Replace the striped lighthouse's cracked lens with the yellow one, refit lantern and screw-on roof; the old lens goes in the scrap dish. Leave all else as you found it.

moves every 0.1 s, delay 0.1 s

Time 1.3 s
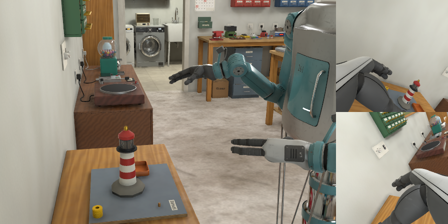C518 R511575582418533454454509589096t515488623i521606624m504606625e620596604 L554584451467528590594511531096t515512623i521394624m504394625e659591437

hold
B502498500
B508493501
B516486503
B525479504
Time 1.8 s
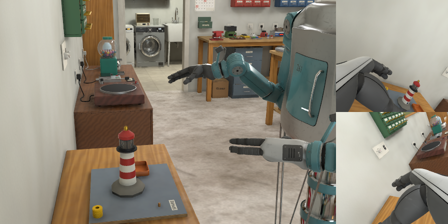C518 R508574583418533454454509588096t515488623i521606624m504606625e616596606 L551584453467528590594511531096t515512623i521394624m504394625e656591440

B532473504
B538467505
B542463506
B546460507
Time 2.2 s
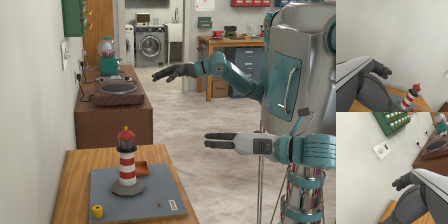C518 R492575592418533453453509588096t515488623i521606624m504606625e603596614 L537584462466528590594511533096t515512623i521394624m504394625e644591448

B549458507
B550457507
B549458507
B548459507
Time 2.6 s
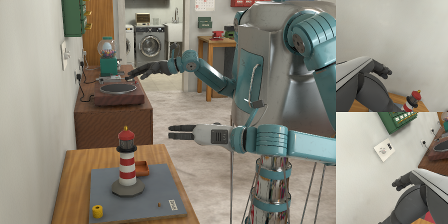C518 R463575606420533451451509587096t515488623i521606624m504606625e571596633 L511584477464528589593511535096t515512623i521394624m504394625e617591468

B545461506
B541465506
B535469505
B529475504
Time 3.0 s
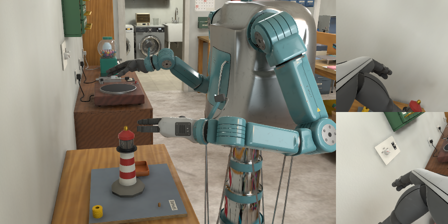C518 R443575616420533449449509586096t515488623i521606624m504606625e554596643 L494584488462528588593511536096t515512623i521394624m504394625e602591478

B522481503
B514488502
B506494501
hold
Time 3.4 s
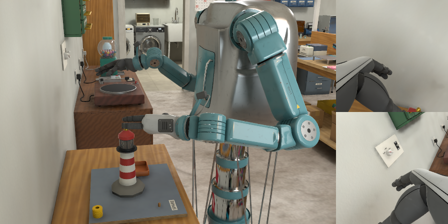C518 R433575621421533449449509585096t515488623i521606624m504606625e541596650 L484584493461528588592511537096t515512623i521394624m504394625e591591486

hold
hold
hold
hold
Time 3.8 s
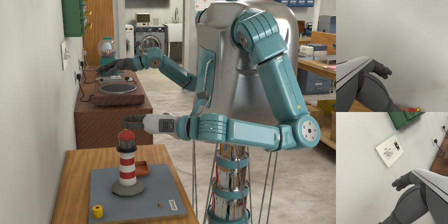C518 R434575620421533449449509585096t515488623i521606624m504606625e541596650 L485584493461528588592511537096t515512623i521394624m504394625e591591486

hold
R502502497500499500500t500501501i500499501m500498500 L499500501499502501500t500499501i500501501m500502500
R503505494501498500500t500507501i500493501m500493500 L498501502498505503500t500493501i500507501m500507500
R505508489501496500500t500511501i500488501m500488500 L496501504496509506500t500489501i500512501m500512500
R507511485502495499500t500513501i500487501m500488500 L495502506495512508500t500485501i500514501m500512500
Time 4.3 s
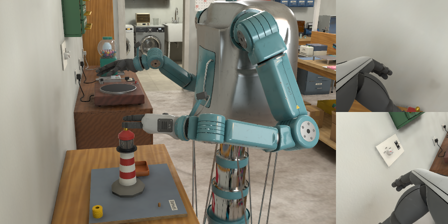C518 R434576619421533448447508585096t515490624i521603625m504604625e542596650 L485584493464529589593513534096t515510624i521397625m504396625e589591485

R509513483502494499500t500506500i500495500m500495500 L494502508494514509500t500488500i500511500m500512500
R510513482502494499500t500505500i500496500m500495500 L494502508493515509500t500495500i500502500m500501500
R510513482502494500500t500504500m500498500 L494502508493516510500t500486500i500509500m500505500
R509514482502493500500t500511501i500493501m500495500e509498504 L494502508493516510500t500499500i500502500
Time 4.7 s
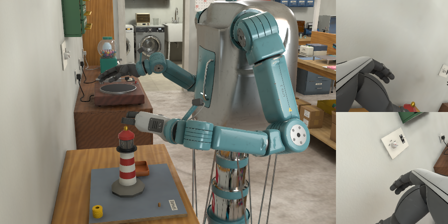C518 R438581612426536443441507580077t515501624i521592626m504594625e546596649 L483586497478533592595527513070t515495624i521411626m504410625e581592481

R509514482502493499500t500502500i500499500m500499500e507498505 L494502509493515510500t500490500i500505500
R509514482502494499500t500498500m500499500e507498503 L494502509493515509500t500504500i500498500
R510514482502494499500e507499501 L494501509493515509500
R510514482502493499500 L494501508493515509500
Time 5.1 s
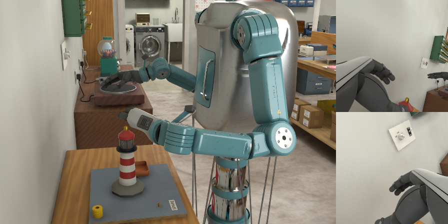C518 R442587604432538437434505575068t515506625i521589626m504590625e550596650 L481587500494540591590541488060t515488625i521415626m504412625e570592477

R509514482502493499500 L494502509493516510500t500503500
R509513481502493500500 L494502509493516510500
R509513481502494500500 L494501509493515509500
R510514482502494499500 L495501509493515509500
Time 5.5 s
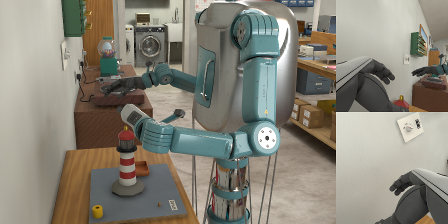C518 R447593595440541432426503567072t515503625i521590626m504590625e553595649 L479588504510551586576552461066t515493625i521413626m504412625e556590472

R510514482502494499500 L495502509493515510500
R509514482502493499500 L494502509493515510500
R509513481502493499500e499499503 L494501510493515510500
R509513482502494499500 L495501510493515509500
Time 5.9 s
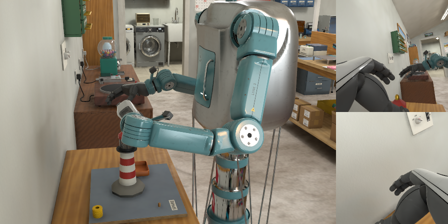C518 R451599587447544428420502560072t515503625i521590626m504590625e554595649 L477589508520561576557556440066t515493625i521413626m504412625e544587471

R509514482502494499500 L495501510493515509500
R510514482502493499500 L495501509493516510500
R509513482501493500500 L495501510493516510500e477487496
R509514482502494500500 L495502510493515509500e479485494
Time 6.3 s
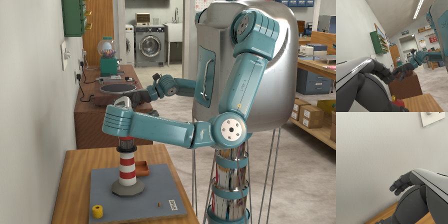C518 R456605579454546424415501552072t515503625i521590626m504590625e555595648 L475590512527572564533556424066t515493625i521413626m504412625e534582471

R509514481502494499500 L495502510493515509500e480484493
R509513481502493499500 L496501510494515510500e480482493
R509513481502493499500 L496501510494515510500e480483495
R509514482502494499500 L495501510493515510500e480483498
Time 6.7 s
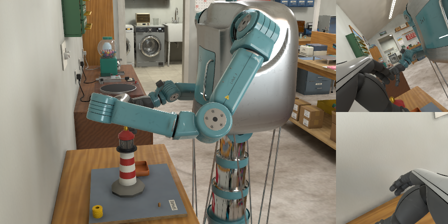C518 R460611571462549422410500544072t515503625i521590626m504590625e554596647 L473591516529582550507550414066t515493625i521413626m504412625e525575469

R508513481502494499500 L496502510493515509500e480484500
R506512480502493500500 L496502510493515510500e481483501
R505513479502493499500 L496502510493515510500e482484502
R505512479502494499500 L496501510493515510500e482484503
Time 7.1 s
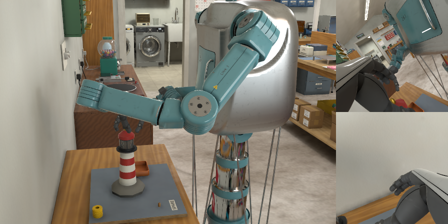C518 R463617562469552420407500536072t515503625i521590626m504590625e551597645 L471592519526590535480540411066t515493625i521413626m504412625e517568469

R505512479502494499500 L496502510493515509500e483484504
R505512478502494499500 L496502510494515509500e483483504
R504512479502493499500 L497502510494516510500e484484505
R504511479502493500500 L497502510493516510500e486487508
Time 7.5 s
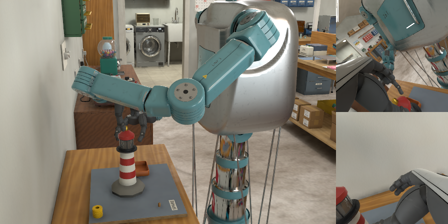C518 R466622553477554419404500527072t515503625i521590626m504590625e547598641 L469593523519596520455527415066t515493625i521413626m504412625e510561471

R504511480502494500500 L497502510493515510500e486486507
R504511481502495499500 L497502510493515509500e487486507
R503509486502496499500 L497502509494514509500e488489509
R502505491501497500500 L497501509494513509500e490489508
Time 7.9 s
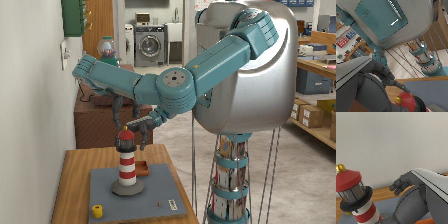C518 R467627545484556419402500520072t515503625i521590626m504590625e543599638 L468594526510599508436512424066t515493625i521413626m504412625e505557473

R501502496 L498501507496510507500e492489505
L499501504497507504500e494492503
Le497496502
hold
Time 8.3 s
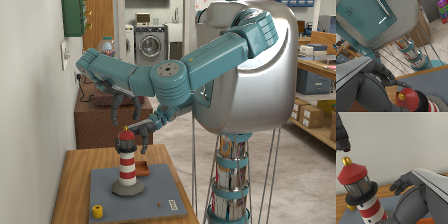C518 R468628543486557419401500517072t515503625i521590626m504590625e542599637 L466595529500600500424500435066t515493625i521413626m504412625e502552476

L500500500500500500500
hold
R500500499 L500501500
R499503494 L500505501
R498508488 L500511501
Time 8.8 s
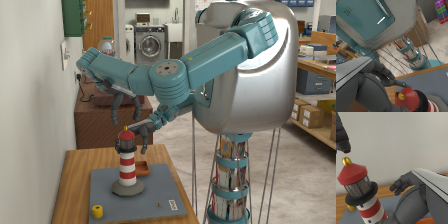C518 R468628543486557419401500517072t515503625i521590626m504590625e542599637 L466595529500600500424500435066t515493625i521413626m504412625e502552476

R497513481 L500519501
R496516476500500499500 L500524501
R496515477 L500522501
R497512483t500502500i500498500m500497500e495500482 L500517501t500498500i500501500m500503500
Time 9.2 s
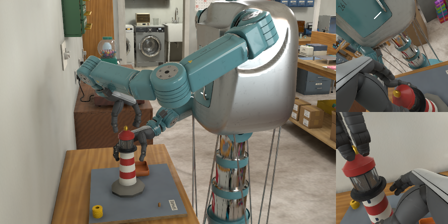C518 R467633536486557419401500517072t515503625i521590626m504590625e542599628 L466602530500600500424500435066t515493625i521413626m504412625e503555477

R499508489t500508500i500492500m500492500 L500511501500501501500t500493500i500507500m500508500
R500505494t500511500i500489500m500488500 L500506501t500489500i500511500m500512500
R499502498t500511500i500489500m500488500 Lt500490500i500511500m500511500
Rt500510500i500490500m500493500 L500501500t500501500i500505500m500505500
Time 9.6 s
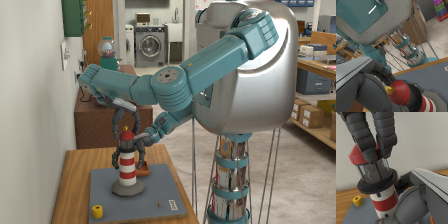C518 R466637530486557419401500517059t515509625i521583626m504583625e540599622 L466608530500600500423500436054t515488625i521419626m504419625e503557478

Rt500503500i500495500m500495500 Lt500501500m500499500
Rm500498499 Lt501489499i500507499m500502499
Rt501514498i500491498m500494498 L500500500500496500500t502477496i499514497m500507498
Rt502525495i499484497m500491498 L500500500500478500500t502470493i499519495m500510497
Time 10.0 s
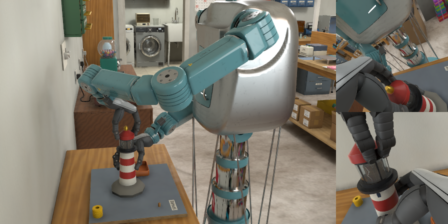C518 R466637530486557419401500517049t515513625i521576626m504578625e540599622 L466608530499600500424500435048t515487625i521423626m504424625e503558478

Rt502529494i499483496m500490498 L500500500500459500500
Rt502530493i499481496m500488498 L500500500500449500500t502470493i499521495m500510498e531510464
Rm500487497 L499500500501447500500t503470493
R500500500 L499500500501447500500
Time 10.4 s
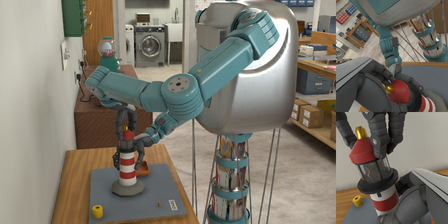C518 R466637530486557419401500517046t515515625i521575625m504577625e540599622 L466608530500600499473499404046t514485624i521424625m504425625e515562465

Rm501488497 L500500500500447500500t503471494i500520496
Rt502528493 L500500500500447500500t503473494i500519496m501509498
Rt502526494i500483496m501489497 L500501500501447500500t503474495i500518497m501508498
Rt502525495i500484497m500490498 L500501500501447500500t502476495i499516497
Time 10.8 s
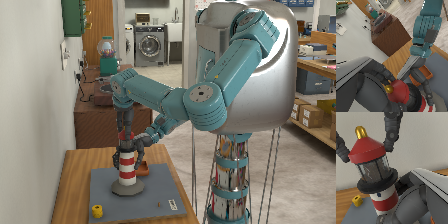C518 R466637530486557419401500517046t515515624i521575625m504577625e540599622 L466608530500600499548499412046t515486624i522424625m504426625e527565457

Rt501524496i499485497 L500501500500447500500t502477496i499515497m500507498
Rt501523496 L500501501500447500500t503479496
Rt501522496i499486497 L500500501500447500500i499514497
Rm501491498 L499500500500447500500t503479497
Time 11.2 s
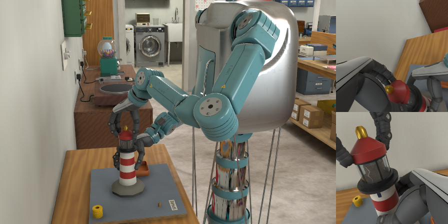C518 R466637530486557419401500517046t515514625i521575625m504576625e540599622 L466608530500600501596500470046t514486624i522425625m504426625e530575465

L499500500499448500500t503477496i499514497
L500500501499457500500t503475496i499515497
Rt502523496m500490498 L500500501499468500500t503473495i499516497
L500500500499474500500t504472494m501508498
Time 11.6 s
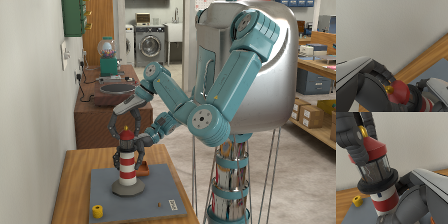C518 R466637530486557419401500517046t515515624i521575625m504577625e540599622 L466608530499600501593500537046t514486624i521425625m504426625e527584481

L499499502499476500500t503477496i500514497m501506499e505518543
L499499502499482500500t501490499i500506499m500503499e515523549
L501500501499489499500t500501500i500499500m499500500e515517538
L501501500499495499500m500499500
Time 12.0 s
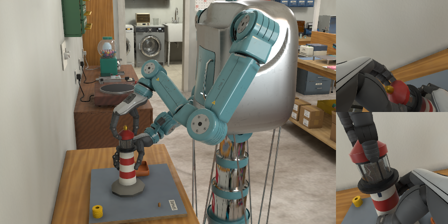C518 R466637530486557419401500517046t515515624i521575625m504577626e540599622 L465608530499600501579501561047t513486624i521425626m504425625e529590494

L500500500500500499500t501501500i500498500m500498500
L500500501500518499500t501502500i500498500m500498500
L500501501499540499500t501504500i500495500m500495500
L500501500499553500500t501506500i500492500m500492500
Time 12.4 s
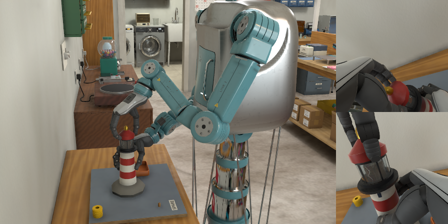C518 R466637530486557419401500517046t515515624i521575625m504577626e540599622 L465608530500600500587500550052t514490624i521422626m503423625e533591491

L501501500500556500500t501503500
L501500501501557499500t501500500
L501500501500557499500
L500500500501556499500m501499500
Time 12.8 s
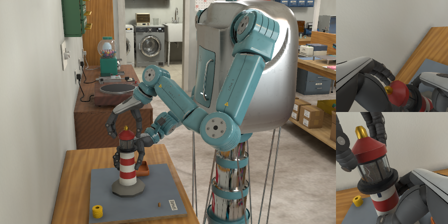C518 R466637530486557419401500517046t515515624i521575625m504576626e540599622 L466608530500600499596500471063t514493624i521415626m504416625e535583471

L500500500501556499500
L500500499501556499500
L500500499501557500500
L500499500501557500500
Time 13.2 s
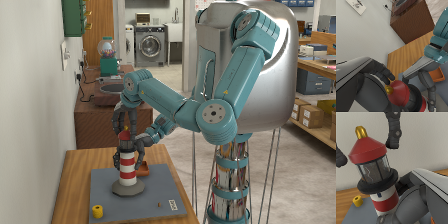C518 R466637530486557419401500517046t515515624i521575625m504576626e540599622 L466608530500600499544499410062t515492624i521415626m504415625e527572463

L500499501501556499500
L500499501500556499500
L500500500500556500500
L500500499500556500500
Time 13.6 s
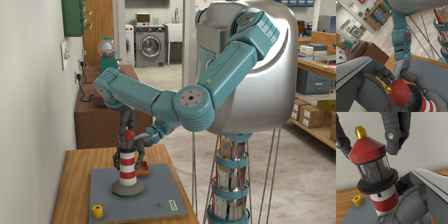C518 R466637530486557419401500517046t515514624i521575625m504576626e540599622 L466608530500600500463500407062t515492624i521415626m504415625e511565473

L501500500500556500500e466477534
L501499500499556500500e466466530
L500499499499556501500e468459527
L499500499500556501500e473459528
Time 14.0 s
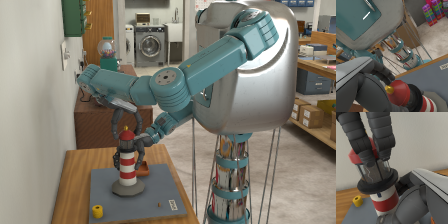C518 R466637530486557419401500517046t515514624i521575625m504576626e540599622 L467608530500600500411500455062t515492624i521415626m504415625e500556483

L499500499500554500500t500498500i500501500m500502500e480465527
L500500498499539500500t500492500i500507500m500507500
L500500499499521500500t500488500i500511500m500511500e495491509
L500501500500508500500t501494500i500503500m500502500
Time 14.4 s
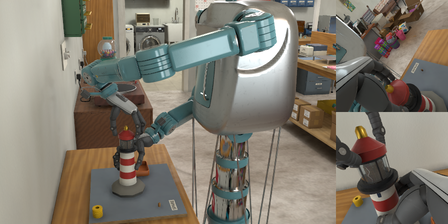C518 R466637530486557419401500517046t515514624i521575625m504576626e540599622 L466608530499600500404499529055t515488624i521418626m505419625e492542494

Lt501485498i500508499m500504499
L500500500t502475495i499514497m500507498
Lt501472494i499518497m500509498
L501500500500498500500i499519497m500511498
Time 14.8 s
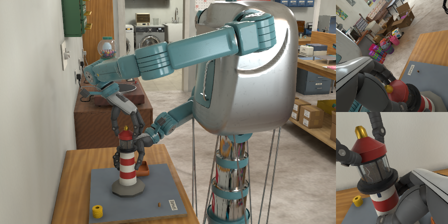C518 R466637530486557419401500517046t515514624i521575625m504576626e540600622 L466608530499600500405499532046t516483624i521422625m504422625e491542494

L501500501500481500500t501475494i499517497m500510498
L501500501501460500500t501476495i499515497m500509498
L500501501501447500500t501477495m500508498e510507471
L500501501500444500500i500514497
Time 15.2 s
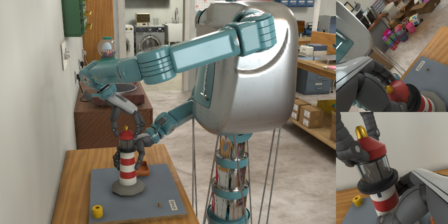C518 R466637530486557419401500517046t515514624i521575625m504576626e540600622 L466608530499600500400499494046t515484624i521423625m504423625e493544490

L500500501500444500500t501478496i500513498
L499500501501444500500e524506455
L499501501501444500500
L499501501501444500500t500479496m500507499
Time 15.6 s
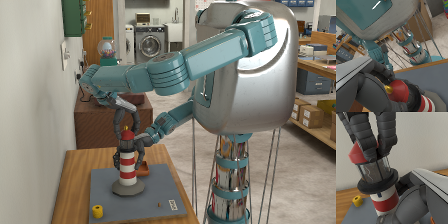C518 R466637530486557419401500517046t515514624i521575625m504576626e540599622 L466608530499600499445499417046t516484624i522423625m504423625e504546469

L499501501501445500500e530499462
L498501500500447500500
L498501500500451500500i499512498
L498501500500455501500
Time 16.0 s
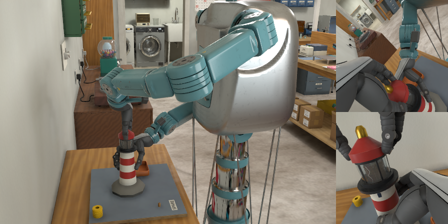C518 R466637530486557419401500517046t515515624i521575625m504576626e540599622 L466608530500600499519499402046t516484624i522423625m504423625e515545455

L498501500500458501500e516504488
L498501500500459500500
L499502500500458500500
L498502500500456500500
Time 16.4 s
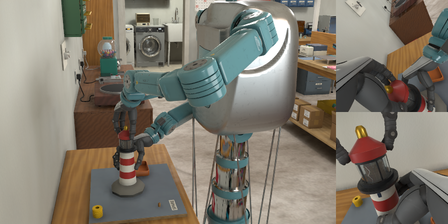C518 R466637530486557419401500517046t515515624i521575625m504576626e540599622 L466607530500600499566499425046t515484624i522423625m504423625e520546452

L498501499500450501500
L498501499500445501500
L498501499500443501500
L498501498499443500500e480528542
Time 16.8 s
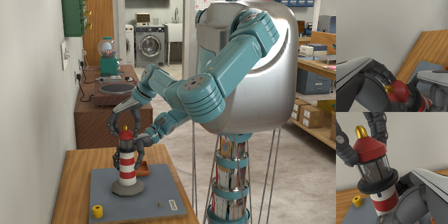C518 R466637530486557419401500517046t515515624i521575625m504576626e540599622 L466607530500600501600500499046t515484624i522423625m504423625e519561461

L498501498499443500500
L499501498499449500500t500486498i499508499m500505499
L500501499499468500500t500497500i500502500m500501500
L500501499498486500500t501500500i500499500m500499500
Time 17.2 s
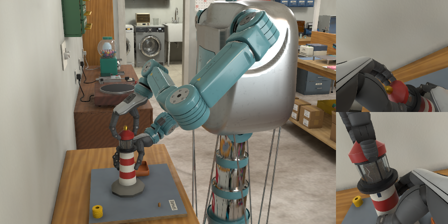C518 R466637530486557419401500517046t515515625i521575625m504576626e540599622 L466607530499600502579500562047t514485624i521423625m504423625e513570477

Lt501501500i500498500m500498500
L501501499499506499500t501500500i500497500m500497500
L500501500500527499500t501501500i500497500m500497500e505486474
L500501500500546500500t500506500i500493500m500493500
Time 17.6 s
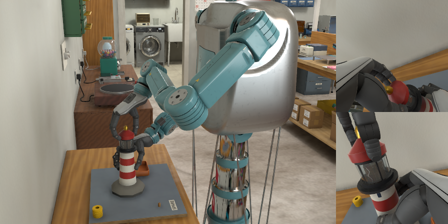C518 R466637530486557419401500517046t515515625i521575625m504576626e540599622 L465608530500600500586500551053t515488625i522421625m504420625e513568474

L500500499500555500500
L501500500500557499500m500496500e518470456
L501500501500557499500t500501500
L501500501500556499500
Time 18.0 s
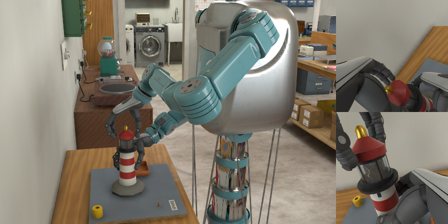C518 R466637530486557419401500517046t515515625i521575625m504576626e540599622 L466608530500600499596499473063t515493625i522415625m504415625e520556456

L501499501501552500500t500499500e501464481
L501499501502549500500e488453490
L500499500501544500500e481453499
L498498499501538500500e482467506
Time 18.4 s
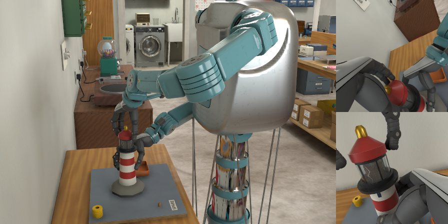C518 R466637530486557419401500517046t515515625i521575625m504576626e540599622 L466608530500600499554499416062t515492625i522415625m504415625e516539452

L498499499501536500500
L499499500500539500500
L501500501500544499500
L501499501500548499500
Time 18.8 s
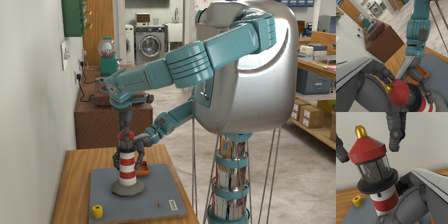C518 R466637530486557419401500517046t515515625i521575625m504576626e540599622 L466608530499600499509499400062t515492625i522415625m504415625e512537455

L501499501501552500500e474507533
L501500501500555500500
L500500500500556500500
L501500500500556500500e474498546
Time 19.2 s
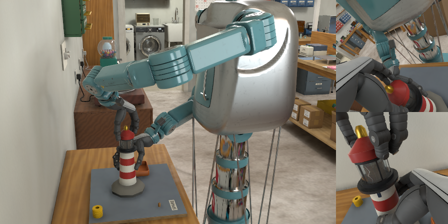C518 R466637530486557419401500517046t515515625i521575625m504576626e540599622 L466608530500600501429501429062t515492625i522415625m504415625e499541473

L501500499499557501500
L500500498499557501500
L499500499499556501500e487492538
L499500499498549501500t500496500i500505500m500505500
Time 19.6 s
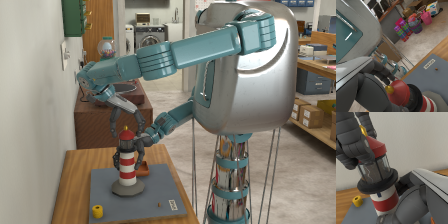C518 R466637530486557419401500517046t515515625i521575625m504576626e540599622 L467608530500600502400500494062t515492625i522415625m504415625e493540487

Rt501524495m501490497 L499499499498531501500t500491500i500510500m500510500
L500500499499513500500t500489500i500511500m500511500
L500501499500504500500t500496500i499502500m500501500
Lt501491499i499505499m500501499
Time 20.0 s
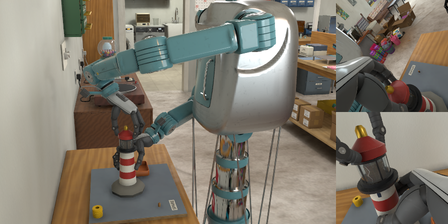C518 R466637530486557419401500517046t515515624i521575625m504576625e540599622 L466607530500600500405500532049t515486625i522422626m504423626e491538495

Rt501525495i499484497m500489497 Lt501483497i499509498m500503498
L500500500t501482496i500511498m500505498
L500500500500491500500t501480496i500514498m500508499
L501500500500470500500
L501500500500452501500e507504473
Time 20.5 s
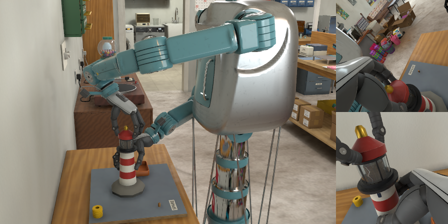C518 R466637530486557419401500517046t515515624i521575626m504576625e540599622 L466608530500600500403500523047t515484624i522422625m504423625e491539492

L500500501500445500500
Rt501524495i500485496 L500500501500444500500
L499500501501444500500e521503454
L499500500501444501500
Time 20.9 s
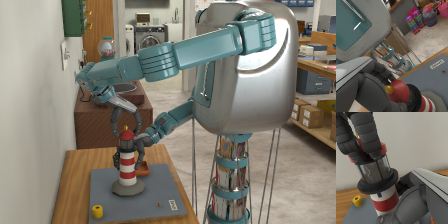C518 R466637530486557419401500517046t515515624i521575625m504576625e540599622 L466608530500600500416500446046t515484624i522423625m504423625e498541476

L499501500500443500500
Rt501526495i499484497 L499501500500444500500e528495460
L499501500500448501500
L498501500500451501500e518481475
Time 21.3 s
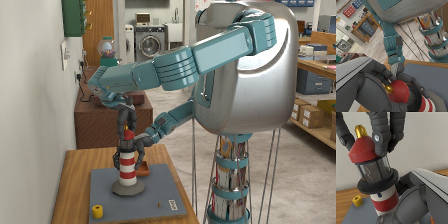C518 R466637530486557419401500517046t515515624i521575625m504576625e540599622 L466607530500600499482499402046t515484624i522423625m504423625e509539459

L498501500500458500500
L498501500500466500500
L499501500500469500500e503485495
L499501500500469500500
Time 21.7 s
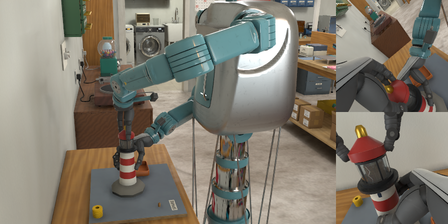C518 R466637530486557419401500517046t515515624i521575626m504576625e540599622 L466607530500600499534500406046t516485624i522423625m504424625e513533454

Rt502525495i499485497 L499501500500468500500
L499501500500465500500
L499501499500462500500
L498501499500455500500
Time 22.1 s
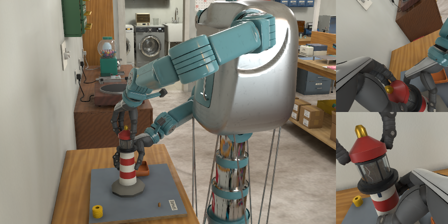C518 R466637530486557419401500517046t515515624i521575625m504576625e540599622 L466607530500600500573500431046t515485624i522423625m504424625e515535452

L498501499499447500500e489529520
L498501499499443501500
L498501499499443501500e477527538
L499501499500443500500
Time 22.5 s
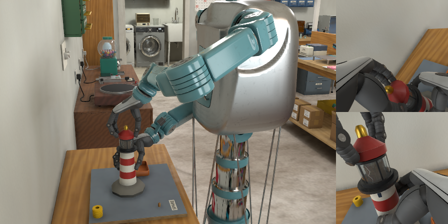C518 R466637530486557419401500517046t515515624i521575626m504576625e540599622 L466607530500600500600500497046t515485624i522424625m504424625e512547459

L500500499499448500500t500485498i499508499m501504499
L500500499499466500500t500495500i500502500m500501500
L500501499499485500500t501500500i500499500m500499500
L500501499499495499500t501501500i500498500m500499500
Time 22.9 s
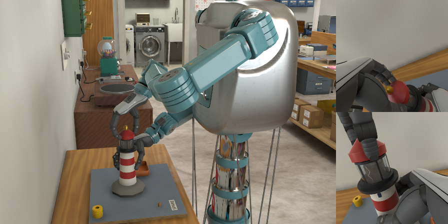C518 R466637530486557419401500517046t515515624i521575626m504576625e540599622 L466607530499600501578500563048t514487624i522424625m504424625e505558475

L500501500499504499500t501501500i500497500m500498500e498495498
L499501500500525500500t500501500i500497500m500497500
L500500500500545500500t500505500i500494500m500493500
L501500500500554500500t500506500i500494500m500493500e519473457
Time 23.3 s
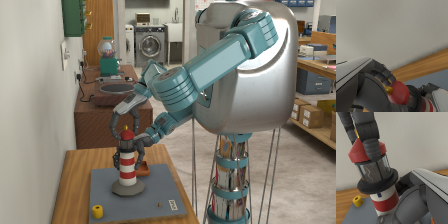C518 R466637530486557419401500517046t515515624i521575626m504576625e540599622 L465608530499600500589500545054t515489624i522420625m504421625e508553467

L501500500500557499500t500504500
L500500501500557499500t500501500
L501500501500556500500t500499500i499499500e515471475
L501499501501549500500t500498500
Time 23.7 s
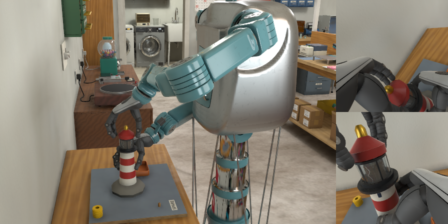C518 R466637530486557419401500517046t515515624i521575626m504576625e540599622 L466608530500600499597499475063t515494624i522415625m504415625e514545456

L500499500501543500500e495464496
L500499501501538500500
L499498500501533500500
L498499499500529500500
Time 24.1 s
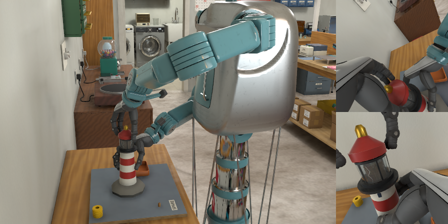C518 R466637530486557419401500517046t515515624i521575626m504576625e540600622 L466608530500600500557500418062t515492624i521415625m504415625e512527454

L498500500500527500500e496507505
L500500501500529499500e501527502
L502500500500537499500e498534507
L502500500500546500500
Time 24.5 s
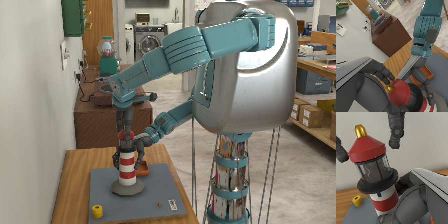C518 R466637530486557419401500517046t515515624i521575626m504576625e540599622 L466607530500600499524500403062t515492624i521415625m504415625e511531455

L501500501500551500500
L501499501500554500500
L501500500500556500500e471501543
L501500500500557500500
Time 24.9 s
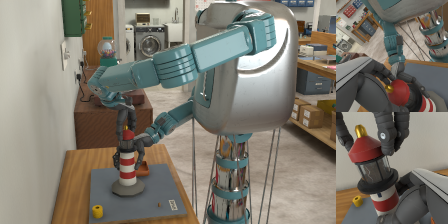C518 R466637530486557419401500517046t515515624i521575626m504576625e540599622 L466607530500600500455500411062t515492624i521415625m504415625e503540466

L500500499499557500500
L500500499499556501500e479492546
L499500499499556501500
L499500498498555501500t500498500i500502500m500502500
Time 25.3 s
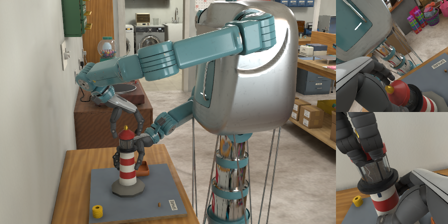C518 R466637530486557419401500517046t515515624i521575626m504576625e540599622 L466607530500600501401500483062t515492624i521415625m504415625e492538489

L500501498498540501500t500493500i500507500m500507500e493494522
L499500499499521501500i500507500m500508500
L500500499500508500500i500503500m500502500
Lt501488499i500507499m500503499
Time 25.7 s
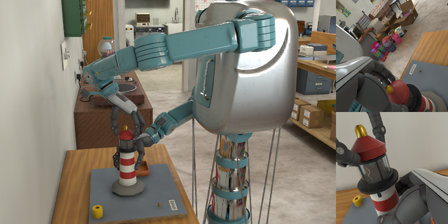C518 R466637530486557419401500517046t515515624i521575626m504576625e540599622 L466607530500600500405500532051t515487624i521420625m504421625e490536495

L500500500t501482497i500511498m500504498
Rt501524495i500485497 Lt501480497i500512499m500506499
L500500500500498500500t501480496i500513498m501507499
L500500500500481500500
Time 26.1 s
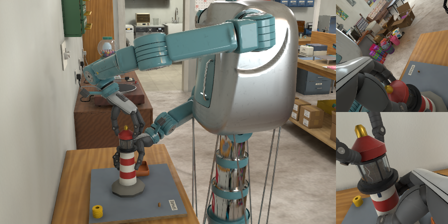C518 R466637530486557419401500517046t515515624i521575626m504576625e540599622 L466607530500600500405500532047t515484624i521422625m504422625e490536495

L501500501500460500500i499513498
L500500500500447500500e509504469
L500500501500444500500
L500500501500444501500
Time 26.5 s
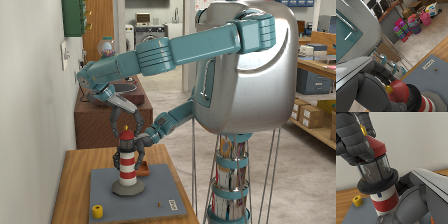C518 R466637530486557419401500517046t515515624i521575626m504576625e540599622 L466607530500600500403500474047t515484624i521422625m504422625e492538487

L500500501500444501500e522501453
L499500500501444500500
L499501500501444500500e527494457
L498501500500446500500
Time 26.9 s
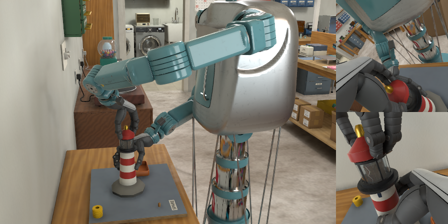C518 R466637530486557419401500517046t515515624i521575626m504576625e540599622 L466607530500600500463500407047t515484624i521422625m504422625e504538464

L498501500500449501500e520482472
L498501500500456501500
L498501500501465500500
Rt502524496 L498501500501472500500e501478497
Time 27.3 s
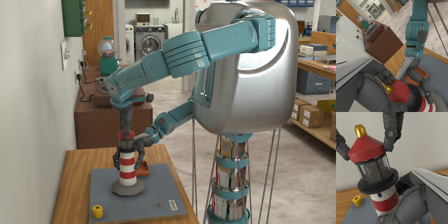C518 R466637530486557419401500517046t515515624i521575626m504576625e540599622 L466607530500600500526500403047t515484624i521422625m504423625e511530455

L498501500500475500500t502480497m500506499
L499501500499475500500
L499501500499472500500
L499501500500468500500
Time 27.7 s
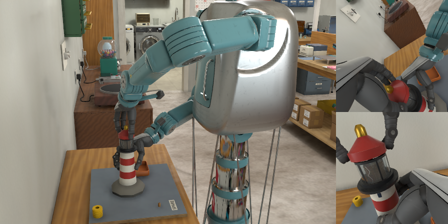C518 R466637530486557419401500517046t515515624i521575626m504576625e540599622 L466607530500600500555500417047t516484624i521422625m504423625e511525455

L498501499500466500500
L498501499500460500500
L498501499499451501500e494530512
L498501499499445501500
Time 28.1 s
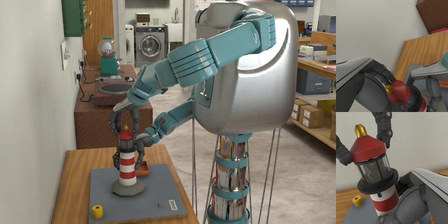C518 R466637530486557419401500517046t515515624i521575626m504576625e540599622 L466607530501600500591500458047t516484624i521422625m504423625e514536453

L498501499500443501500e478527533
L498501499500443500500
L499501499499443500500t501480496i499511498m500505499
L500500499498456500500t501490499i500505500m500502500e485520537
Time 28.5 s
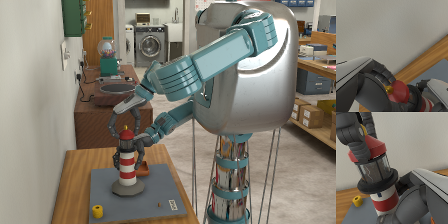C518 R466637530486557419401500517046t515515625i521575626m504576625e540600622 L466607530500600502589500546047t515485624i521423625m504424625e505551470

L500501499498476500500t501500500i500499500m500499500
L500501499499491500500t501501500i500499500
Lt501501500i500498500m500498500
L499501500499514499500t501501500i500497500m500497500
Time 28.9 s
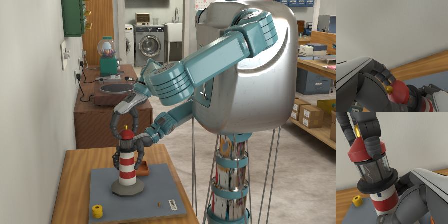C518 R466637530486557419401500517046t515515625i521575626m504576625e540599622 L466607530499600501576500564050t515487624i521422625m504422625e503553475

L499501500499536499500t501502500i500496500m500496500e509482472
L500500499500551500500t500506500i500494500m500494500
L501500499500556500500t499505500m500495500
L501499500500557499500t498503500e522473464
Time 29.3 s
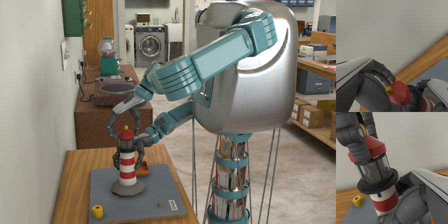C518 R466637530486557419401500517046t515515625i521575626m504576625e540599622 L465607530500600500599500516059t516491625i521417625m504417625e506547465

L501499501500557499500t499500500
L501499501501553500500e510469483
L501500500501548500500
L500499501501544499500t500499500e488456506
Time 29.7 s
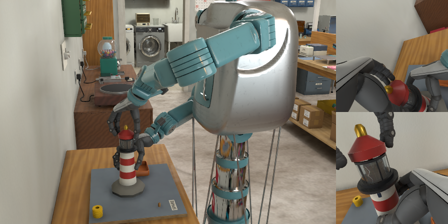C518 R466637530486557419401500517046t515515625i521575626m504576625e540599622 L466608530500600499575499434062t515492625i521415625m504415625e513532453

L499499500501535500500
L496498499500526501500e488475512
L498499499500523500500e496500504
L499499500500523500500e502519498
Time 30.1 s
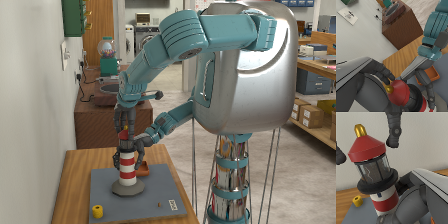C518 R466637530486557419401500517046t515515625i521575626m504576625e540599622 L466607530499600499540500409062t515492625i521415625m504415625e509522457

L501500501500526500500e504531497
L501500500500535500500e499535505
L501500500500544499500
L501500500500551500500
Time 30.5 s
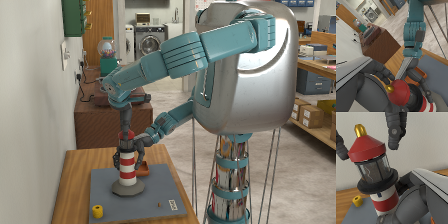C518 R466637530486557419401500517046t515515625i521575626m504576625e540599622 L466607530500600500492500400062t515492625i521415625m504415625e508535459

L501500501500555500500
L501500500500556500500e472504542
L501499500500556500500
L500499499499556501500
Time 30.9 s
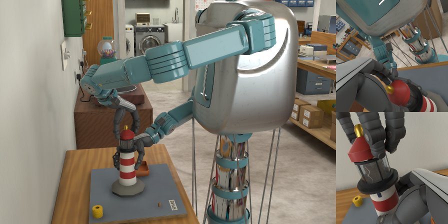C518 R466637530486557419401500517046t515515625i521575626m504576625e540599622 L466607530500600501429501429062t515492625i521415625m504415625e500538471

L500499499498557501500e480494546
L500500498498557501500e484488542
L499500498498555501500t500499500i500502500m500502500
L499500498499540500500t500493500i500507500m500507500
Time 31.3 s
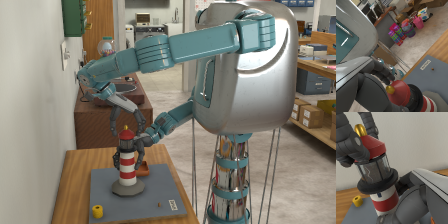C518 R466637530486557419401500517046t515515625i521575626m504576625e540599622 L466607530500600501401500513062t515492625i521415625m504415625e491536492

L499500499499521500500t500488500i500511500m500511500
L500500499499508501500t500495500i500502500m500501500
L500500500t500489498i500506499m500503499
Lt501482497i499511498m500504499
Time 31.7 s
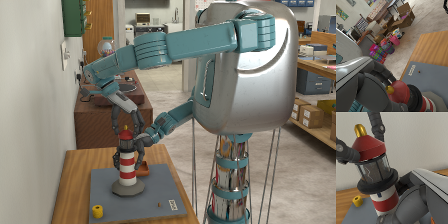C518 R466637530486557419401500517046t515515625i521575626m504576625e540599622 L466607530500600500405500533050t515486625i521421626m504421625e490535495

Lt501481497i499513498m500506499
L500499500500498500500t501480497i500514498m500507499
L500499500500481500500i500514498e501499493
L500500500500460500500
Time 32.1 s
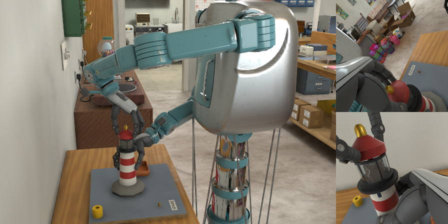C518 R466637530486557419401500517046t515515625i521575626m504576625e540599622 L466607530500600500402500522046t515484624i522422625m504423625e490535494

L500500500500448500500
L500500501501444500500e513503461
L500500501501444500500
L500500501500444500500
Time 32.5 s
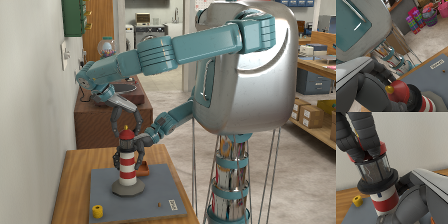C518 R466637530486557419401500517046t515515625i521575626m504576625e540599622 L466607530500600500416500446046t515484624i522422625m504423625e496537478

L500500501500444500500e525497454
L499500500501444500500
L499500500501445500500e526489463
L498501500500447501500
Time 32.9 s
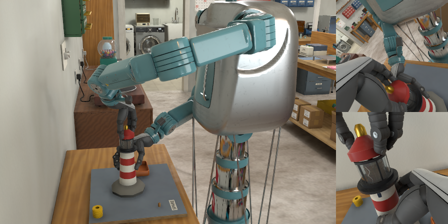C518 R466637530486557419401500517046t515515625i521575626m504576625e540599622 L466607530500600499482499402046t515484625i522422625m504423625e506534461

L498501501500456501500e512475483
L498500500501468500500
L498500500501475500500
L498500500500477500500e496474504
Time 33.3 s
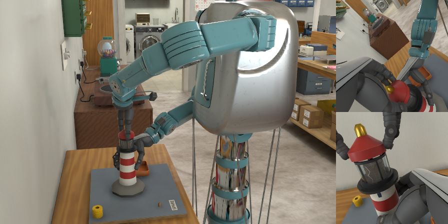C518 R466637530486557419401500517046t515515625i521575626m504576625e540599622 L466607530500600500529500404046t515484625i522423625m504424625e510527456

L499500500500478500500
L499501501500477500500
L499501501500473500500
L499501500500469500500
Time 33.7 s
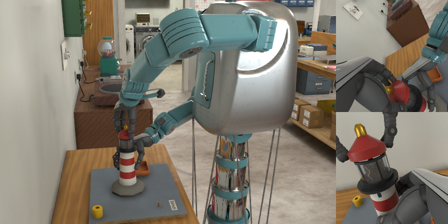C518 R466637530486557419401500517046t515515625i521575626m504576625e540600622 L466607530500600500559500419046t515484625i522423625m504424625e509521456

L498501499500466500500t503479496
L498501499500458501500e501530504
L498501499500449501500
Rt503524495 L498500499500444501500e482528526
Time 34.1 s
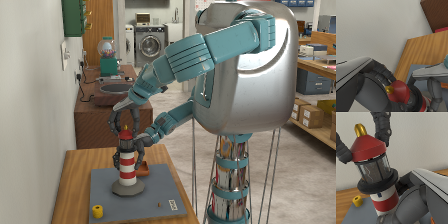C518 R466637530486557419401500517046t515515625i521575626m504576625e540599622 L466607530500600500596500472046t515484625i522423625m504424625e511537456

L498499499500443500500
L498499499499443500500
L499498499499447500500e479523542
L500498499499466501500
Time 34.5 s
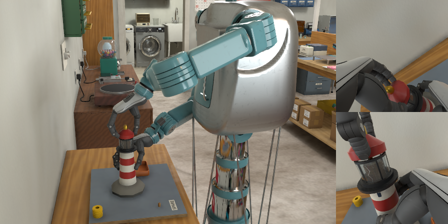C518 R466637530486557419401500517046t516515624i521575626m504576625e540599622 L466606530500600501587499550046t515484625i522423625m504424625e503547471

hold
L500500499
L500500500499499499500
L500500500
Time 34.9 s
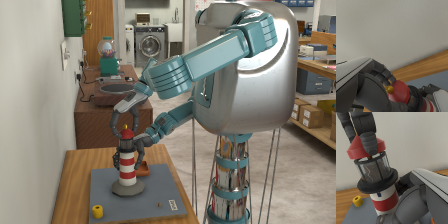C518 R466637530486557419401500517046t516515624i521575626m504576625e540599622 L466606530499600501580500559046t515484625i521423625m504424625e502548473

hold
Rt501518497i499488498m500492498
R501499501t500506499i500496499m500497499 L500496500
Rt500499500i500501500m500501500 L499491499
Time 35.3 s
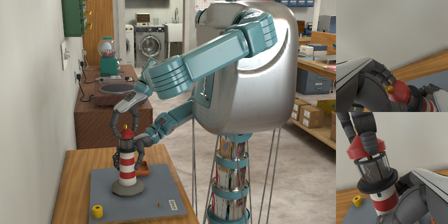C518 R466637530486557419401500517047t515514624i521575626m504577625e540599622 L466605530499600501580500560046t515484625i522423625m504424625e501548474

Rt500499500i500501500m500501500 L498483496499501500500
R500499502t500498500i500502500m500502500 L499478492499502499500
R501496506t501498500i500502500m500502500 L496474482500504499500
R502491512t500495500i500507500m500505500 L494474472500505499500e513477470
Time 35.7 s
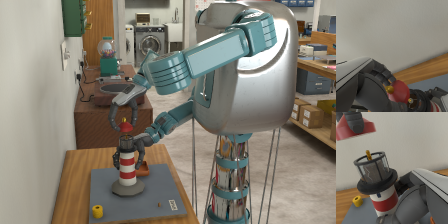C518 R466636531486557419401500517051t515512624i521578626m504579625e540600622 L465598527500600500581500558046t515484625i522423625m504424625e501545472

R503482517501500500500t500494500i500509500m500507500 L493480465500507500500e520478465
R503472520t500496500 L494491465501508500500e525486466
R503462516502501499500t500498500i500503500 L499511470500508500500e526498472
R502454508504502499500 L503529478500508500500e523508480
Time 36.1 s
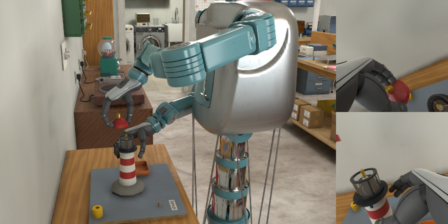C518 R467625539486559420402501518064t515507624i522586626m504586625e540599633 L462593512500600501588500548046t515484625i522423625m504424625e512538455

R500451499505502500500 L507543483500508500500e521515486
R499453493504502500500e478500490 L508549486501508500500e520518489
R498463491503502499500e477499489 L509551487501508500500e518518492
R498476493502501499500 L509551487500508500500
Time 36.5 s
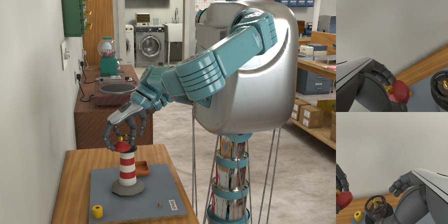C518 R467606537484564424402500521064t515507624i522586626m504586625e533599630 L466613505500600501593499537046t515484625i522423625m504424625e520544450

R499488496 L509551487500508500500
L509551488501508500500
L509551488501507500500e511516500
L508550488500507501500e508516503
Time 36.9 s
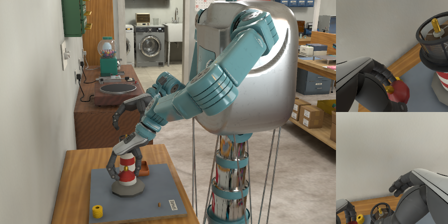C518 R467603536484564425402501521064t515507624i522586626m504586625e532599628 L469635500501600502596499526046t515484625i522423625m504424625e526552450

L507545489500507501500e507516504
L507539491500506500500
L504529494
L502520497500502500500
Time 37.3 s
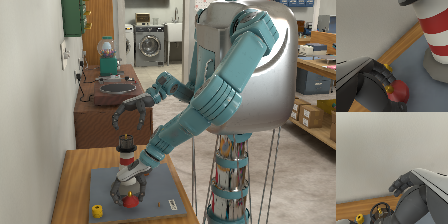C518 R467603536484564425402501521064t515507624i522586626m504586625e532599628 L472652496500600501598499518046t515484625i522423625m504424625e529559452

L500511500
L500505500
L500502500
hold
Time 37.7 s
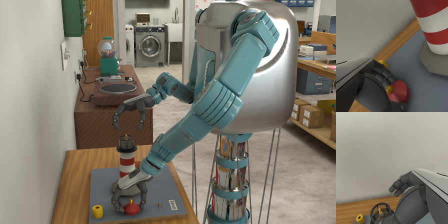C518 R467603536484564425402501521064t515507624i522586626m504586625e532599628 L472655496500600501598500517046t515484625i522423625m504424625e529561453

hold
hold
R500504497 L500499500t501490498i499507499m501503499
R499508494 Lt499500500i500501500m500501500
R498513491 Lt500501500i500499500m500499500
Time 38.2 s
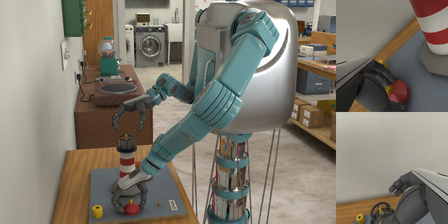C518 R467604535484564425402500521064t515507624i522586626m504586625e532599628 L472655496500600501598500517047t515485624i521423625m504424625e529561453

R498517490501500501500 L500498499t500501500i500498500m500498500
R499516491 L500494500t500501500i500497500m500497500
R499512492t500503500i500499500m500497500 L500489500t500502500i500497500m500497500
R499508495t500505500i500496500m500495500 L500481501501499500500t500505500i500495500m500494500
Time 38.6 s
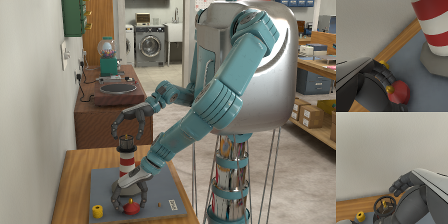C518 R466611531484565425402499521064t515507624i522586626m504586625e533599625 L472653496500600501598500518051t515487624i522420625m504421625e529560452

R499505497m500495500 L500474502501498501500t500496500i500503500m501503500e501485491
Rt500505500m500495500 L500471504503495502500t500494500i500505500
Rt500504500i500496500m500495500 L500472506504492504500t500494500i500505500m500505500
Rt500504500i500496500m500495500 L501474509506489505500t500499500i500501500m499500500
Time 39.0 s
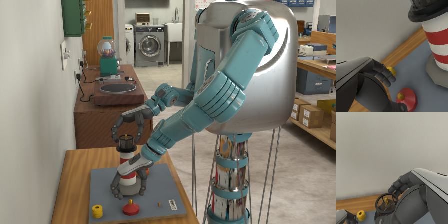C518 R466612530484565425402499521054t516512624i521582626m504580625e533599623 L472642497498600505597501523048t515484625i522422625m504422625e530555449

Rt500504500i500495500m500495500 L501477511507486506500t500496500i499503500m500501500
Rt499504500i500494500m500495500 L501478512508485507500t500499500m500502500
Rt499504500i500494500m500495500 L501477512508485507500t500497500i500502500m500501500
R500496500t500499500i500494500m500499500 L501477512508485507500t500493499i500505500m500503500e499504502
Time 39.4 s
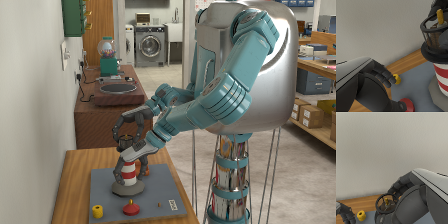C518 R466612530484565425402499521045t515516625i521576626m504575626e533599624 L472632502486598514590507542043t515482625i521425625m504424625e533556448

R500491500i500493500 L501478513508485507500t500500499i501500500m500501500e497504504
R499483500t500504499i500497499m500498499 L501478513508485507500t500501500i500499500
R500476500t500510499i499497499m500497499e493499496 L501478513508485507500m500499500
R500473500t501515498i499496498m500496499e490499496 L501479514508485507500
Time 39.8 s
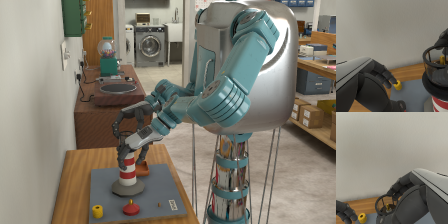C518 R466607530484565425402499521044t515514624i522572626m504574625e532599623 L472622508473594521578509562040t515481624i521425625m504425625e532558449

R499472501t501513499i499494499e484498499 L501480515508485507500
R497473508i500493499m500495499e479496506 L500481518508485507500
R495475517e474495516 L501483520508485507500
R490477529e471492528 L500484521507485507500
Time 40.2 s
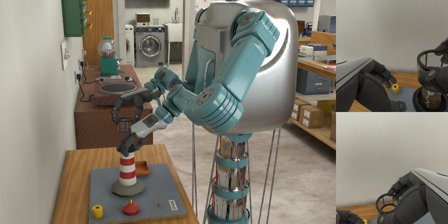C518 R465594534484565425402499521042t515516625i521573626m504574625e523597625 L472612516456587524558507581042t515481624i521424625m504424625e528565456

R487480538e474491537 L501485521507486507500
R486484543e483491540 L501485521507486507500
R486488545e491491541 L501486519507487506500e495521527
R486493545e497490542 L500489515506490505500e503522524
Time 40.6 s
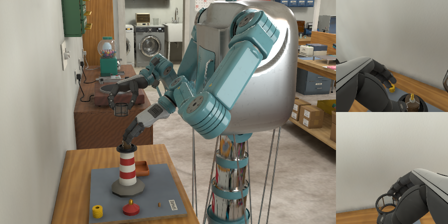C518 R460588549484565425402499521042t515516625i521573626m504573625e516594637 L472606524445580523542503591042t515481624i521424625m504424625e525571464

R487496542e500488540 L500494510504493503500e508519518
R490498532500501500500e501490531 L500497505e506511510
R493499521
R496500510
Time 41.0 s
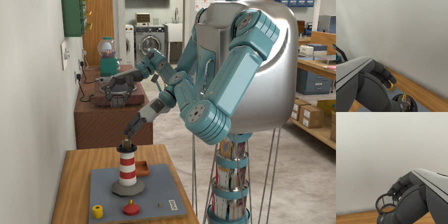C518 R455586565484565425402500521042t515516625i521573626m504573625e515589655 L471604527440577521534500594042t515481624i521424625m504424625e526578472

hold
hold
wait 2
L498505501
L496510502e506507504
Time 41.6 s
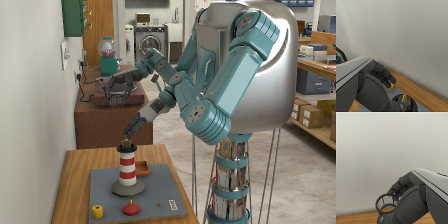C518 R454586566483565426402500521042t515516625i521573626m504573625e515589656 L471604527440577522534500594042t515481624i521424625m504424625e526579472

L494515503500499500500e511512507
L492519504501499501500e512513509
L492518504e510510508
L494514503t500497500i500503500m500502500e508508507
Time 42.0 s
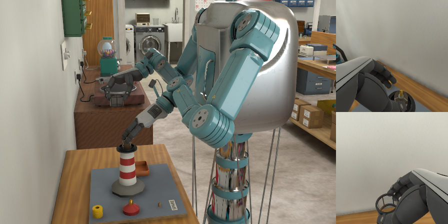C518 R454586566483565426402500521042t515516625i521573626m504573625e515589656 L469610528439577521533500594042t515481624i521424625m504424625e530582475

L496508502t500494500i500505500m500505500e507506505
L498505501i500505500e506505504
Lt500495500i500505500m500505500e503503502
Lt500496500i500505500m500505500
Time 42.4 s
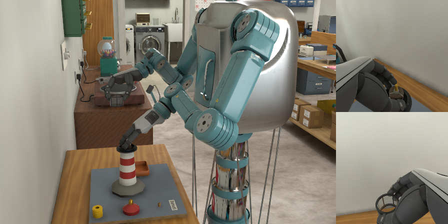C518 R454586566483565426402500521042t515516625i521573626m504573625e515589656 L467614529439576522533500594034t515477624i521429625m504428625e533585477

Lt500496500i500505500m500504500
Lt500496500i500505500m500505500
L500496500t500501500i500505500m500505500
L500490500i500501500e502502503
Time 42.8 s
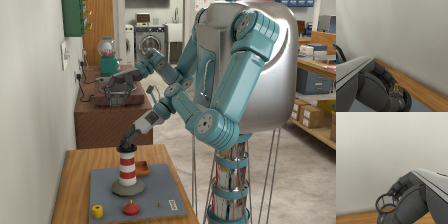C518 R454586566483565426402500521042t515516625i521573626m504573625e515589656 L467614529439576522533500594025t515474625i521434626m504434625e533585477

L499482500t500495499i500502499m500500499
L500476501t501489498i500504499
L500471501t501486497i500506498m500501499
L499471502i500507498
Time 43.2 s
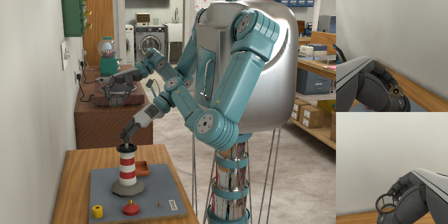C518 R454586566483565426402500521042t515516625i521573626m504573625e515589656 L467607529439576522533500594024t515474625i521435626m504434625e532586478

L494477507500502500500m500504499e485494505
L489486514500505500500i499508498
L486501522499509500500t501493498i499506498m500503499
L487515530500512500500
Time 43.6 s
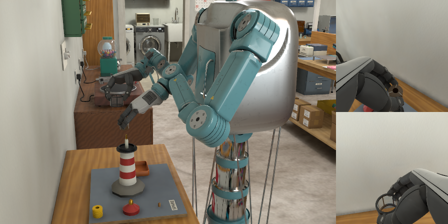C518 R454586566483565426402500521042t515516625i521573626m504573625e515589656 L464597533440576525538500593023t515472624i521435625m504434625e526583482

L493529532500513500500t501492498e500504508
L500537532500513500500t501490498i500506499e504505506
L503542531500514500500t501489498i500507499e507506506
L505543531501514500500m501503499e507507507
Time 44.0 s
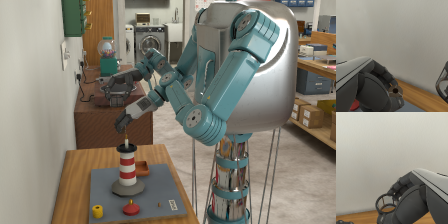C518 R454586566483565426402500521042t515516625i521573626m504573625e515589656 L461610547446577535555501584023t515473624i521435625m504434625e527586485

L508543528501514500500e507507506
L512544525500514500500e509506504
L515543520500513500500e510505502
Rt500512498 L517540516501512500500e510505501
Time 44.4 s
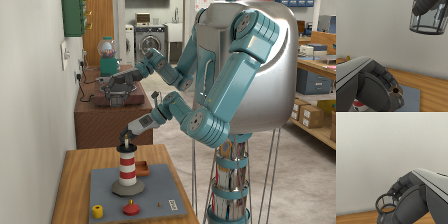C518 R454586566483565426402500521042t515516625i521573626m504573625e515589656 L465629560454577545570501571023t515473624i521435626m505434625e530588488

L515531511501510500500e508504500
L510520506500507500500e505503499
L505510502e502501500
hold
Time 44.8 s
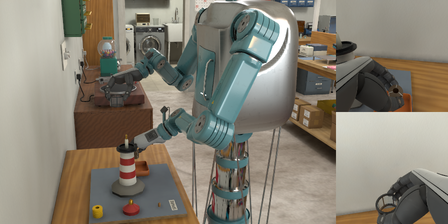C518 R454586566483565426402500521042t515516624i521573626m504573625e515589656 L471640564460576551579501562023t515473624i521435626m505434625e533590488

L500500500
hold
L500500500
L500503500
L500506501500500499500
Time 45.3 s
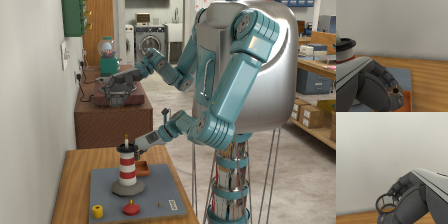C518 R454586566483565426402500521042t515516624i521573626m504573625e515589656 L471641564460576551579500562023t515473624i521435626m505434625e533589488

L500510501t502489497
L499514500
L500515500
L500514500
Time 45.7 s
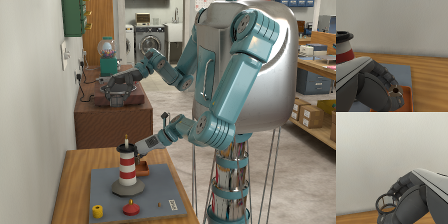C518 R454586566483565426402500521042t515516624i521573626m504573625e515589656 L471646564461577551579500562023t516472624i521435626m505434625e534591490

L500513500t501491498
L500511500t501493498i499506498m500502499
L500508500
L500505500t501494499i500505499m500502500
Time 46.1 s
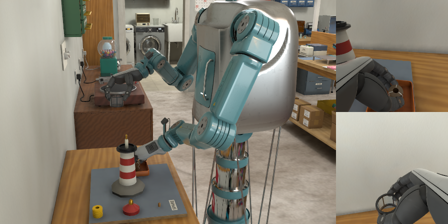C518 R454586566483565426402500521042t515516624i521573626m504573625e515589656 L471651564461577551579500562023t516473624i521435626m505434625e534591491

Lt500498500i500501500m500501500
L500499500t500499500i500499500m500499500
Lt500501500i500498500m500498500
L500498500t500501500i500498500m500497500e496498498
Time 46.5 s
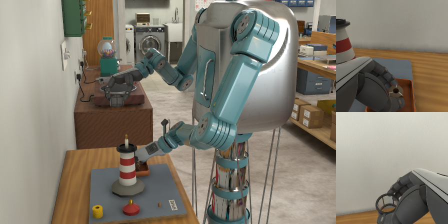C518 R454586566483565426402500521042t515516624i521573626m504573625e515589656 L471651564461577551579500562026t515474625i521433626m504433625e535592492

L500494500t500502500i500498500m500497500
L500489499t500505500i500494500m500495500
L504483496t500505500i500494500
L508479492500498500500t500501500i500498500m500499500
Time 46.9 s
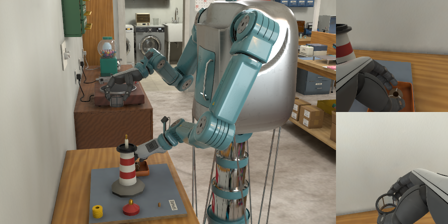C518 R454586566483565426402500521042t515516624i521573626m504573625e515589656 L472647564461577551579500562035t515478625i521428626m504428625e534591489

L517480483500495500500t500504500i500497500m500496500
L526485475500493500500e516498477
L532490467500492500500e521497473
L534494463500491500500e526497472
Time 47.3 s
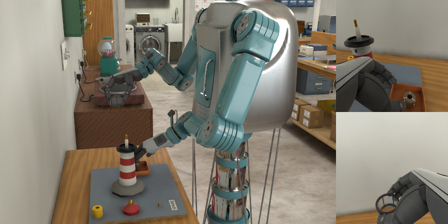C518 R454586566483565426402500521042t515516624i521573626m504573625e515589656 L479640556457577548574500567040t515481625i521426626m504425625e538590483

L528496460500491500500e525494472
L518497457500490500500e521490472
L505498453500490500500e515487473
L495500450500490500500e510484473
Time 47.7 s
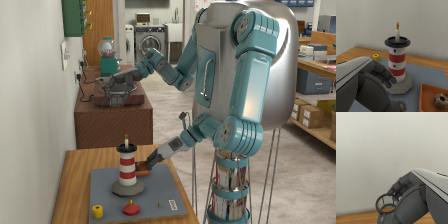C518 R454586566483565426402499521042t515516624i521573626m504573625e515589656 L489638535450577540562499578042t515482625i521425626m504425625e550586468

L490501449500491500500e507482474
L488501448499491500500e506481476
L487501448499490500500e505482478
L486501449500490500500e504483480
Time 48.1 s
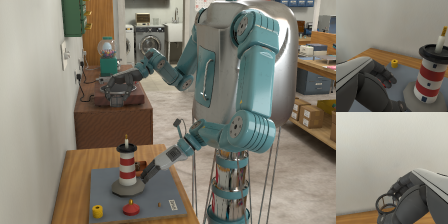C518 R454586566483565426402500521042t515516624i521573626m504573625e515589656 L485639515446577534553500585042t515482625i521425626m504425625e552580460

L481502454500490500500e500486486
L474503461500490500500
L464504470500490500500e493503505
L457506478499491500500
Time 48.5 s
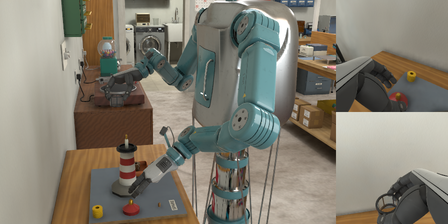C518 R454586566483565426402499521042t515516624i521573626m504573625e515589656 L473640495441577525538499592042t515482625i521425626m504425625e551575455

L455507483499491500500
L456506485500492500500
L466504489500494500500
L478503493500495500500e484502509
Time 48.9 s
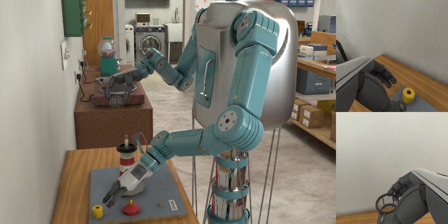C518 R454586566483565426402500521042t515516624i521573626m504573625e515589656 L455643488439577518527499596042t515482625i521425626m504425625e543578461

L490502497
hold
L500500500
hold
hold
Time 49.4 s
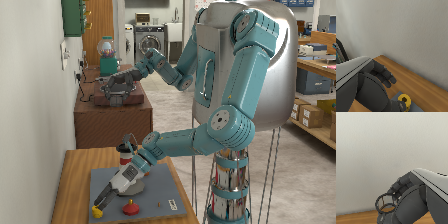C518 R454586566483565426402500521042t515516624i521573626m504573625e515589656 L453643487438577517525499597042t515482625i521425626m504425625e540578462

L498504501
L496509502499500501500
L493515504
L492518505
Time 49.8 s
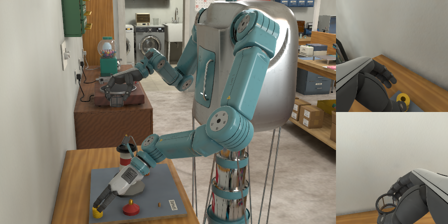C518 R454586566483565426402500521042t515516624i521573626m504573625e515589656 L451646488438577516525500597042t515482625i521425626m504425625e539579464

L492516504e497510516
L494512503t500496500i500505499m500503500e500509514
L496509502t500493500i500507499m500505500
L497505501
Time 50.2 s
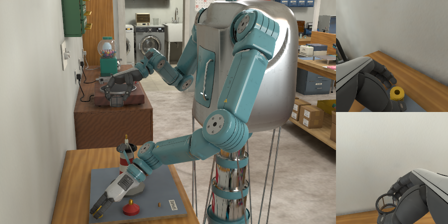C518 R454586566483565426402500521042t515516624i521573626m504573625e515589656 L448652490438577516525500597039t515480625i521427625m504426625e538583470

Lt500495500i500504500m500505500
Lt500495500i500504500m500505500
Lt500496500i500504500m500505500
Lt500495500i500504500m500505500
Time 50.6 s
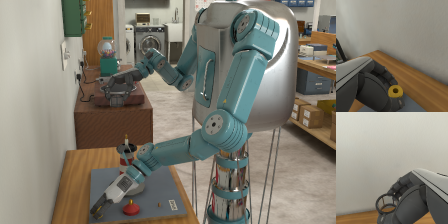C518 R454586566483565426402500521042t515516624i521573626m504573625e515589656 L448653490438577516525500597025t515473625i521433625m504433625e537584471

L500496500t500500499i500499500m500505500
L501490501500501500500t500496499i500502500m500500499
L503480506t500491498i499504499m500501499
L506471511500502500500t501487497i499507498m500502498
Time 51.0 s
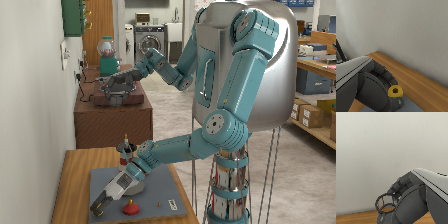C518 R454586566483565426402500521042t515516624i521573626m504573625e515589656 L448648491438577516526500597024t515473624i521434626m504433625e538583469

L508464517500503500500
L510460522500504500500i500507498m500504499e502492488
L511458525500504500500e499492490
L512457525500504500500e498494493
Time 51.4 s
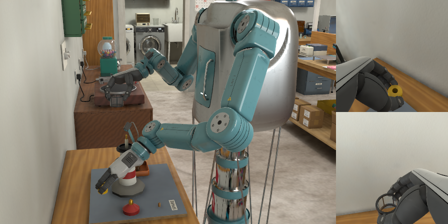C518 R454586566483565426402500521042t515516624i521573626m504573625e515589656 L452632499439577519531500595023t515471624i521434625m504433625e540580464

L512456526500505500500e497496496
L512456525500505500500e495496498
L512457525500504500500e492497501
L511458526500504500500e488498505
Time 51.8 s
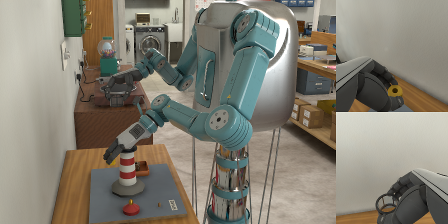C518 R454586566483565426402499521042t515516624i521573626m504573625e515589656 L457615509440577523536501593023t515471624i521434625m504433625e539579463

L511460527500505500500e486500508
L512463527500505500500e485501511
L513476528500504500500e487504515
L513489528500504500500e491507517
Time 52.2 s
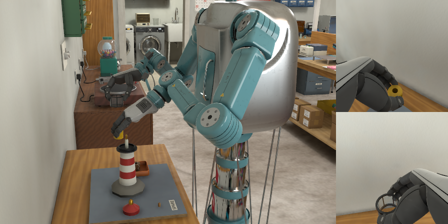C518 R454586566483565426402500521042t515516624i521573626m504573625e515589656 L463598522442577527543501590023t515471624i521434625m504433625e532579468

L511500523500503500500e496508515
L508506517500502500500e499507511
L504506509
hold
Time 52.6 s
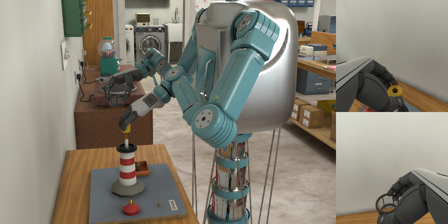C518 R454586566483565426402500521042t515516624i521573626m504573625e515589656 L467599530443577529546501589023t515471624i521434625m504433625e531582473

hold
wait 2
L500502500499500499500
L499504500498500499500
L499506500498500499500
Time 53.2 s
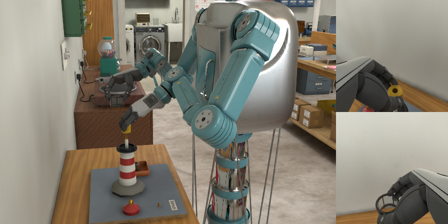C518 R454586566483565426402500521042t515516624i521573626m504573625e515589656 L467600530443577528546501589023t515471624i521434625m504433625e531582473

L500510500498500499500
L500513500
L500515500
L500516500
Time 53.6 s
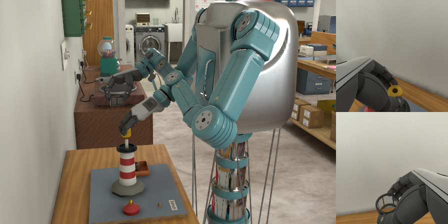C518 R454586566483565426402500521042t515516624i521573626m504573625e515589656 L467604529444579526546503589023t515471624i521434625m504433625e531582474

L500516500e503501499
L500515500
L500513500
L501511500
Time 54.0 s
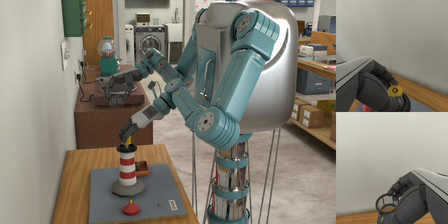C518 R454586566483565426402500521042t515516624i521573626m504573625e515589656 L467611530444579526546503589023t515471624i521434625m504433625e534584474

L500508500
L500505500
hold
L500501500
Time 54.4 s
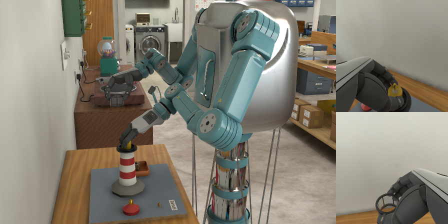C518 R454586566483565426402500521042t515516624i521573626m504573625e515589656 L467614530444579526546503589023t515471624i521434625m504433625e534584474

hold
hold
R502500495 L500500500t500495499i500504499m500502499
R504500489 Lt499500500i500501500m500501500
R506500481501500500500 Lt500501500i500499500m500499500
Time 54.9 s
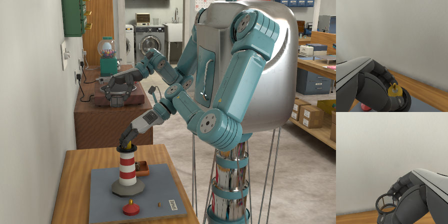C518 R455586565483565425402500521042t515516624i521573626m504573625e515589655 L467614530444579526546503589023t516472624i521434625m504433625e534584474

R507500475 L500499500t500501500i500498500m500498500
R509500470501500499500 L502495499t500502500i500497500m500497500
R510499468502499499500e494505468 L504490497t500502500i500497500m500497500
R511500468e494503469 L507485495499501500500t500507500i500494500m500494500
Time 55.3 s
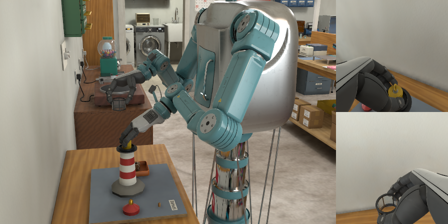C518 R459586552484566427402500521042t515517624i521573626m504573625e514593641 L468612529444579526546503589029t515474624i522431625m504431625e535584473

R510500468502500500500e496503469 L510484492498503499500t500503500i500499500m500499500
R510504469e499503470 L509492488496506497500t500507500i500494500m500494500
R510507470501500499500e502502474 L507503485494509495500t500510500i500490500m500490500
R509513473501500499500 L506512483493512493500t500515500i500485500m500485500
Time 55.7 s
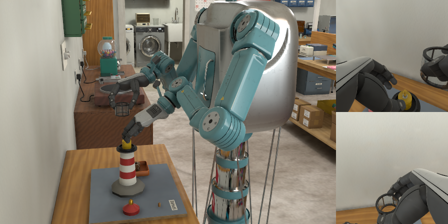C518 R463587540484568428402500521042t515517624i521573626m504573625e513594631 L471608525448581526551505586038t515480625i522426625m504426625e535581469

R508517477502499500500 L504517482492514493500
R506520482 L502520481491514493500
R504520487 L500520482491514493500e504481479
R503519492500500499500 L499521483492515493500
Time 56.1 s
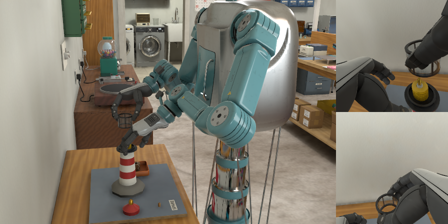C518 R466595531485569430402500520042t515517624i521573626m504573625e515595624 L473616518462589525568509573065t515493625i522413625m504413625e539575459

R501518497 L498521483492514493500t500501500
R501518500 L499521483491514493500
R500518501e503502506 L498521483491514493500
R500517501e502501505 L498521482491514492500
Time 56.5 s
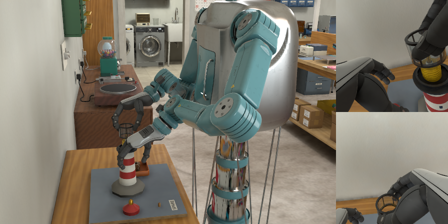C518 R466602530486570430402501520042t515517624i521573626m504573625e518596624 L473625510476595519583509555066t515494625i522413625m504413625e540568453

R500516500e503501504 L498521483492514493500
R500512500e503501503 L498521483492514493500
R500508500e502501501 L498521483491514493500
R500504500e501500501 L498520484491514493500
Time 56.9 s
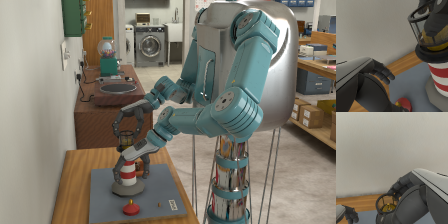C518 R466609530486570430402500520042t515517624i521573626m504573625e520596626 L472636502491599509594505533066t515494625i522413625m504413625e540563449

Rt501511498m501494498 L498519486492513494500
L499514489494509495500
L500510493497506497500
L499505497499503499500
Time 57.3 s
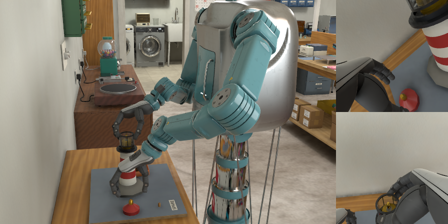C518 R466609530486570430402500520042t515516624i521573626m504573625e520596626 L472642497499600501598500519066t515494625i522413625m504413625e538562449

hold
hold
hold
L500505500
R499501500500500501500 L500512500499500499500
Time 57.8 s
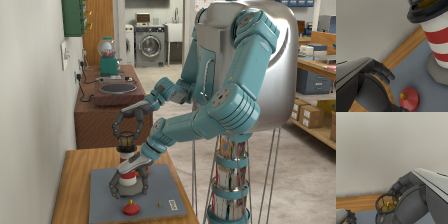C518 R466609530486570430402500520042t515516624i521573626m504573625e520596626 L472643496500600500598500518066t515494625i522413625m504413625e538562449

R499503501 L500519500
R499505501 L500524500
R500506500499500501500 L500523500e497509508
R500506500 L500518500t500497500i500503500m500503500
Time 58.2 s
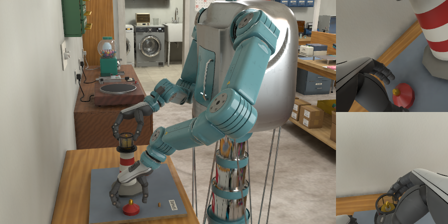C518 R466611530485569429402499520042t515516624i521573626m504573625e520596627 L472652496501600500598499518066t515494625i522413625m504413625e537566453

R500505500 L500511500t500492500i500508500m500508500
R500504500 L500506501t500488500i500512500m500512500
L499502500t500489500i500510500m500510500
Lt500497500i499502500m500501500
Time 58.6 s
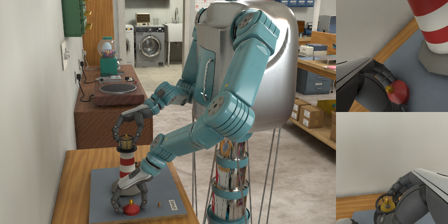C518 R466612530484569429402499521042t515516624i521573626m504573625e521596627 L472656496501600500598500518048t515486625i522422626m504423626e537568454

Lt500494499i499503499m500499499
Lt501490499i499505499m500500499
Rt500509499i500496499m500496499 Lt501489498i500507499m500503499
R500500500t500503500i500498500m500499500 L500496500t501484497i500512498m500505499
R500499500t500499500i500501500m500501500 L500489501t501484497
Rt500499500i500501500m500501500 L499477503500498500500t501481497i499515498m500508499
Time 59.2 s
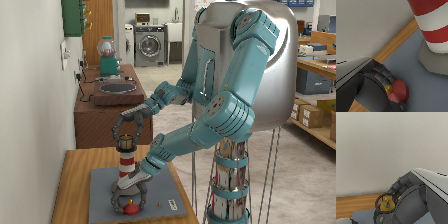C518 R466612530484569429402499520043t516515624i521573626m504573625e521596627 L472655496501600500598500518047t515484624i521422625m504422625e537567453

R500498500t500498500i500502500m500502500 L499467505500495500500
R500495503t500498500i500503500m500503500 L499457507500493500500e496487492
R501491506t500494500i500507500m500507500 L498451510500491500500e492486494
R502490511t500493500i500510500m500510500 L497448512500490500500e489488497
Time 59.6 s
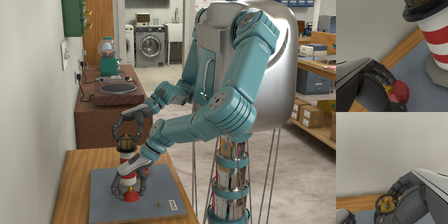C518 R466611531484569429402499521048t516513624i522576626m504576625e521597628 L472639499500600500597500526046t515484624i521423625m504424625e535562450

R503494515498500500500t499500500i500503500m500503500 L498447512500489500500e487489500
R504511517496499500500t500497500i500505500m500505500 L498446512500489499500
R503528516494498501500t500494500i500508500m500507500 L497446512500490499500
R502541513493498501500t500494500m500508500e515501524 L497449513499490500500
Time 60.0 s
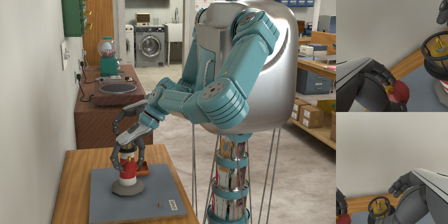C518 R467612537485566426402499520059t515509624i522583626m504583625e524597636 L471616503500600500591500541046t515484624i521423625m504424625e529558451

R501544509492498501500e514501516 L497453516499490500500
R502536506494498501500e512501508 L496465524500489500500
R501524504496499501500t500499500 L494480532500489500500
R501512502 L492495539500490500500
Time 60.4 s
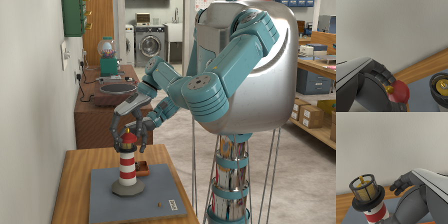C518 R468628540486558420401500517071t515504624i522590626m504590625e529597641 L469599512500600500584500554046t515484624i521423625m504424625e517558460

L492505543500491500500e468508544
L494507535499493500500e472498535
L496505523499495500500e480492523
L498503511e490494510
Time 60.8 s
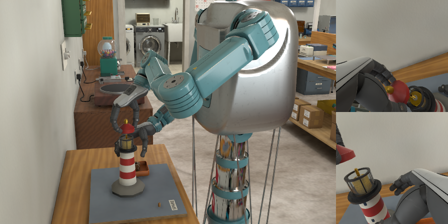C518 R468630540486557419401499517072t515503624i522590626m504590625e530597641 L467600526500600499577500563046t515484624i521423625m504424625e507559473

R500500499
hold
hold
R499503496 L500501501
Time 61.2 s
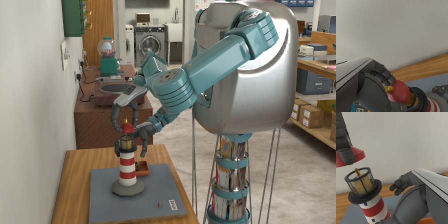C518 R468630540486557419401499517072t515503624i522590626m504590625e530598641 L466601529500600499576500565046t515484624i521423625m504424625e505558476

R497507490 L500502501501500500500e499496499
R496511484 L500504501e498494498
R496513481500500499500 L499506501e498495499
R497512483 L500507501501501500500e500499499
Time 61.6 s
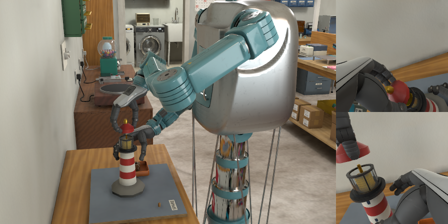C518 R467632536486557419401500517072t515503624i522590626m504590625e530598636 L466602530500600500576500565046t515484624i521423625m504424625e504557476

R497509487t500503500i500499500m500497500 L500507501e501501499
R498506492t500508500i500493500m500492500 L500508500
R499503495t500512500i499489500m500488500 L500507500
R500502498t500512500i500490500m500488500 L500506500
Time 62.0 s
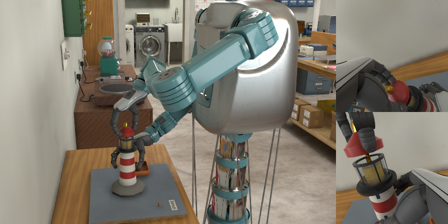C518 R466637530486558419401500517064t515507624i522587626m504585625e529598629 L466605530500600501577499564046t515484624i521423625m504424625e505557475

Rt500511500i500489500m500493500 L500504500500503500500
Rt500497500i500495500m500495500 L500502501500522500500
Ri500495500m500500499 L500500501500544500500e513480464
Rt500506499i500497499m500497499 L500501501500555500500
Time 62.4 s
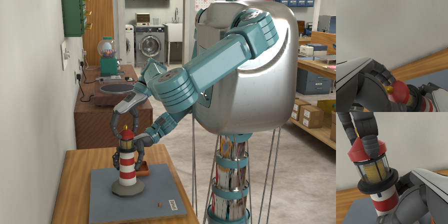C518 R466637530486557419401500517050t515512625i521576626m504577626e529598628 L466607530500600500589500546046t514484624i521423625m503424625e507554468

Rt501516498i499492498m500495499 L501501501501556500500e523473458
Rt501522497i499489498m500493499 L501501501501556500500
Rt501520497i499489498 L500501501501555499500
Rt501521497i500487498m500492499 L501501501501549499500e506470485
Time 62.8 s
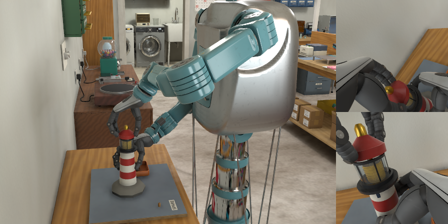C518 R466637530486558419401500517047t515514624i521575625m504576625e529598628 L466607530500600499594500466046t514485624i521423625m503424625e516542453

Rm500492498 L501501501501542500500e496466495
L500501501501538500500
L500501501501534500500t503479496
L499501501500530500500
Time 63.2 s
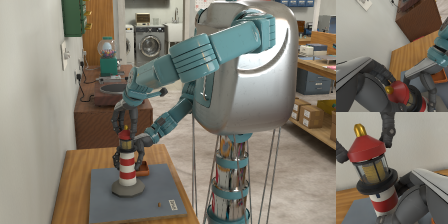C518 R466637530486558419401500517046t516513625i521574625m504575625e529598628 L466607530500600500558500418046t514485624i521423625m503424625e513529453

L499501501500529500500e494505506
L500500502500531500500e498526505
L500501501500538500500e496534510
L500501501500546500500
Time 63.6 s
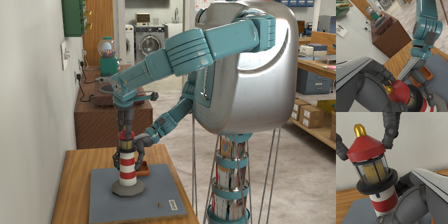C518 R466637530486558419401500517046t516513625i521574625m504575625e529599628 L466607530500600500517500401046t516485624i521423625m504425625e511536456

L500500501500552499500
L499500501500555499500
L499500501500557500500t499479496i500514497e470504544
L500500500500557500500
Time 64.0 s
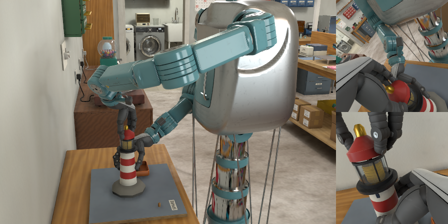C518 R466637530486558419401500517046t516513625i521574625m504575625e529599628 L466607530500600501445501417046t516484624i521423625m504424625e501541470

L500500500499557500500e474494549
L499500501499557500500
L499500501499557500500e484492544
Rt499522496 L499500500499556500500
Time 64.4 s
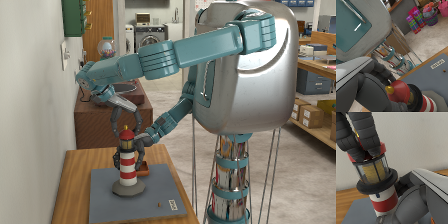C518 R466637530486558419401500517046t516513625i521574625m504575625e529598628 L466607530500600502401500484046t516484624i521423625m504424625e492538489

L499500500499539500500
L499500501499517500500
hold
L499500500
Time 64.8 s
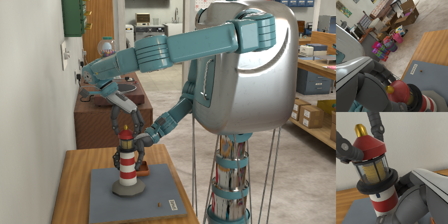C518 R466637530486558419401500517046t516513625i521574625m504575625e529598628 L466607530501600501404500529046t515484624i521423625m504424625e491537494

Lt500483497i500512498m500505499
L499500501499501501500t500493499i500505499m500502499
L499500501499503501500t500501500i500499500m500499500
hold
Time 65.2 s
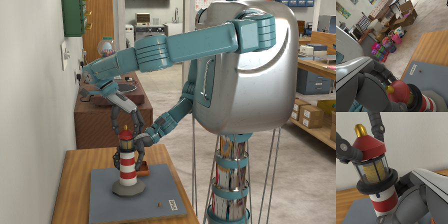C518 R466637530486558419401500517046t516513625i521574625m504575625e529598628 L466607530500600501405500531048t515484624i522421625m504423625e490537494

Lt500502500i500499500m500499500
L500500500500483500500t500503500i500499500m500498500e501500493
L500501500500460500500t500505500i500497500m500495500
L499500499500447500500t500506500i499494500m500493500
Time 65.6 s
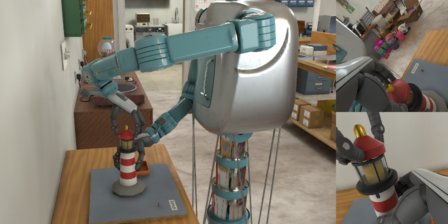C518 R466637530486558419401500517046t515513624i521574625m504575625e529598628 L466607530500600501400500505054t515488624i522418625m504420625e491538491

R499500501 L500500500500444500500i499493500e513504461
L501500501500444499500i499496500
L501500501500444499500i500501500
L500501500500444500500i500502500m501500500e526500454
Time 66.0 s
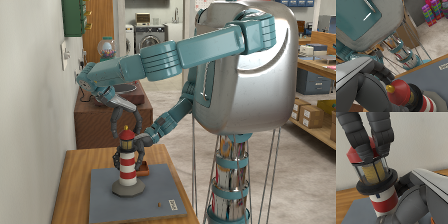C518 R466637530486558419401500517046t515513624i521574625m504575625e529598629 L466607530500600500429500430063t515492624i521413625m503414625e499540473

L500501500500444500500
L500500500501445500500e528492461
L500501500501447501500
L500500500500455501500e515477479
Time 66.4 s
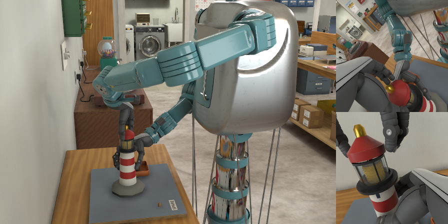C518 R466637530486558419401500517046t515513624i521574625m504575625e529598629 L466607530500600500492500400063t515492624i521414625m504414625e507538460

L501500501501465500500
L500499501501471500500
L501500500501472500500e501484498
L501500501500472499500
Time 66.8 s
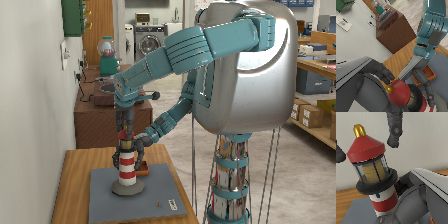C518 R466637530486558419401500517046t515513624i521574626m504575625e529599629 L466607530500600500547500412063t515492624i521414625m504414625e512527454

L501500501500470499500
L499500500500468500500
L499500499500465501500
L498500500500457500500
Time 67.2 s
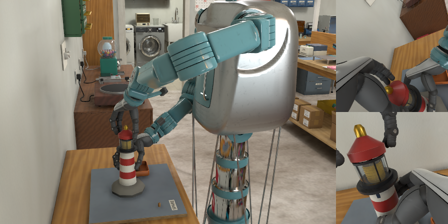C518 R466637530486558419401500517046t515514624i521574626m504575625e529598629 L466607530501600500581499442063t515492624i521414625m504414625e515535453

L498500500500448500500e490529517
L499500500500444501500
L499500500500444501500e478526536
L500500500499444500500
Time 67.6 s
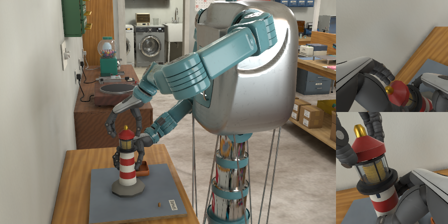C518 R466637530486558419401500517046t515514624i521574626m504575625e529599629 L466607530500600501600500506063t515492624i521414625m504414625e511545459

L500500500499448500500t500496500i500503500m500503500
L501501500499466500500t500491500i500509500m500509500
L501501500499484500500t500498500i500501500m500501500e493505515
Lt500493500i500504500m500502500
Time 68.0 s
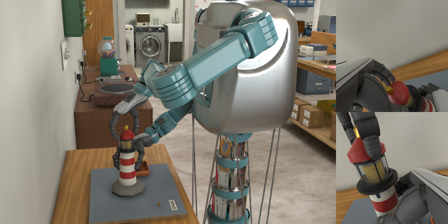C518 R466637530486558419401500517046t515514624i521574626m504575625e529598628 L466607530500600501577500564052t515487624i521420625m504420625e504554475

Lt500487498i500507499m500503499
L500500500t501479497i500513499m500507499
Lm500506499
L499500499500505500500t501480497i500513498m500507499
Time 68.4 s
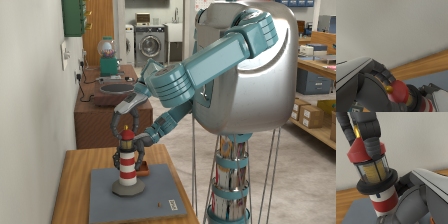C518 R466637530486558419401500517046t515513624i521574626m504575625e529599629 L466607530500600501577500564047t515484624i521422625m504422625e503554475

L498500499500525500500
L498500499500545500500t501479496
L499500499500555500500m500505499e520473458
L499501500500557500500t502479496
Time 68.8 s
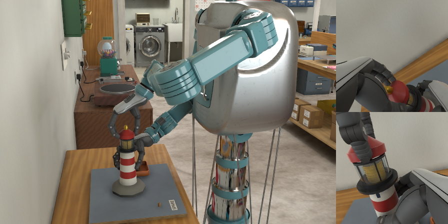C518 R466637530486558419401500517046t515513624i521574626m504575625e529599629 L466607530500600500599500516047t515485624i521423625m504423625e508547463

L499501500500557500500
L499501500501556500500e515470476
L499501500501549500500
L499500501501542500500e495465498
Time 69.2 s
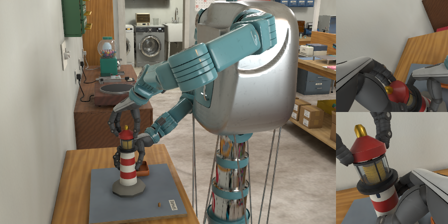C518 R466637530486558419401500517046t515513624i521574626m504575625e529599629 L466607530501600500586499448047t516485624i521423625m504423625e514539454

L499500501501538500500
L498500501501532500500
L498500500501527501500
L498500501500525501500e497505503
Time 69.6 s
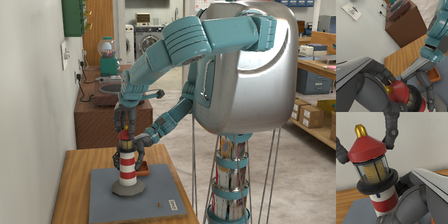C518 R466637530486557419401500517046t515513624i521574626m504575625e529599628 L466607530501600500545500411047t516485624i521423625m504423625e510523456

L498500501500525501500
L499501501501531500500e501535502
L499501501501541500500e496540510
L499500501501550500500
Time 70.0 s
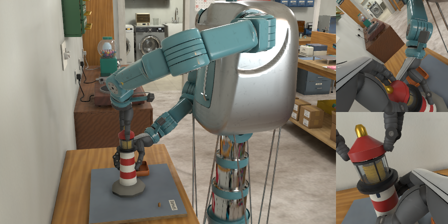C518 R466637530486558419401500517046t515513624i521574626m504575625e529599628 L466607530500600499510499400047t517485624i522423625m504423625e510531456

L499500501501554500500
L499500502501556500500t499479496i499512498
L500500502501557500500e471502547
L500500502500558500500
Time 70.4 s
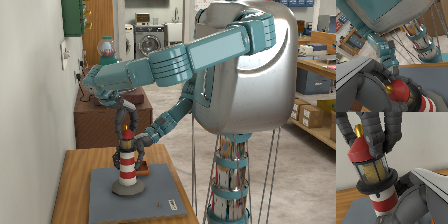C518 R466637530486558419401500517046t515513624i521574626m504575625e529599628 L467607530500600500437500423047t517484624i521423625m504423625e502540468

L499500501500557500500e477493549
L499500501500557500500
L499500501500557500500e487491539
L500500501500549500500t499487498i500508499m500503499
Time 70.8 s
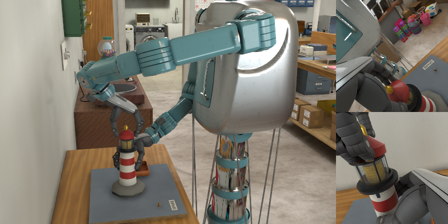C518 R466637530486558419401500517046t515513624i521574626m504575625e529598628 L466607529500600500400500505047t516484624i521423625m504423625e491537491

L500499501500530500500t500498500i500501500m500501500
L500500501500513500500t500501500i500499500m500499500
L500500501t500502500i500499500m500499500
L500500501500493500500t499502500i500498500m500498500
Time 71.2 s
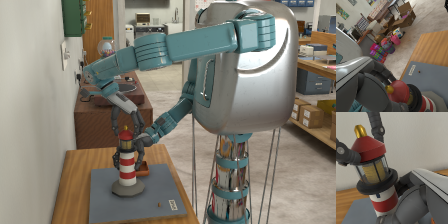C518 R466637530486558419401500517046t515513624i521574626m504575625e529598628 L466607529500600500405500532050t517486624i521421625m504422625e490536495

L500500502500471500500t499502500i500498500m500497500
L500500501500452500500t499506500i500494500m500494500e507505474
L500500500501445500500t499505500i500495500
L500500500501444500500m500496500e515502458
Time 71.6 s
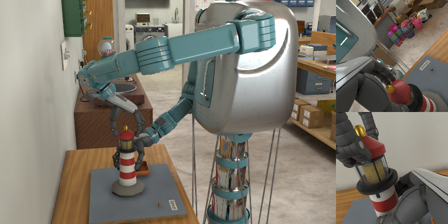C518 R466637530486558419401500517046t515513624i521574626m504575625e529599629 L466607530500600500403500474060t515491624i521416625m504417625e493538485

L500500500500444500500
L500500500500444500500
L500500501501444500500e527499455
L499500500501444500500
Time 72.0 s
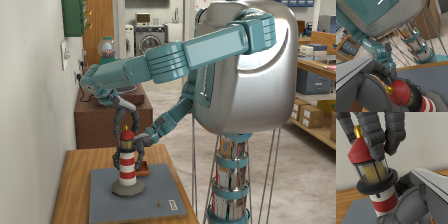C518 R466637530486558419401500517046t515513624i521574626m504575625e529598629 L466607530500600499453500412062t515492624i521415625m504415625e503538467

L499500500501445500500e525487465
L499500500501450501500e518477474
L500499500501461501500
L500499500501470500500
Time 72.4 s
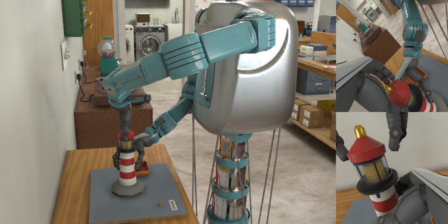C518 R466637530486558419401500517046t515514624i521574626m504575625e529599629 L466607530499600500522500402062t515492624i521415625m504415625e510530456

L500500500500474499500e499480500
L501500500500475499500
L501500501501474500500
L501501501501471500500
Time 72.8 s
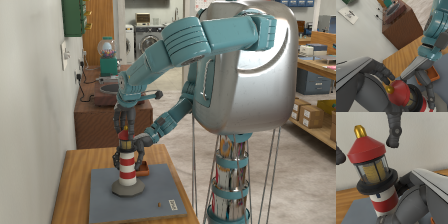C518 R466637530486558419401500517046t515514624i521574626m504575625e529598628 L466607530500600500552500415062t515492624i521415625m504415625e510525455

L499500500500469500500
L498500499499466500500e505525499
L498500499500457500500
L499499500500448501500e490528516
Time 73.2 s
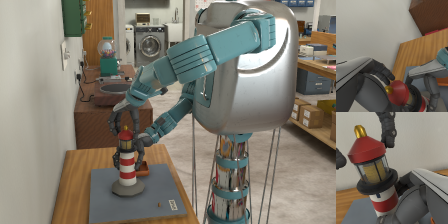C518 R466637530486558419401500517046t515514624i521574626m504575625e529598628 L466607530501600500590499457062t515492624i521415625m504415625e514537454

L499499499500444501500
L499499500500444501500
L500500500499444500500e477525542
L501501500499448500500t500496500i500504500m500503500
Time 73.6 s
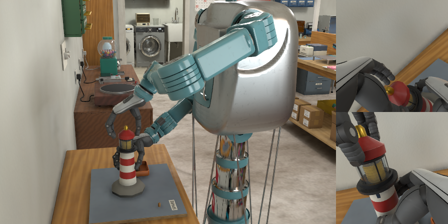C518 R466637530486558419401500517046t515514624i521574626m504575625e529599629 L466607530500600502596500527062t515492624i521415625m504415625e508546463

Rt501521496i499488497m501492498 L501500500499466500500t500491500i500509500m500509500
L501501500499484499500t500497500i500502500m500501500
Lt500491500i499505500m500502500
Lt500501500i500504500m500503500
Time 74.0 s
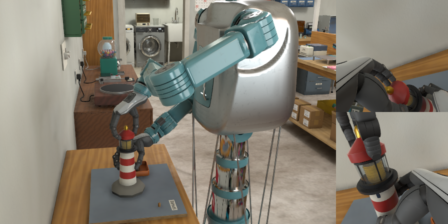C518 R466637530486558419401500517046t515514624i521574625m504575625e529598628 L466607530500600501576499564053t515488625i521420625m504419625e503553475

L500500500500500500500i500505500
Li501500500m500505500
Lt500498500i500501500m501500500
L500500501500506500500t501489499i499506499m500502499e499495496
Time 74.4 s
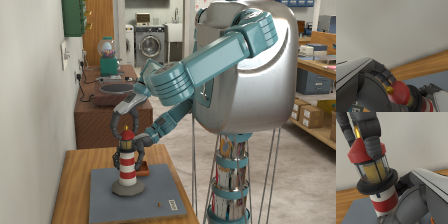C518 R466637530486558419401500517046t515514624i521574625m505575625e529598628 L466607530500600501576499565051t515488625i522422625m504423625e503553475

L500501501500525500500t501482498i499511499m500504499
L500501501500545500500t501480497i499513498m500506499e513478466
L500500500500555500500i500512498m500506499
L499500500500557500500t501479497i500513498m500507499
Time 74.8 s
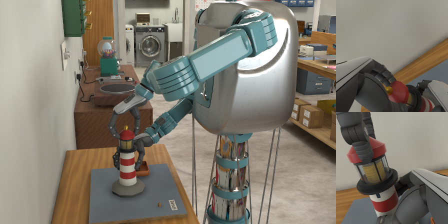C518 R466637530486558419401500517046t515513624i521574625m505575625e529598628 L466607530500600500599500515046t516485624i521424625m504424625e507545463

L499500500501556500500t500479496e522473466
L500501499501555500500
L499501499501550500500
L499501500501545500500e494462500
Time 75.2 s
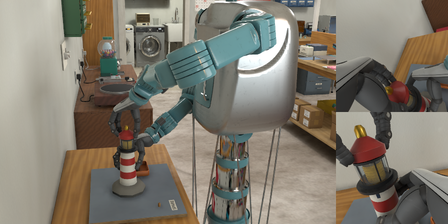C518 R466637530486558419401500517046t515513624i521574625m505575625e529599629 L467607530500600500580500440046t516486624i521425625m504425625e514534453

L499501500501539500500
L497500499500531500500
L496500499500524500500e491485509
L497500500500522501500e499513501
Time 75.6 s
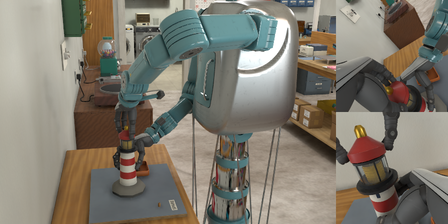C518 R466637530486558419401500517046t515513624i521574625m505575625e529598628 L466607530500600500547500412046t516486624i521425625m504425625e509521456

L499501500500523500500
L499501500500528500500e503534499
L499501500500539500500
L499501500500548500500
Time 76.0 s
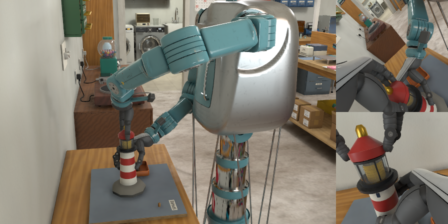C518 R466637530486558419401500517046t516513624i521574625m505575625e529599629 L467607530500600500503500400046t516485624i522425626m504425625e509533457

L499501501501554499500
L499501501500556499500t498479496
L499501501500557500500e472505546
L499501501500557500500
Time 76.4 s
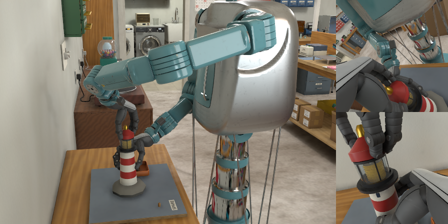C518 R466637530486558419401500517046t516513624i521574625m505575625e529598628 L467607530500600500438500422046t516485624i522425626m504425625e502538468

L499501501500557500500
L499501501500557500500e482493546
L499501501499557500500
L499501501499551500500t499487498i499509498m501504499e491491532
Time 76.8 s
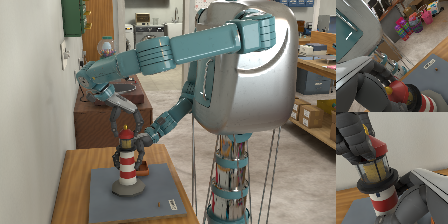C518 R466637530486558419401500517046t516513624i521574625m505575625e529599628 L467607530500600501400500493046t515485624i522425626m504424625e492537487

L500501501500532500500t500497500i500502500m500501500
L500501501500514500500t500501500i500499500m500499500
Lt500501500i500499500m500499500
L500500502499494501500t499502500i500498500m500498500
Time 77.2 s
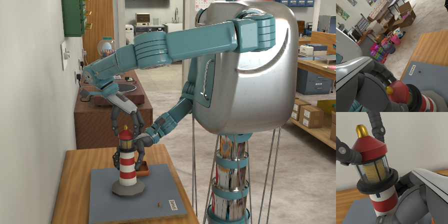C518 R466637529486558419401500517046t516513624i521574625m505575625e529598628 L467607529501600501405500532049t516487624i522423626m504423625e490535495

L500500502500473501500t499502500i500498500m500498500
L500500502500454500500t499506500i500493500m500493500e507505476
L499501500500445500500t500505500i499492500m500493500
L500501501500444500500t500503500e514503459
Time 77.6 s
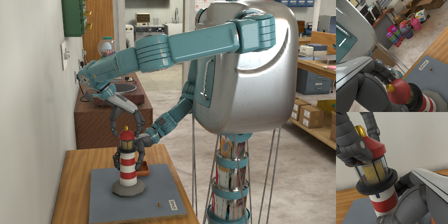C518 R466637530486558419401500517046t515513624i521574625m505575625e529598628 L466607530499600500403499476060t515491624i522416626m504417625e493537486

L500500501501444499500i500498500
L499499500501444500500e522498454
L499500500500444500500i500501500
L500500500500445500500e528492458
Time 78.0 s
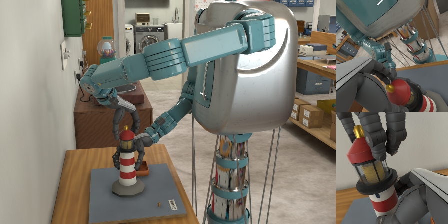C518 R466637530486558419401500517046t515513624i521574625m505575625e529598628 L466607530500600499452499412063t515492624i521414626m504415625e502536467

L500500500501445500500
L499500500501449501500e518477475
L500500500501461500500
L500499500501471500500
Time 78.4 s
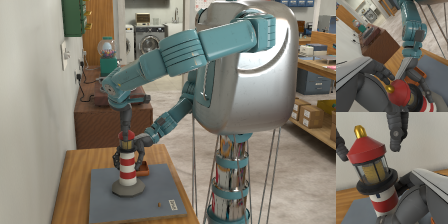C518 R466637530486558420401500517046t515513624i521574625m505575625e529598628 L466608530500600500515500401063t515492624i521414626m504415625e509531458

L500500500500476500500e498475501
L501500500500477500500e498481502
L501500501501477499500e504501496
L501500501501474499500
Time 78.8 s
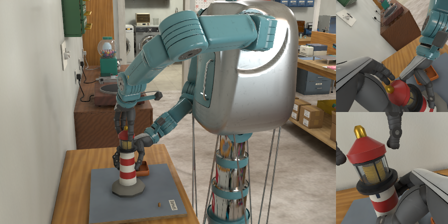C518 R466637530486558419401500517046t515513624i521574625m505575625e529598628 L466607530500600500552500415063t515492624i521414626m504415625e510523456

L500500500500470500500
L498499500500468501500
L498500499500462501500
L498500499500452500500e495529511
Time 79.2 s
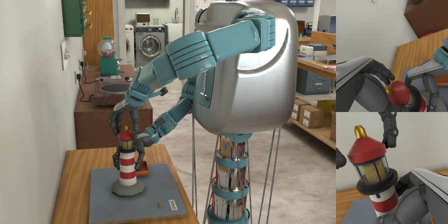C518 R466637530486558419401500517046t515513624i521574625m505575625e529598629 L466608530501600500586500449063t515492624i521414626m504415625e514535453

L499500500500446500500
L499499500499444501500
L500500500499444500500e476525539
L500500500499444500500i500499500m500501500
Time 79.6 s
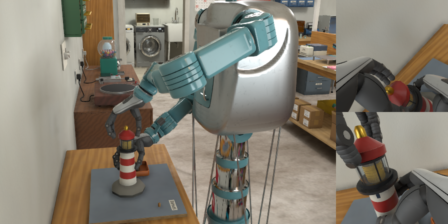C518 R466637530486558419401500517046t515513624i521574625m505575625e529599629 L466607530500600501599500516063t515492624i521414626m504415625e509544461

L501500500499456500500t500494500i500505500m500506500
L501501501499475500500t500488500i500511500m500511500
L501501500499491500500m500507500
Lt500501500i500504500m500505500
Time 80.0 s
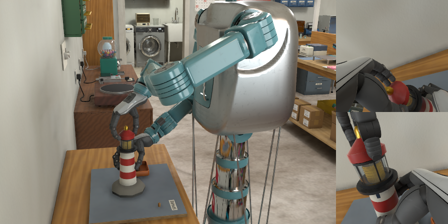C518 R466637530486558419401500517046t515513624i521574625m505575625e529599629 L466607530500600501577500564049t515486625i521423626m504423626e503553475

Lt500500499i500501500m500501500
Lt500492499i500505499m500503499
L500500500500500500500t501482498i500511498m500505499
Lt501479497i500513497m500507498
L499500500500505500500
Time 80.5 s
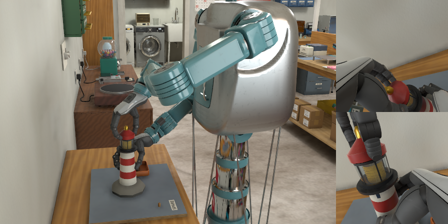C518 R466637530486558419401500517046t515513624i521574625m505575625e529599629 L466607530500600500576500564047t515486624i521424625m504424625e502553475

L499500500500525500500t501479496i499514497m500508498e506485480
L499500500500545500500i499513498
L500500500500555500500
L500500500500557500500e523473460
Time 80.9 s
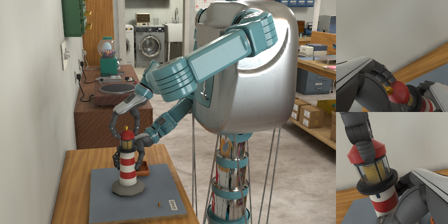C518 R466637530486558419401500517046t515513624i521574625m505575625e529598628 L466607530500600500597500526046t515487624i521425625m504426625e508546463

L499500500501557500500
L500501500501555499500
L500501500501549500500e505469488
L499500500501542500500
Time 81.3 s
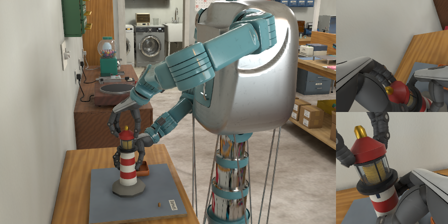C518 R466637530486558419401500517046t515513624i521574625m505575625e529598628 L466608530501600500586499448046t516487624i521425625m504426625e513533453

L499500500501537500500t499478497m501506499
L498500500501531500500
L498500500500526501500e490483510
L497500500500523501500e498508502
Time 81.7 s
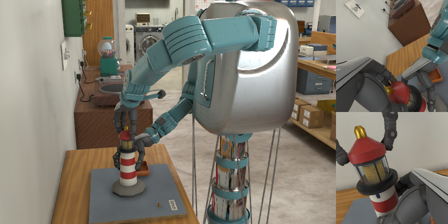C518 R466637530486558419401500517046t515513624i521574625m505575625e529599628 L466607530500600500550500413046t516486624i521425625m504425625e509521457

L499501500500523500500e503524497
L499501500500527500500e503533499
L499501500500537500500e498538507
L499501500501547500500
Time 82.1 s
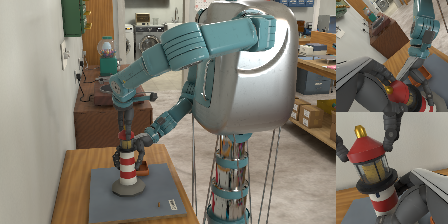C518 R466637530486558419401500517046t515513624i521574625m505575625e529599629 L466607530500600500521500402046t516486624i521425625m504425625e510529456

L499501500501553500500
L499501500500556500500
L499501501500557500500e471505546
L499501501500557500500
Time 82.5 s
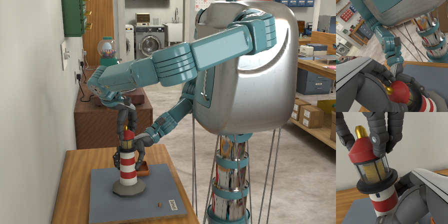C518 R466637530486558419401500517046t516513624i521574625m505575625e529599628 L467607530500600500441500419046t516486624i521425625m504425625e500539472

Ri500489499m500492498 L499501501500557500500e476496549
L499501501500557500500e480492547
L499500501500557500500
L499501501499554500500t499484498i499510499m500505499
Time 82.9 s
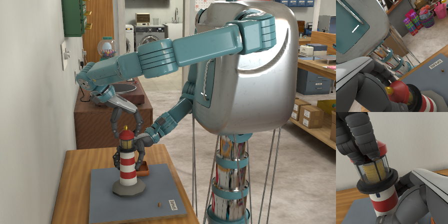C518 R466637530486558419401500517046t516513624i521574626m504575625e529599628 L467607530500600501401500488046t516486624i521425626m504425625e492537490

L499501501499536501500t499495500i500503500m500502500e494494520
L499500501500517501500t500501500i500499500m500499500
Lt500502500m500499500
L499501502500498500500t500502500i500499500m500498500
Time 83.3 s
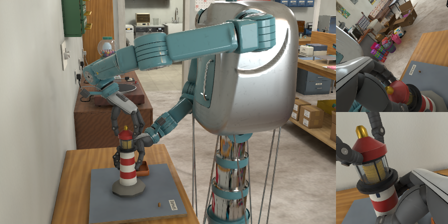C518 R466637530486557419401500517046t516513624i522574626m504575625e529599628 L467607529500600500405500531048t516487625i522423626m504424626e490536495

L500501502500478500500t500503500i500499500m500498500
L500501502500457500500t500505500i500494500m500494500e507505478
L500501500500446500500i499492499m500492499
R499500501500500500500 L499500500500445500500t499503499i499492499m500494499
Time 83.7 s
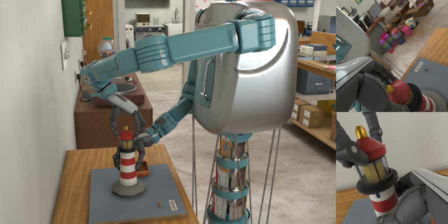C518 R466637530486558419401500517046t515513624i522573626m504574625e529598628 L466608530500600500400500491057t516491625i522418626m504419626e492538487

L500500501501445500500t499501500i499497500e518502456
L500500501501445500500t499500500
L500500500500444499500i500502500e525497455
L500500500500445499500
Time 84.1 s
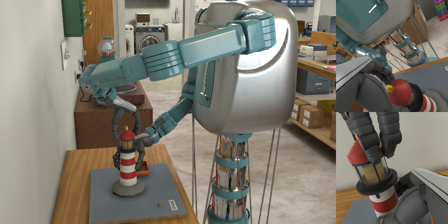C518 R466637530486557419401500517046t515513624i522573626m504575625e529598629 L466608530499600500431500428064t515493624i521413626m504415625e499538473

L499500500501446500500e527491462
L499500500500448501500e522481470
L500500500500457500500e512475482
L500500500501467500500
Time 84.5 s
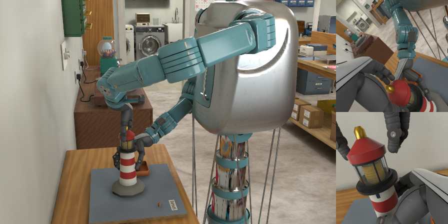C518 R466637530486558419401500517046t515513624i522573626m504575625e529598629 L466608530500600499511499401063t515492625i521415625m504415625e510531456

L500500500501471500500
L501500500501473500500e505492495
L502500501500472499500e511515491
L500500501500468499500e516534489
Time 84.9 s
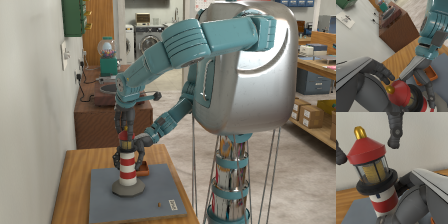C518 R466637530486557419401500517046t515513624i522573626m504575625e529598629 L466608530500600500551500414063t515492625i521415625m504415625e512529454

L498500499500466501500e517542493
L498500499499461501500
L499500499500452500500
L498499500500457501500t500495500i500506500m500505500
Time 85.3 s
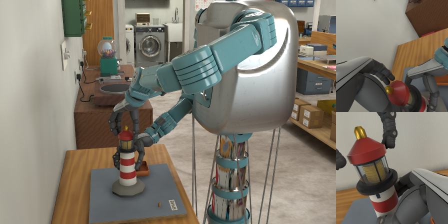C518 R466637530486558419401500517046t515513624i522573626m504575625e529598629 L466608530501600500588499452063t515492625i521415625m504415625e516545454

L498499500500474501500t500489500i500511500m500511500
L500500500500489501500t500489500m500511500
Lt500496500i500501500m500499500
Lt501491499i500502500m500497500
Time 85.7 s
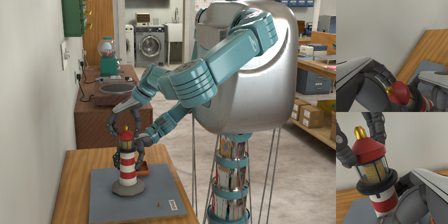C518 R466637530486557419401500517046t515513624i521573626m504575625e529598629 L466607530500600501599500485049t515487625i521423625m504424625e515549457

Lt502483498i500507499m500500499
Lt502482497i500509499
L498501501500512500500t502476496i500513498m500505499
L499501501500533499500t502476495i499514497m500504499
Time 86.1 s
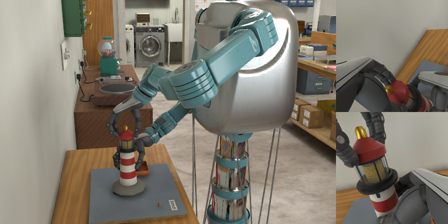C518 R466637530486557419401500517046t515513624i521574626m504575625e529598629 L466607530500600501599500483047t515485624i521423625m504422624e516548456

L499502500500545499500t502471493i499520495m500510498e505473485
L499502500500545500500t503471493e498466490
L499501501501541500500t503470493
L499501501501537500500i500519496m501508499
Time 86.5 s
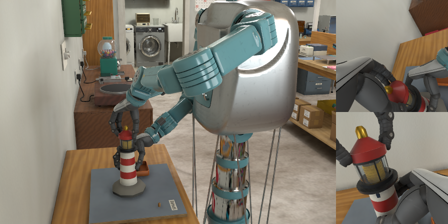C518 R466637530486557419401500517046t515513624i521573626m504575625e529598628 L467608530501600500572499431046t515485624i521424625m504424624e515536452

L498501500501533501500t502470493i500518497m501507499
L497501500501532501500
L497501501500534500500t502473494i499516497m500506499e494514508
L499501501500540500500t501474495i499516497
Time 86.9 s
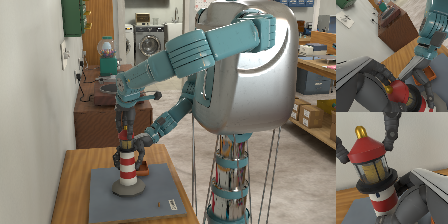C518 R466637530486557419401500517046t516513624i521574626m504575625e529598629 L466607530500600500531500405046t515485624i522424625m504424625e512534455

L499501501501546500500t501476495i499515497m500506499
L499501501501550500500t500477495i499514497
L499501501501552500500t500478496m500505499
L499501501501553500500
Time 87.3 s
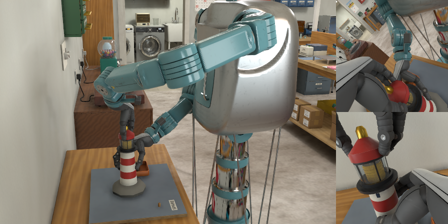C518 R466637530486557419401500517046t516513624i521573626m504574625e529598629 L467607530500600500474500403046t516485624i522424625m504424625e507539462

L499501502501554500500t501474494i499517496m500507498e473500545
L499501501500554501500t501471493i499519496m500508498
L499500501500552501500t501470493
L499500501500548500500e485495538
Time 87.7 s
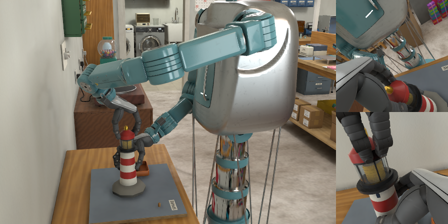C518 R466637530486557419401500517046t516513624i522573626m504574625e529599628 L467608530500600501414500449046t516485624i521424625m504424625e496541479

L499500501500542500500m501508498
L499500501500534500500
L499500501500526500500
L499500501500515500500
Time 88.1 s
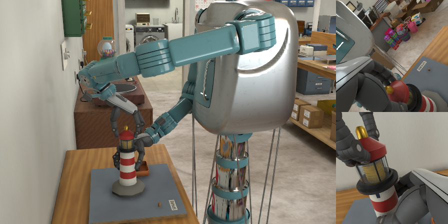C518 R466637530486557419401500517046t516513624i522573626m504575625e529598628 L467608530500600501400500507046t516485624i521424625m504424625e492539491

hold
Lt499470493
hold
Lt498479496i499514498m500506499
L500500501500498501500t499494500i500504500m500502500
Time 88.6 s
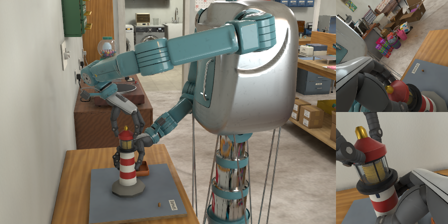C518 R466637530486557419402500517046t516513624i522573626m504575625e529598628 L466608530501600500402500520046t517484625i521424625m504424625e491539493

Rt500516498i500492498m500494498 L500500501500497501500t500501500i500499500m500499500
R500500501t500504500i500498500m500498500 L500500501500498500500t500501500i500499500m500499500
R500500502t500499500i500501500m500501500 L500499501t500502500i500498500m500498500
Rt500499500i500502500 L499495501t500502500i500499500m500498500
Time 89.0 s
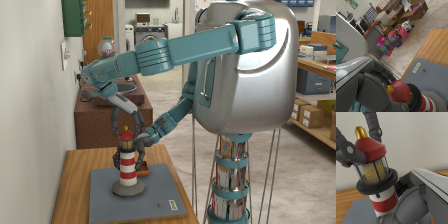C518 R466637530486557419401500517047t516512624i522574626m504575625e529598628 L467608530500600500401500517049t517486625i521421626m504422625e491539493

R500499502t500499500i500502500m500502500 L499489500t499506500i500495500m500494500
R500495505t500499500i500503500m500503500 L500480499t499509499i500490499m500488499e499486494
R501492510t500496500i500508500m500507500 L502474498t499507500i500491500m500491500e499482492
R503487518t500490499i499514499m500512500 L507471493t499504500i500495500m500495500
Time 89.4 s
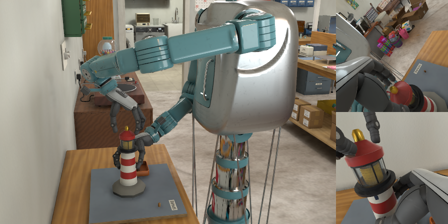C518 R466636531486558419401500517052t516509624i522576626m504577625e529598630 L467603530500600500401500517060t516491625i521416626m504416625e491536492

R505482525t500490500i499514499m500513500 L513472489t499501500e505478477
R506480529t500495500 L519475483i500501500m500501500e507476473
R505479530t499500500 L521479481e511480470
R505479529i500501500 L518485484e510488476
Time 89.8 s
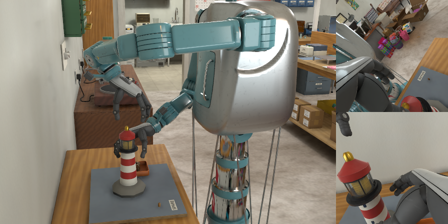C518 R468629541486558419401500517076t516500624i521591625m504590625e530597641 L472591525500600500401500517069t515495624i521411626m504411625e493527483

R504481526t500502500 L512491489
R503486520 L505496495
R502491513
L500500500
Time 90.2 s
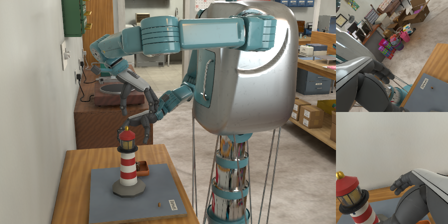C518 R470621553486558419401500517074t515502624i521592625m504591625e530594654 L477586520500600500401500517069t515495624i521411626m504412625e496523475

R500499501
hold
hold
hold
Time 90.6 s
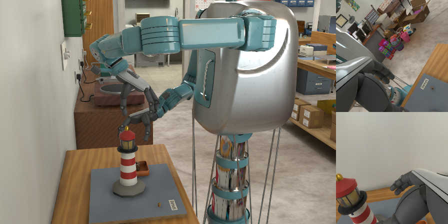C518 R470620553486558419401500517074t515502624i521592625m504591625e530594655 L477586520500600500401500517069t515495624i521411626m504412625e496523475

hold
hold
hold
hold
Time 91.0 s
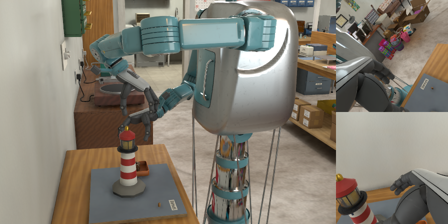C518 R470620553486557419401500517074t515502624i521592625m504591625e530594655 L477586520500600500401500517069t515495624i521411626m504412625e496523475

hold
hold
hold
hold
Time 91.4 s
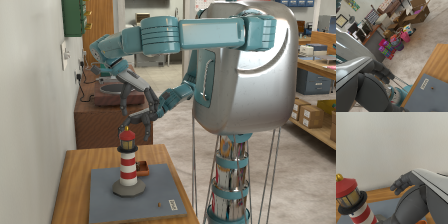C518 R470620553486557419401500517074t515502624i521592625m504591625e530594655 L477586520500600500401500517069t515495624i521411626m504412625e496523475

done
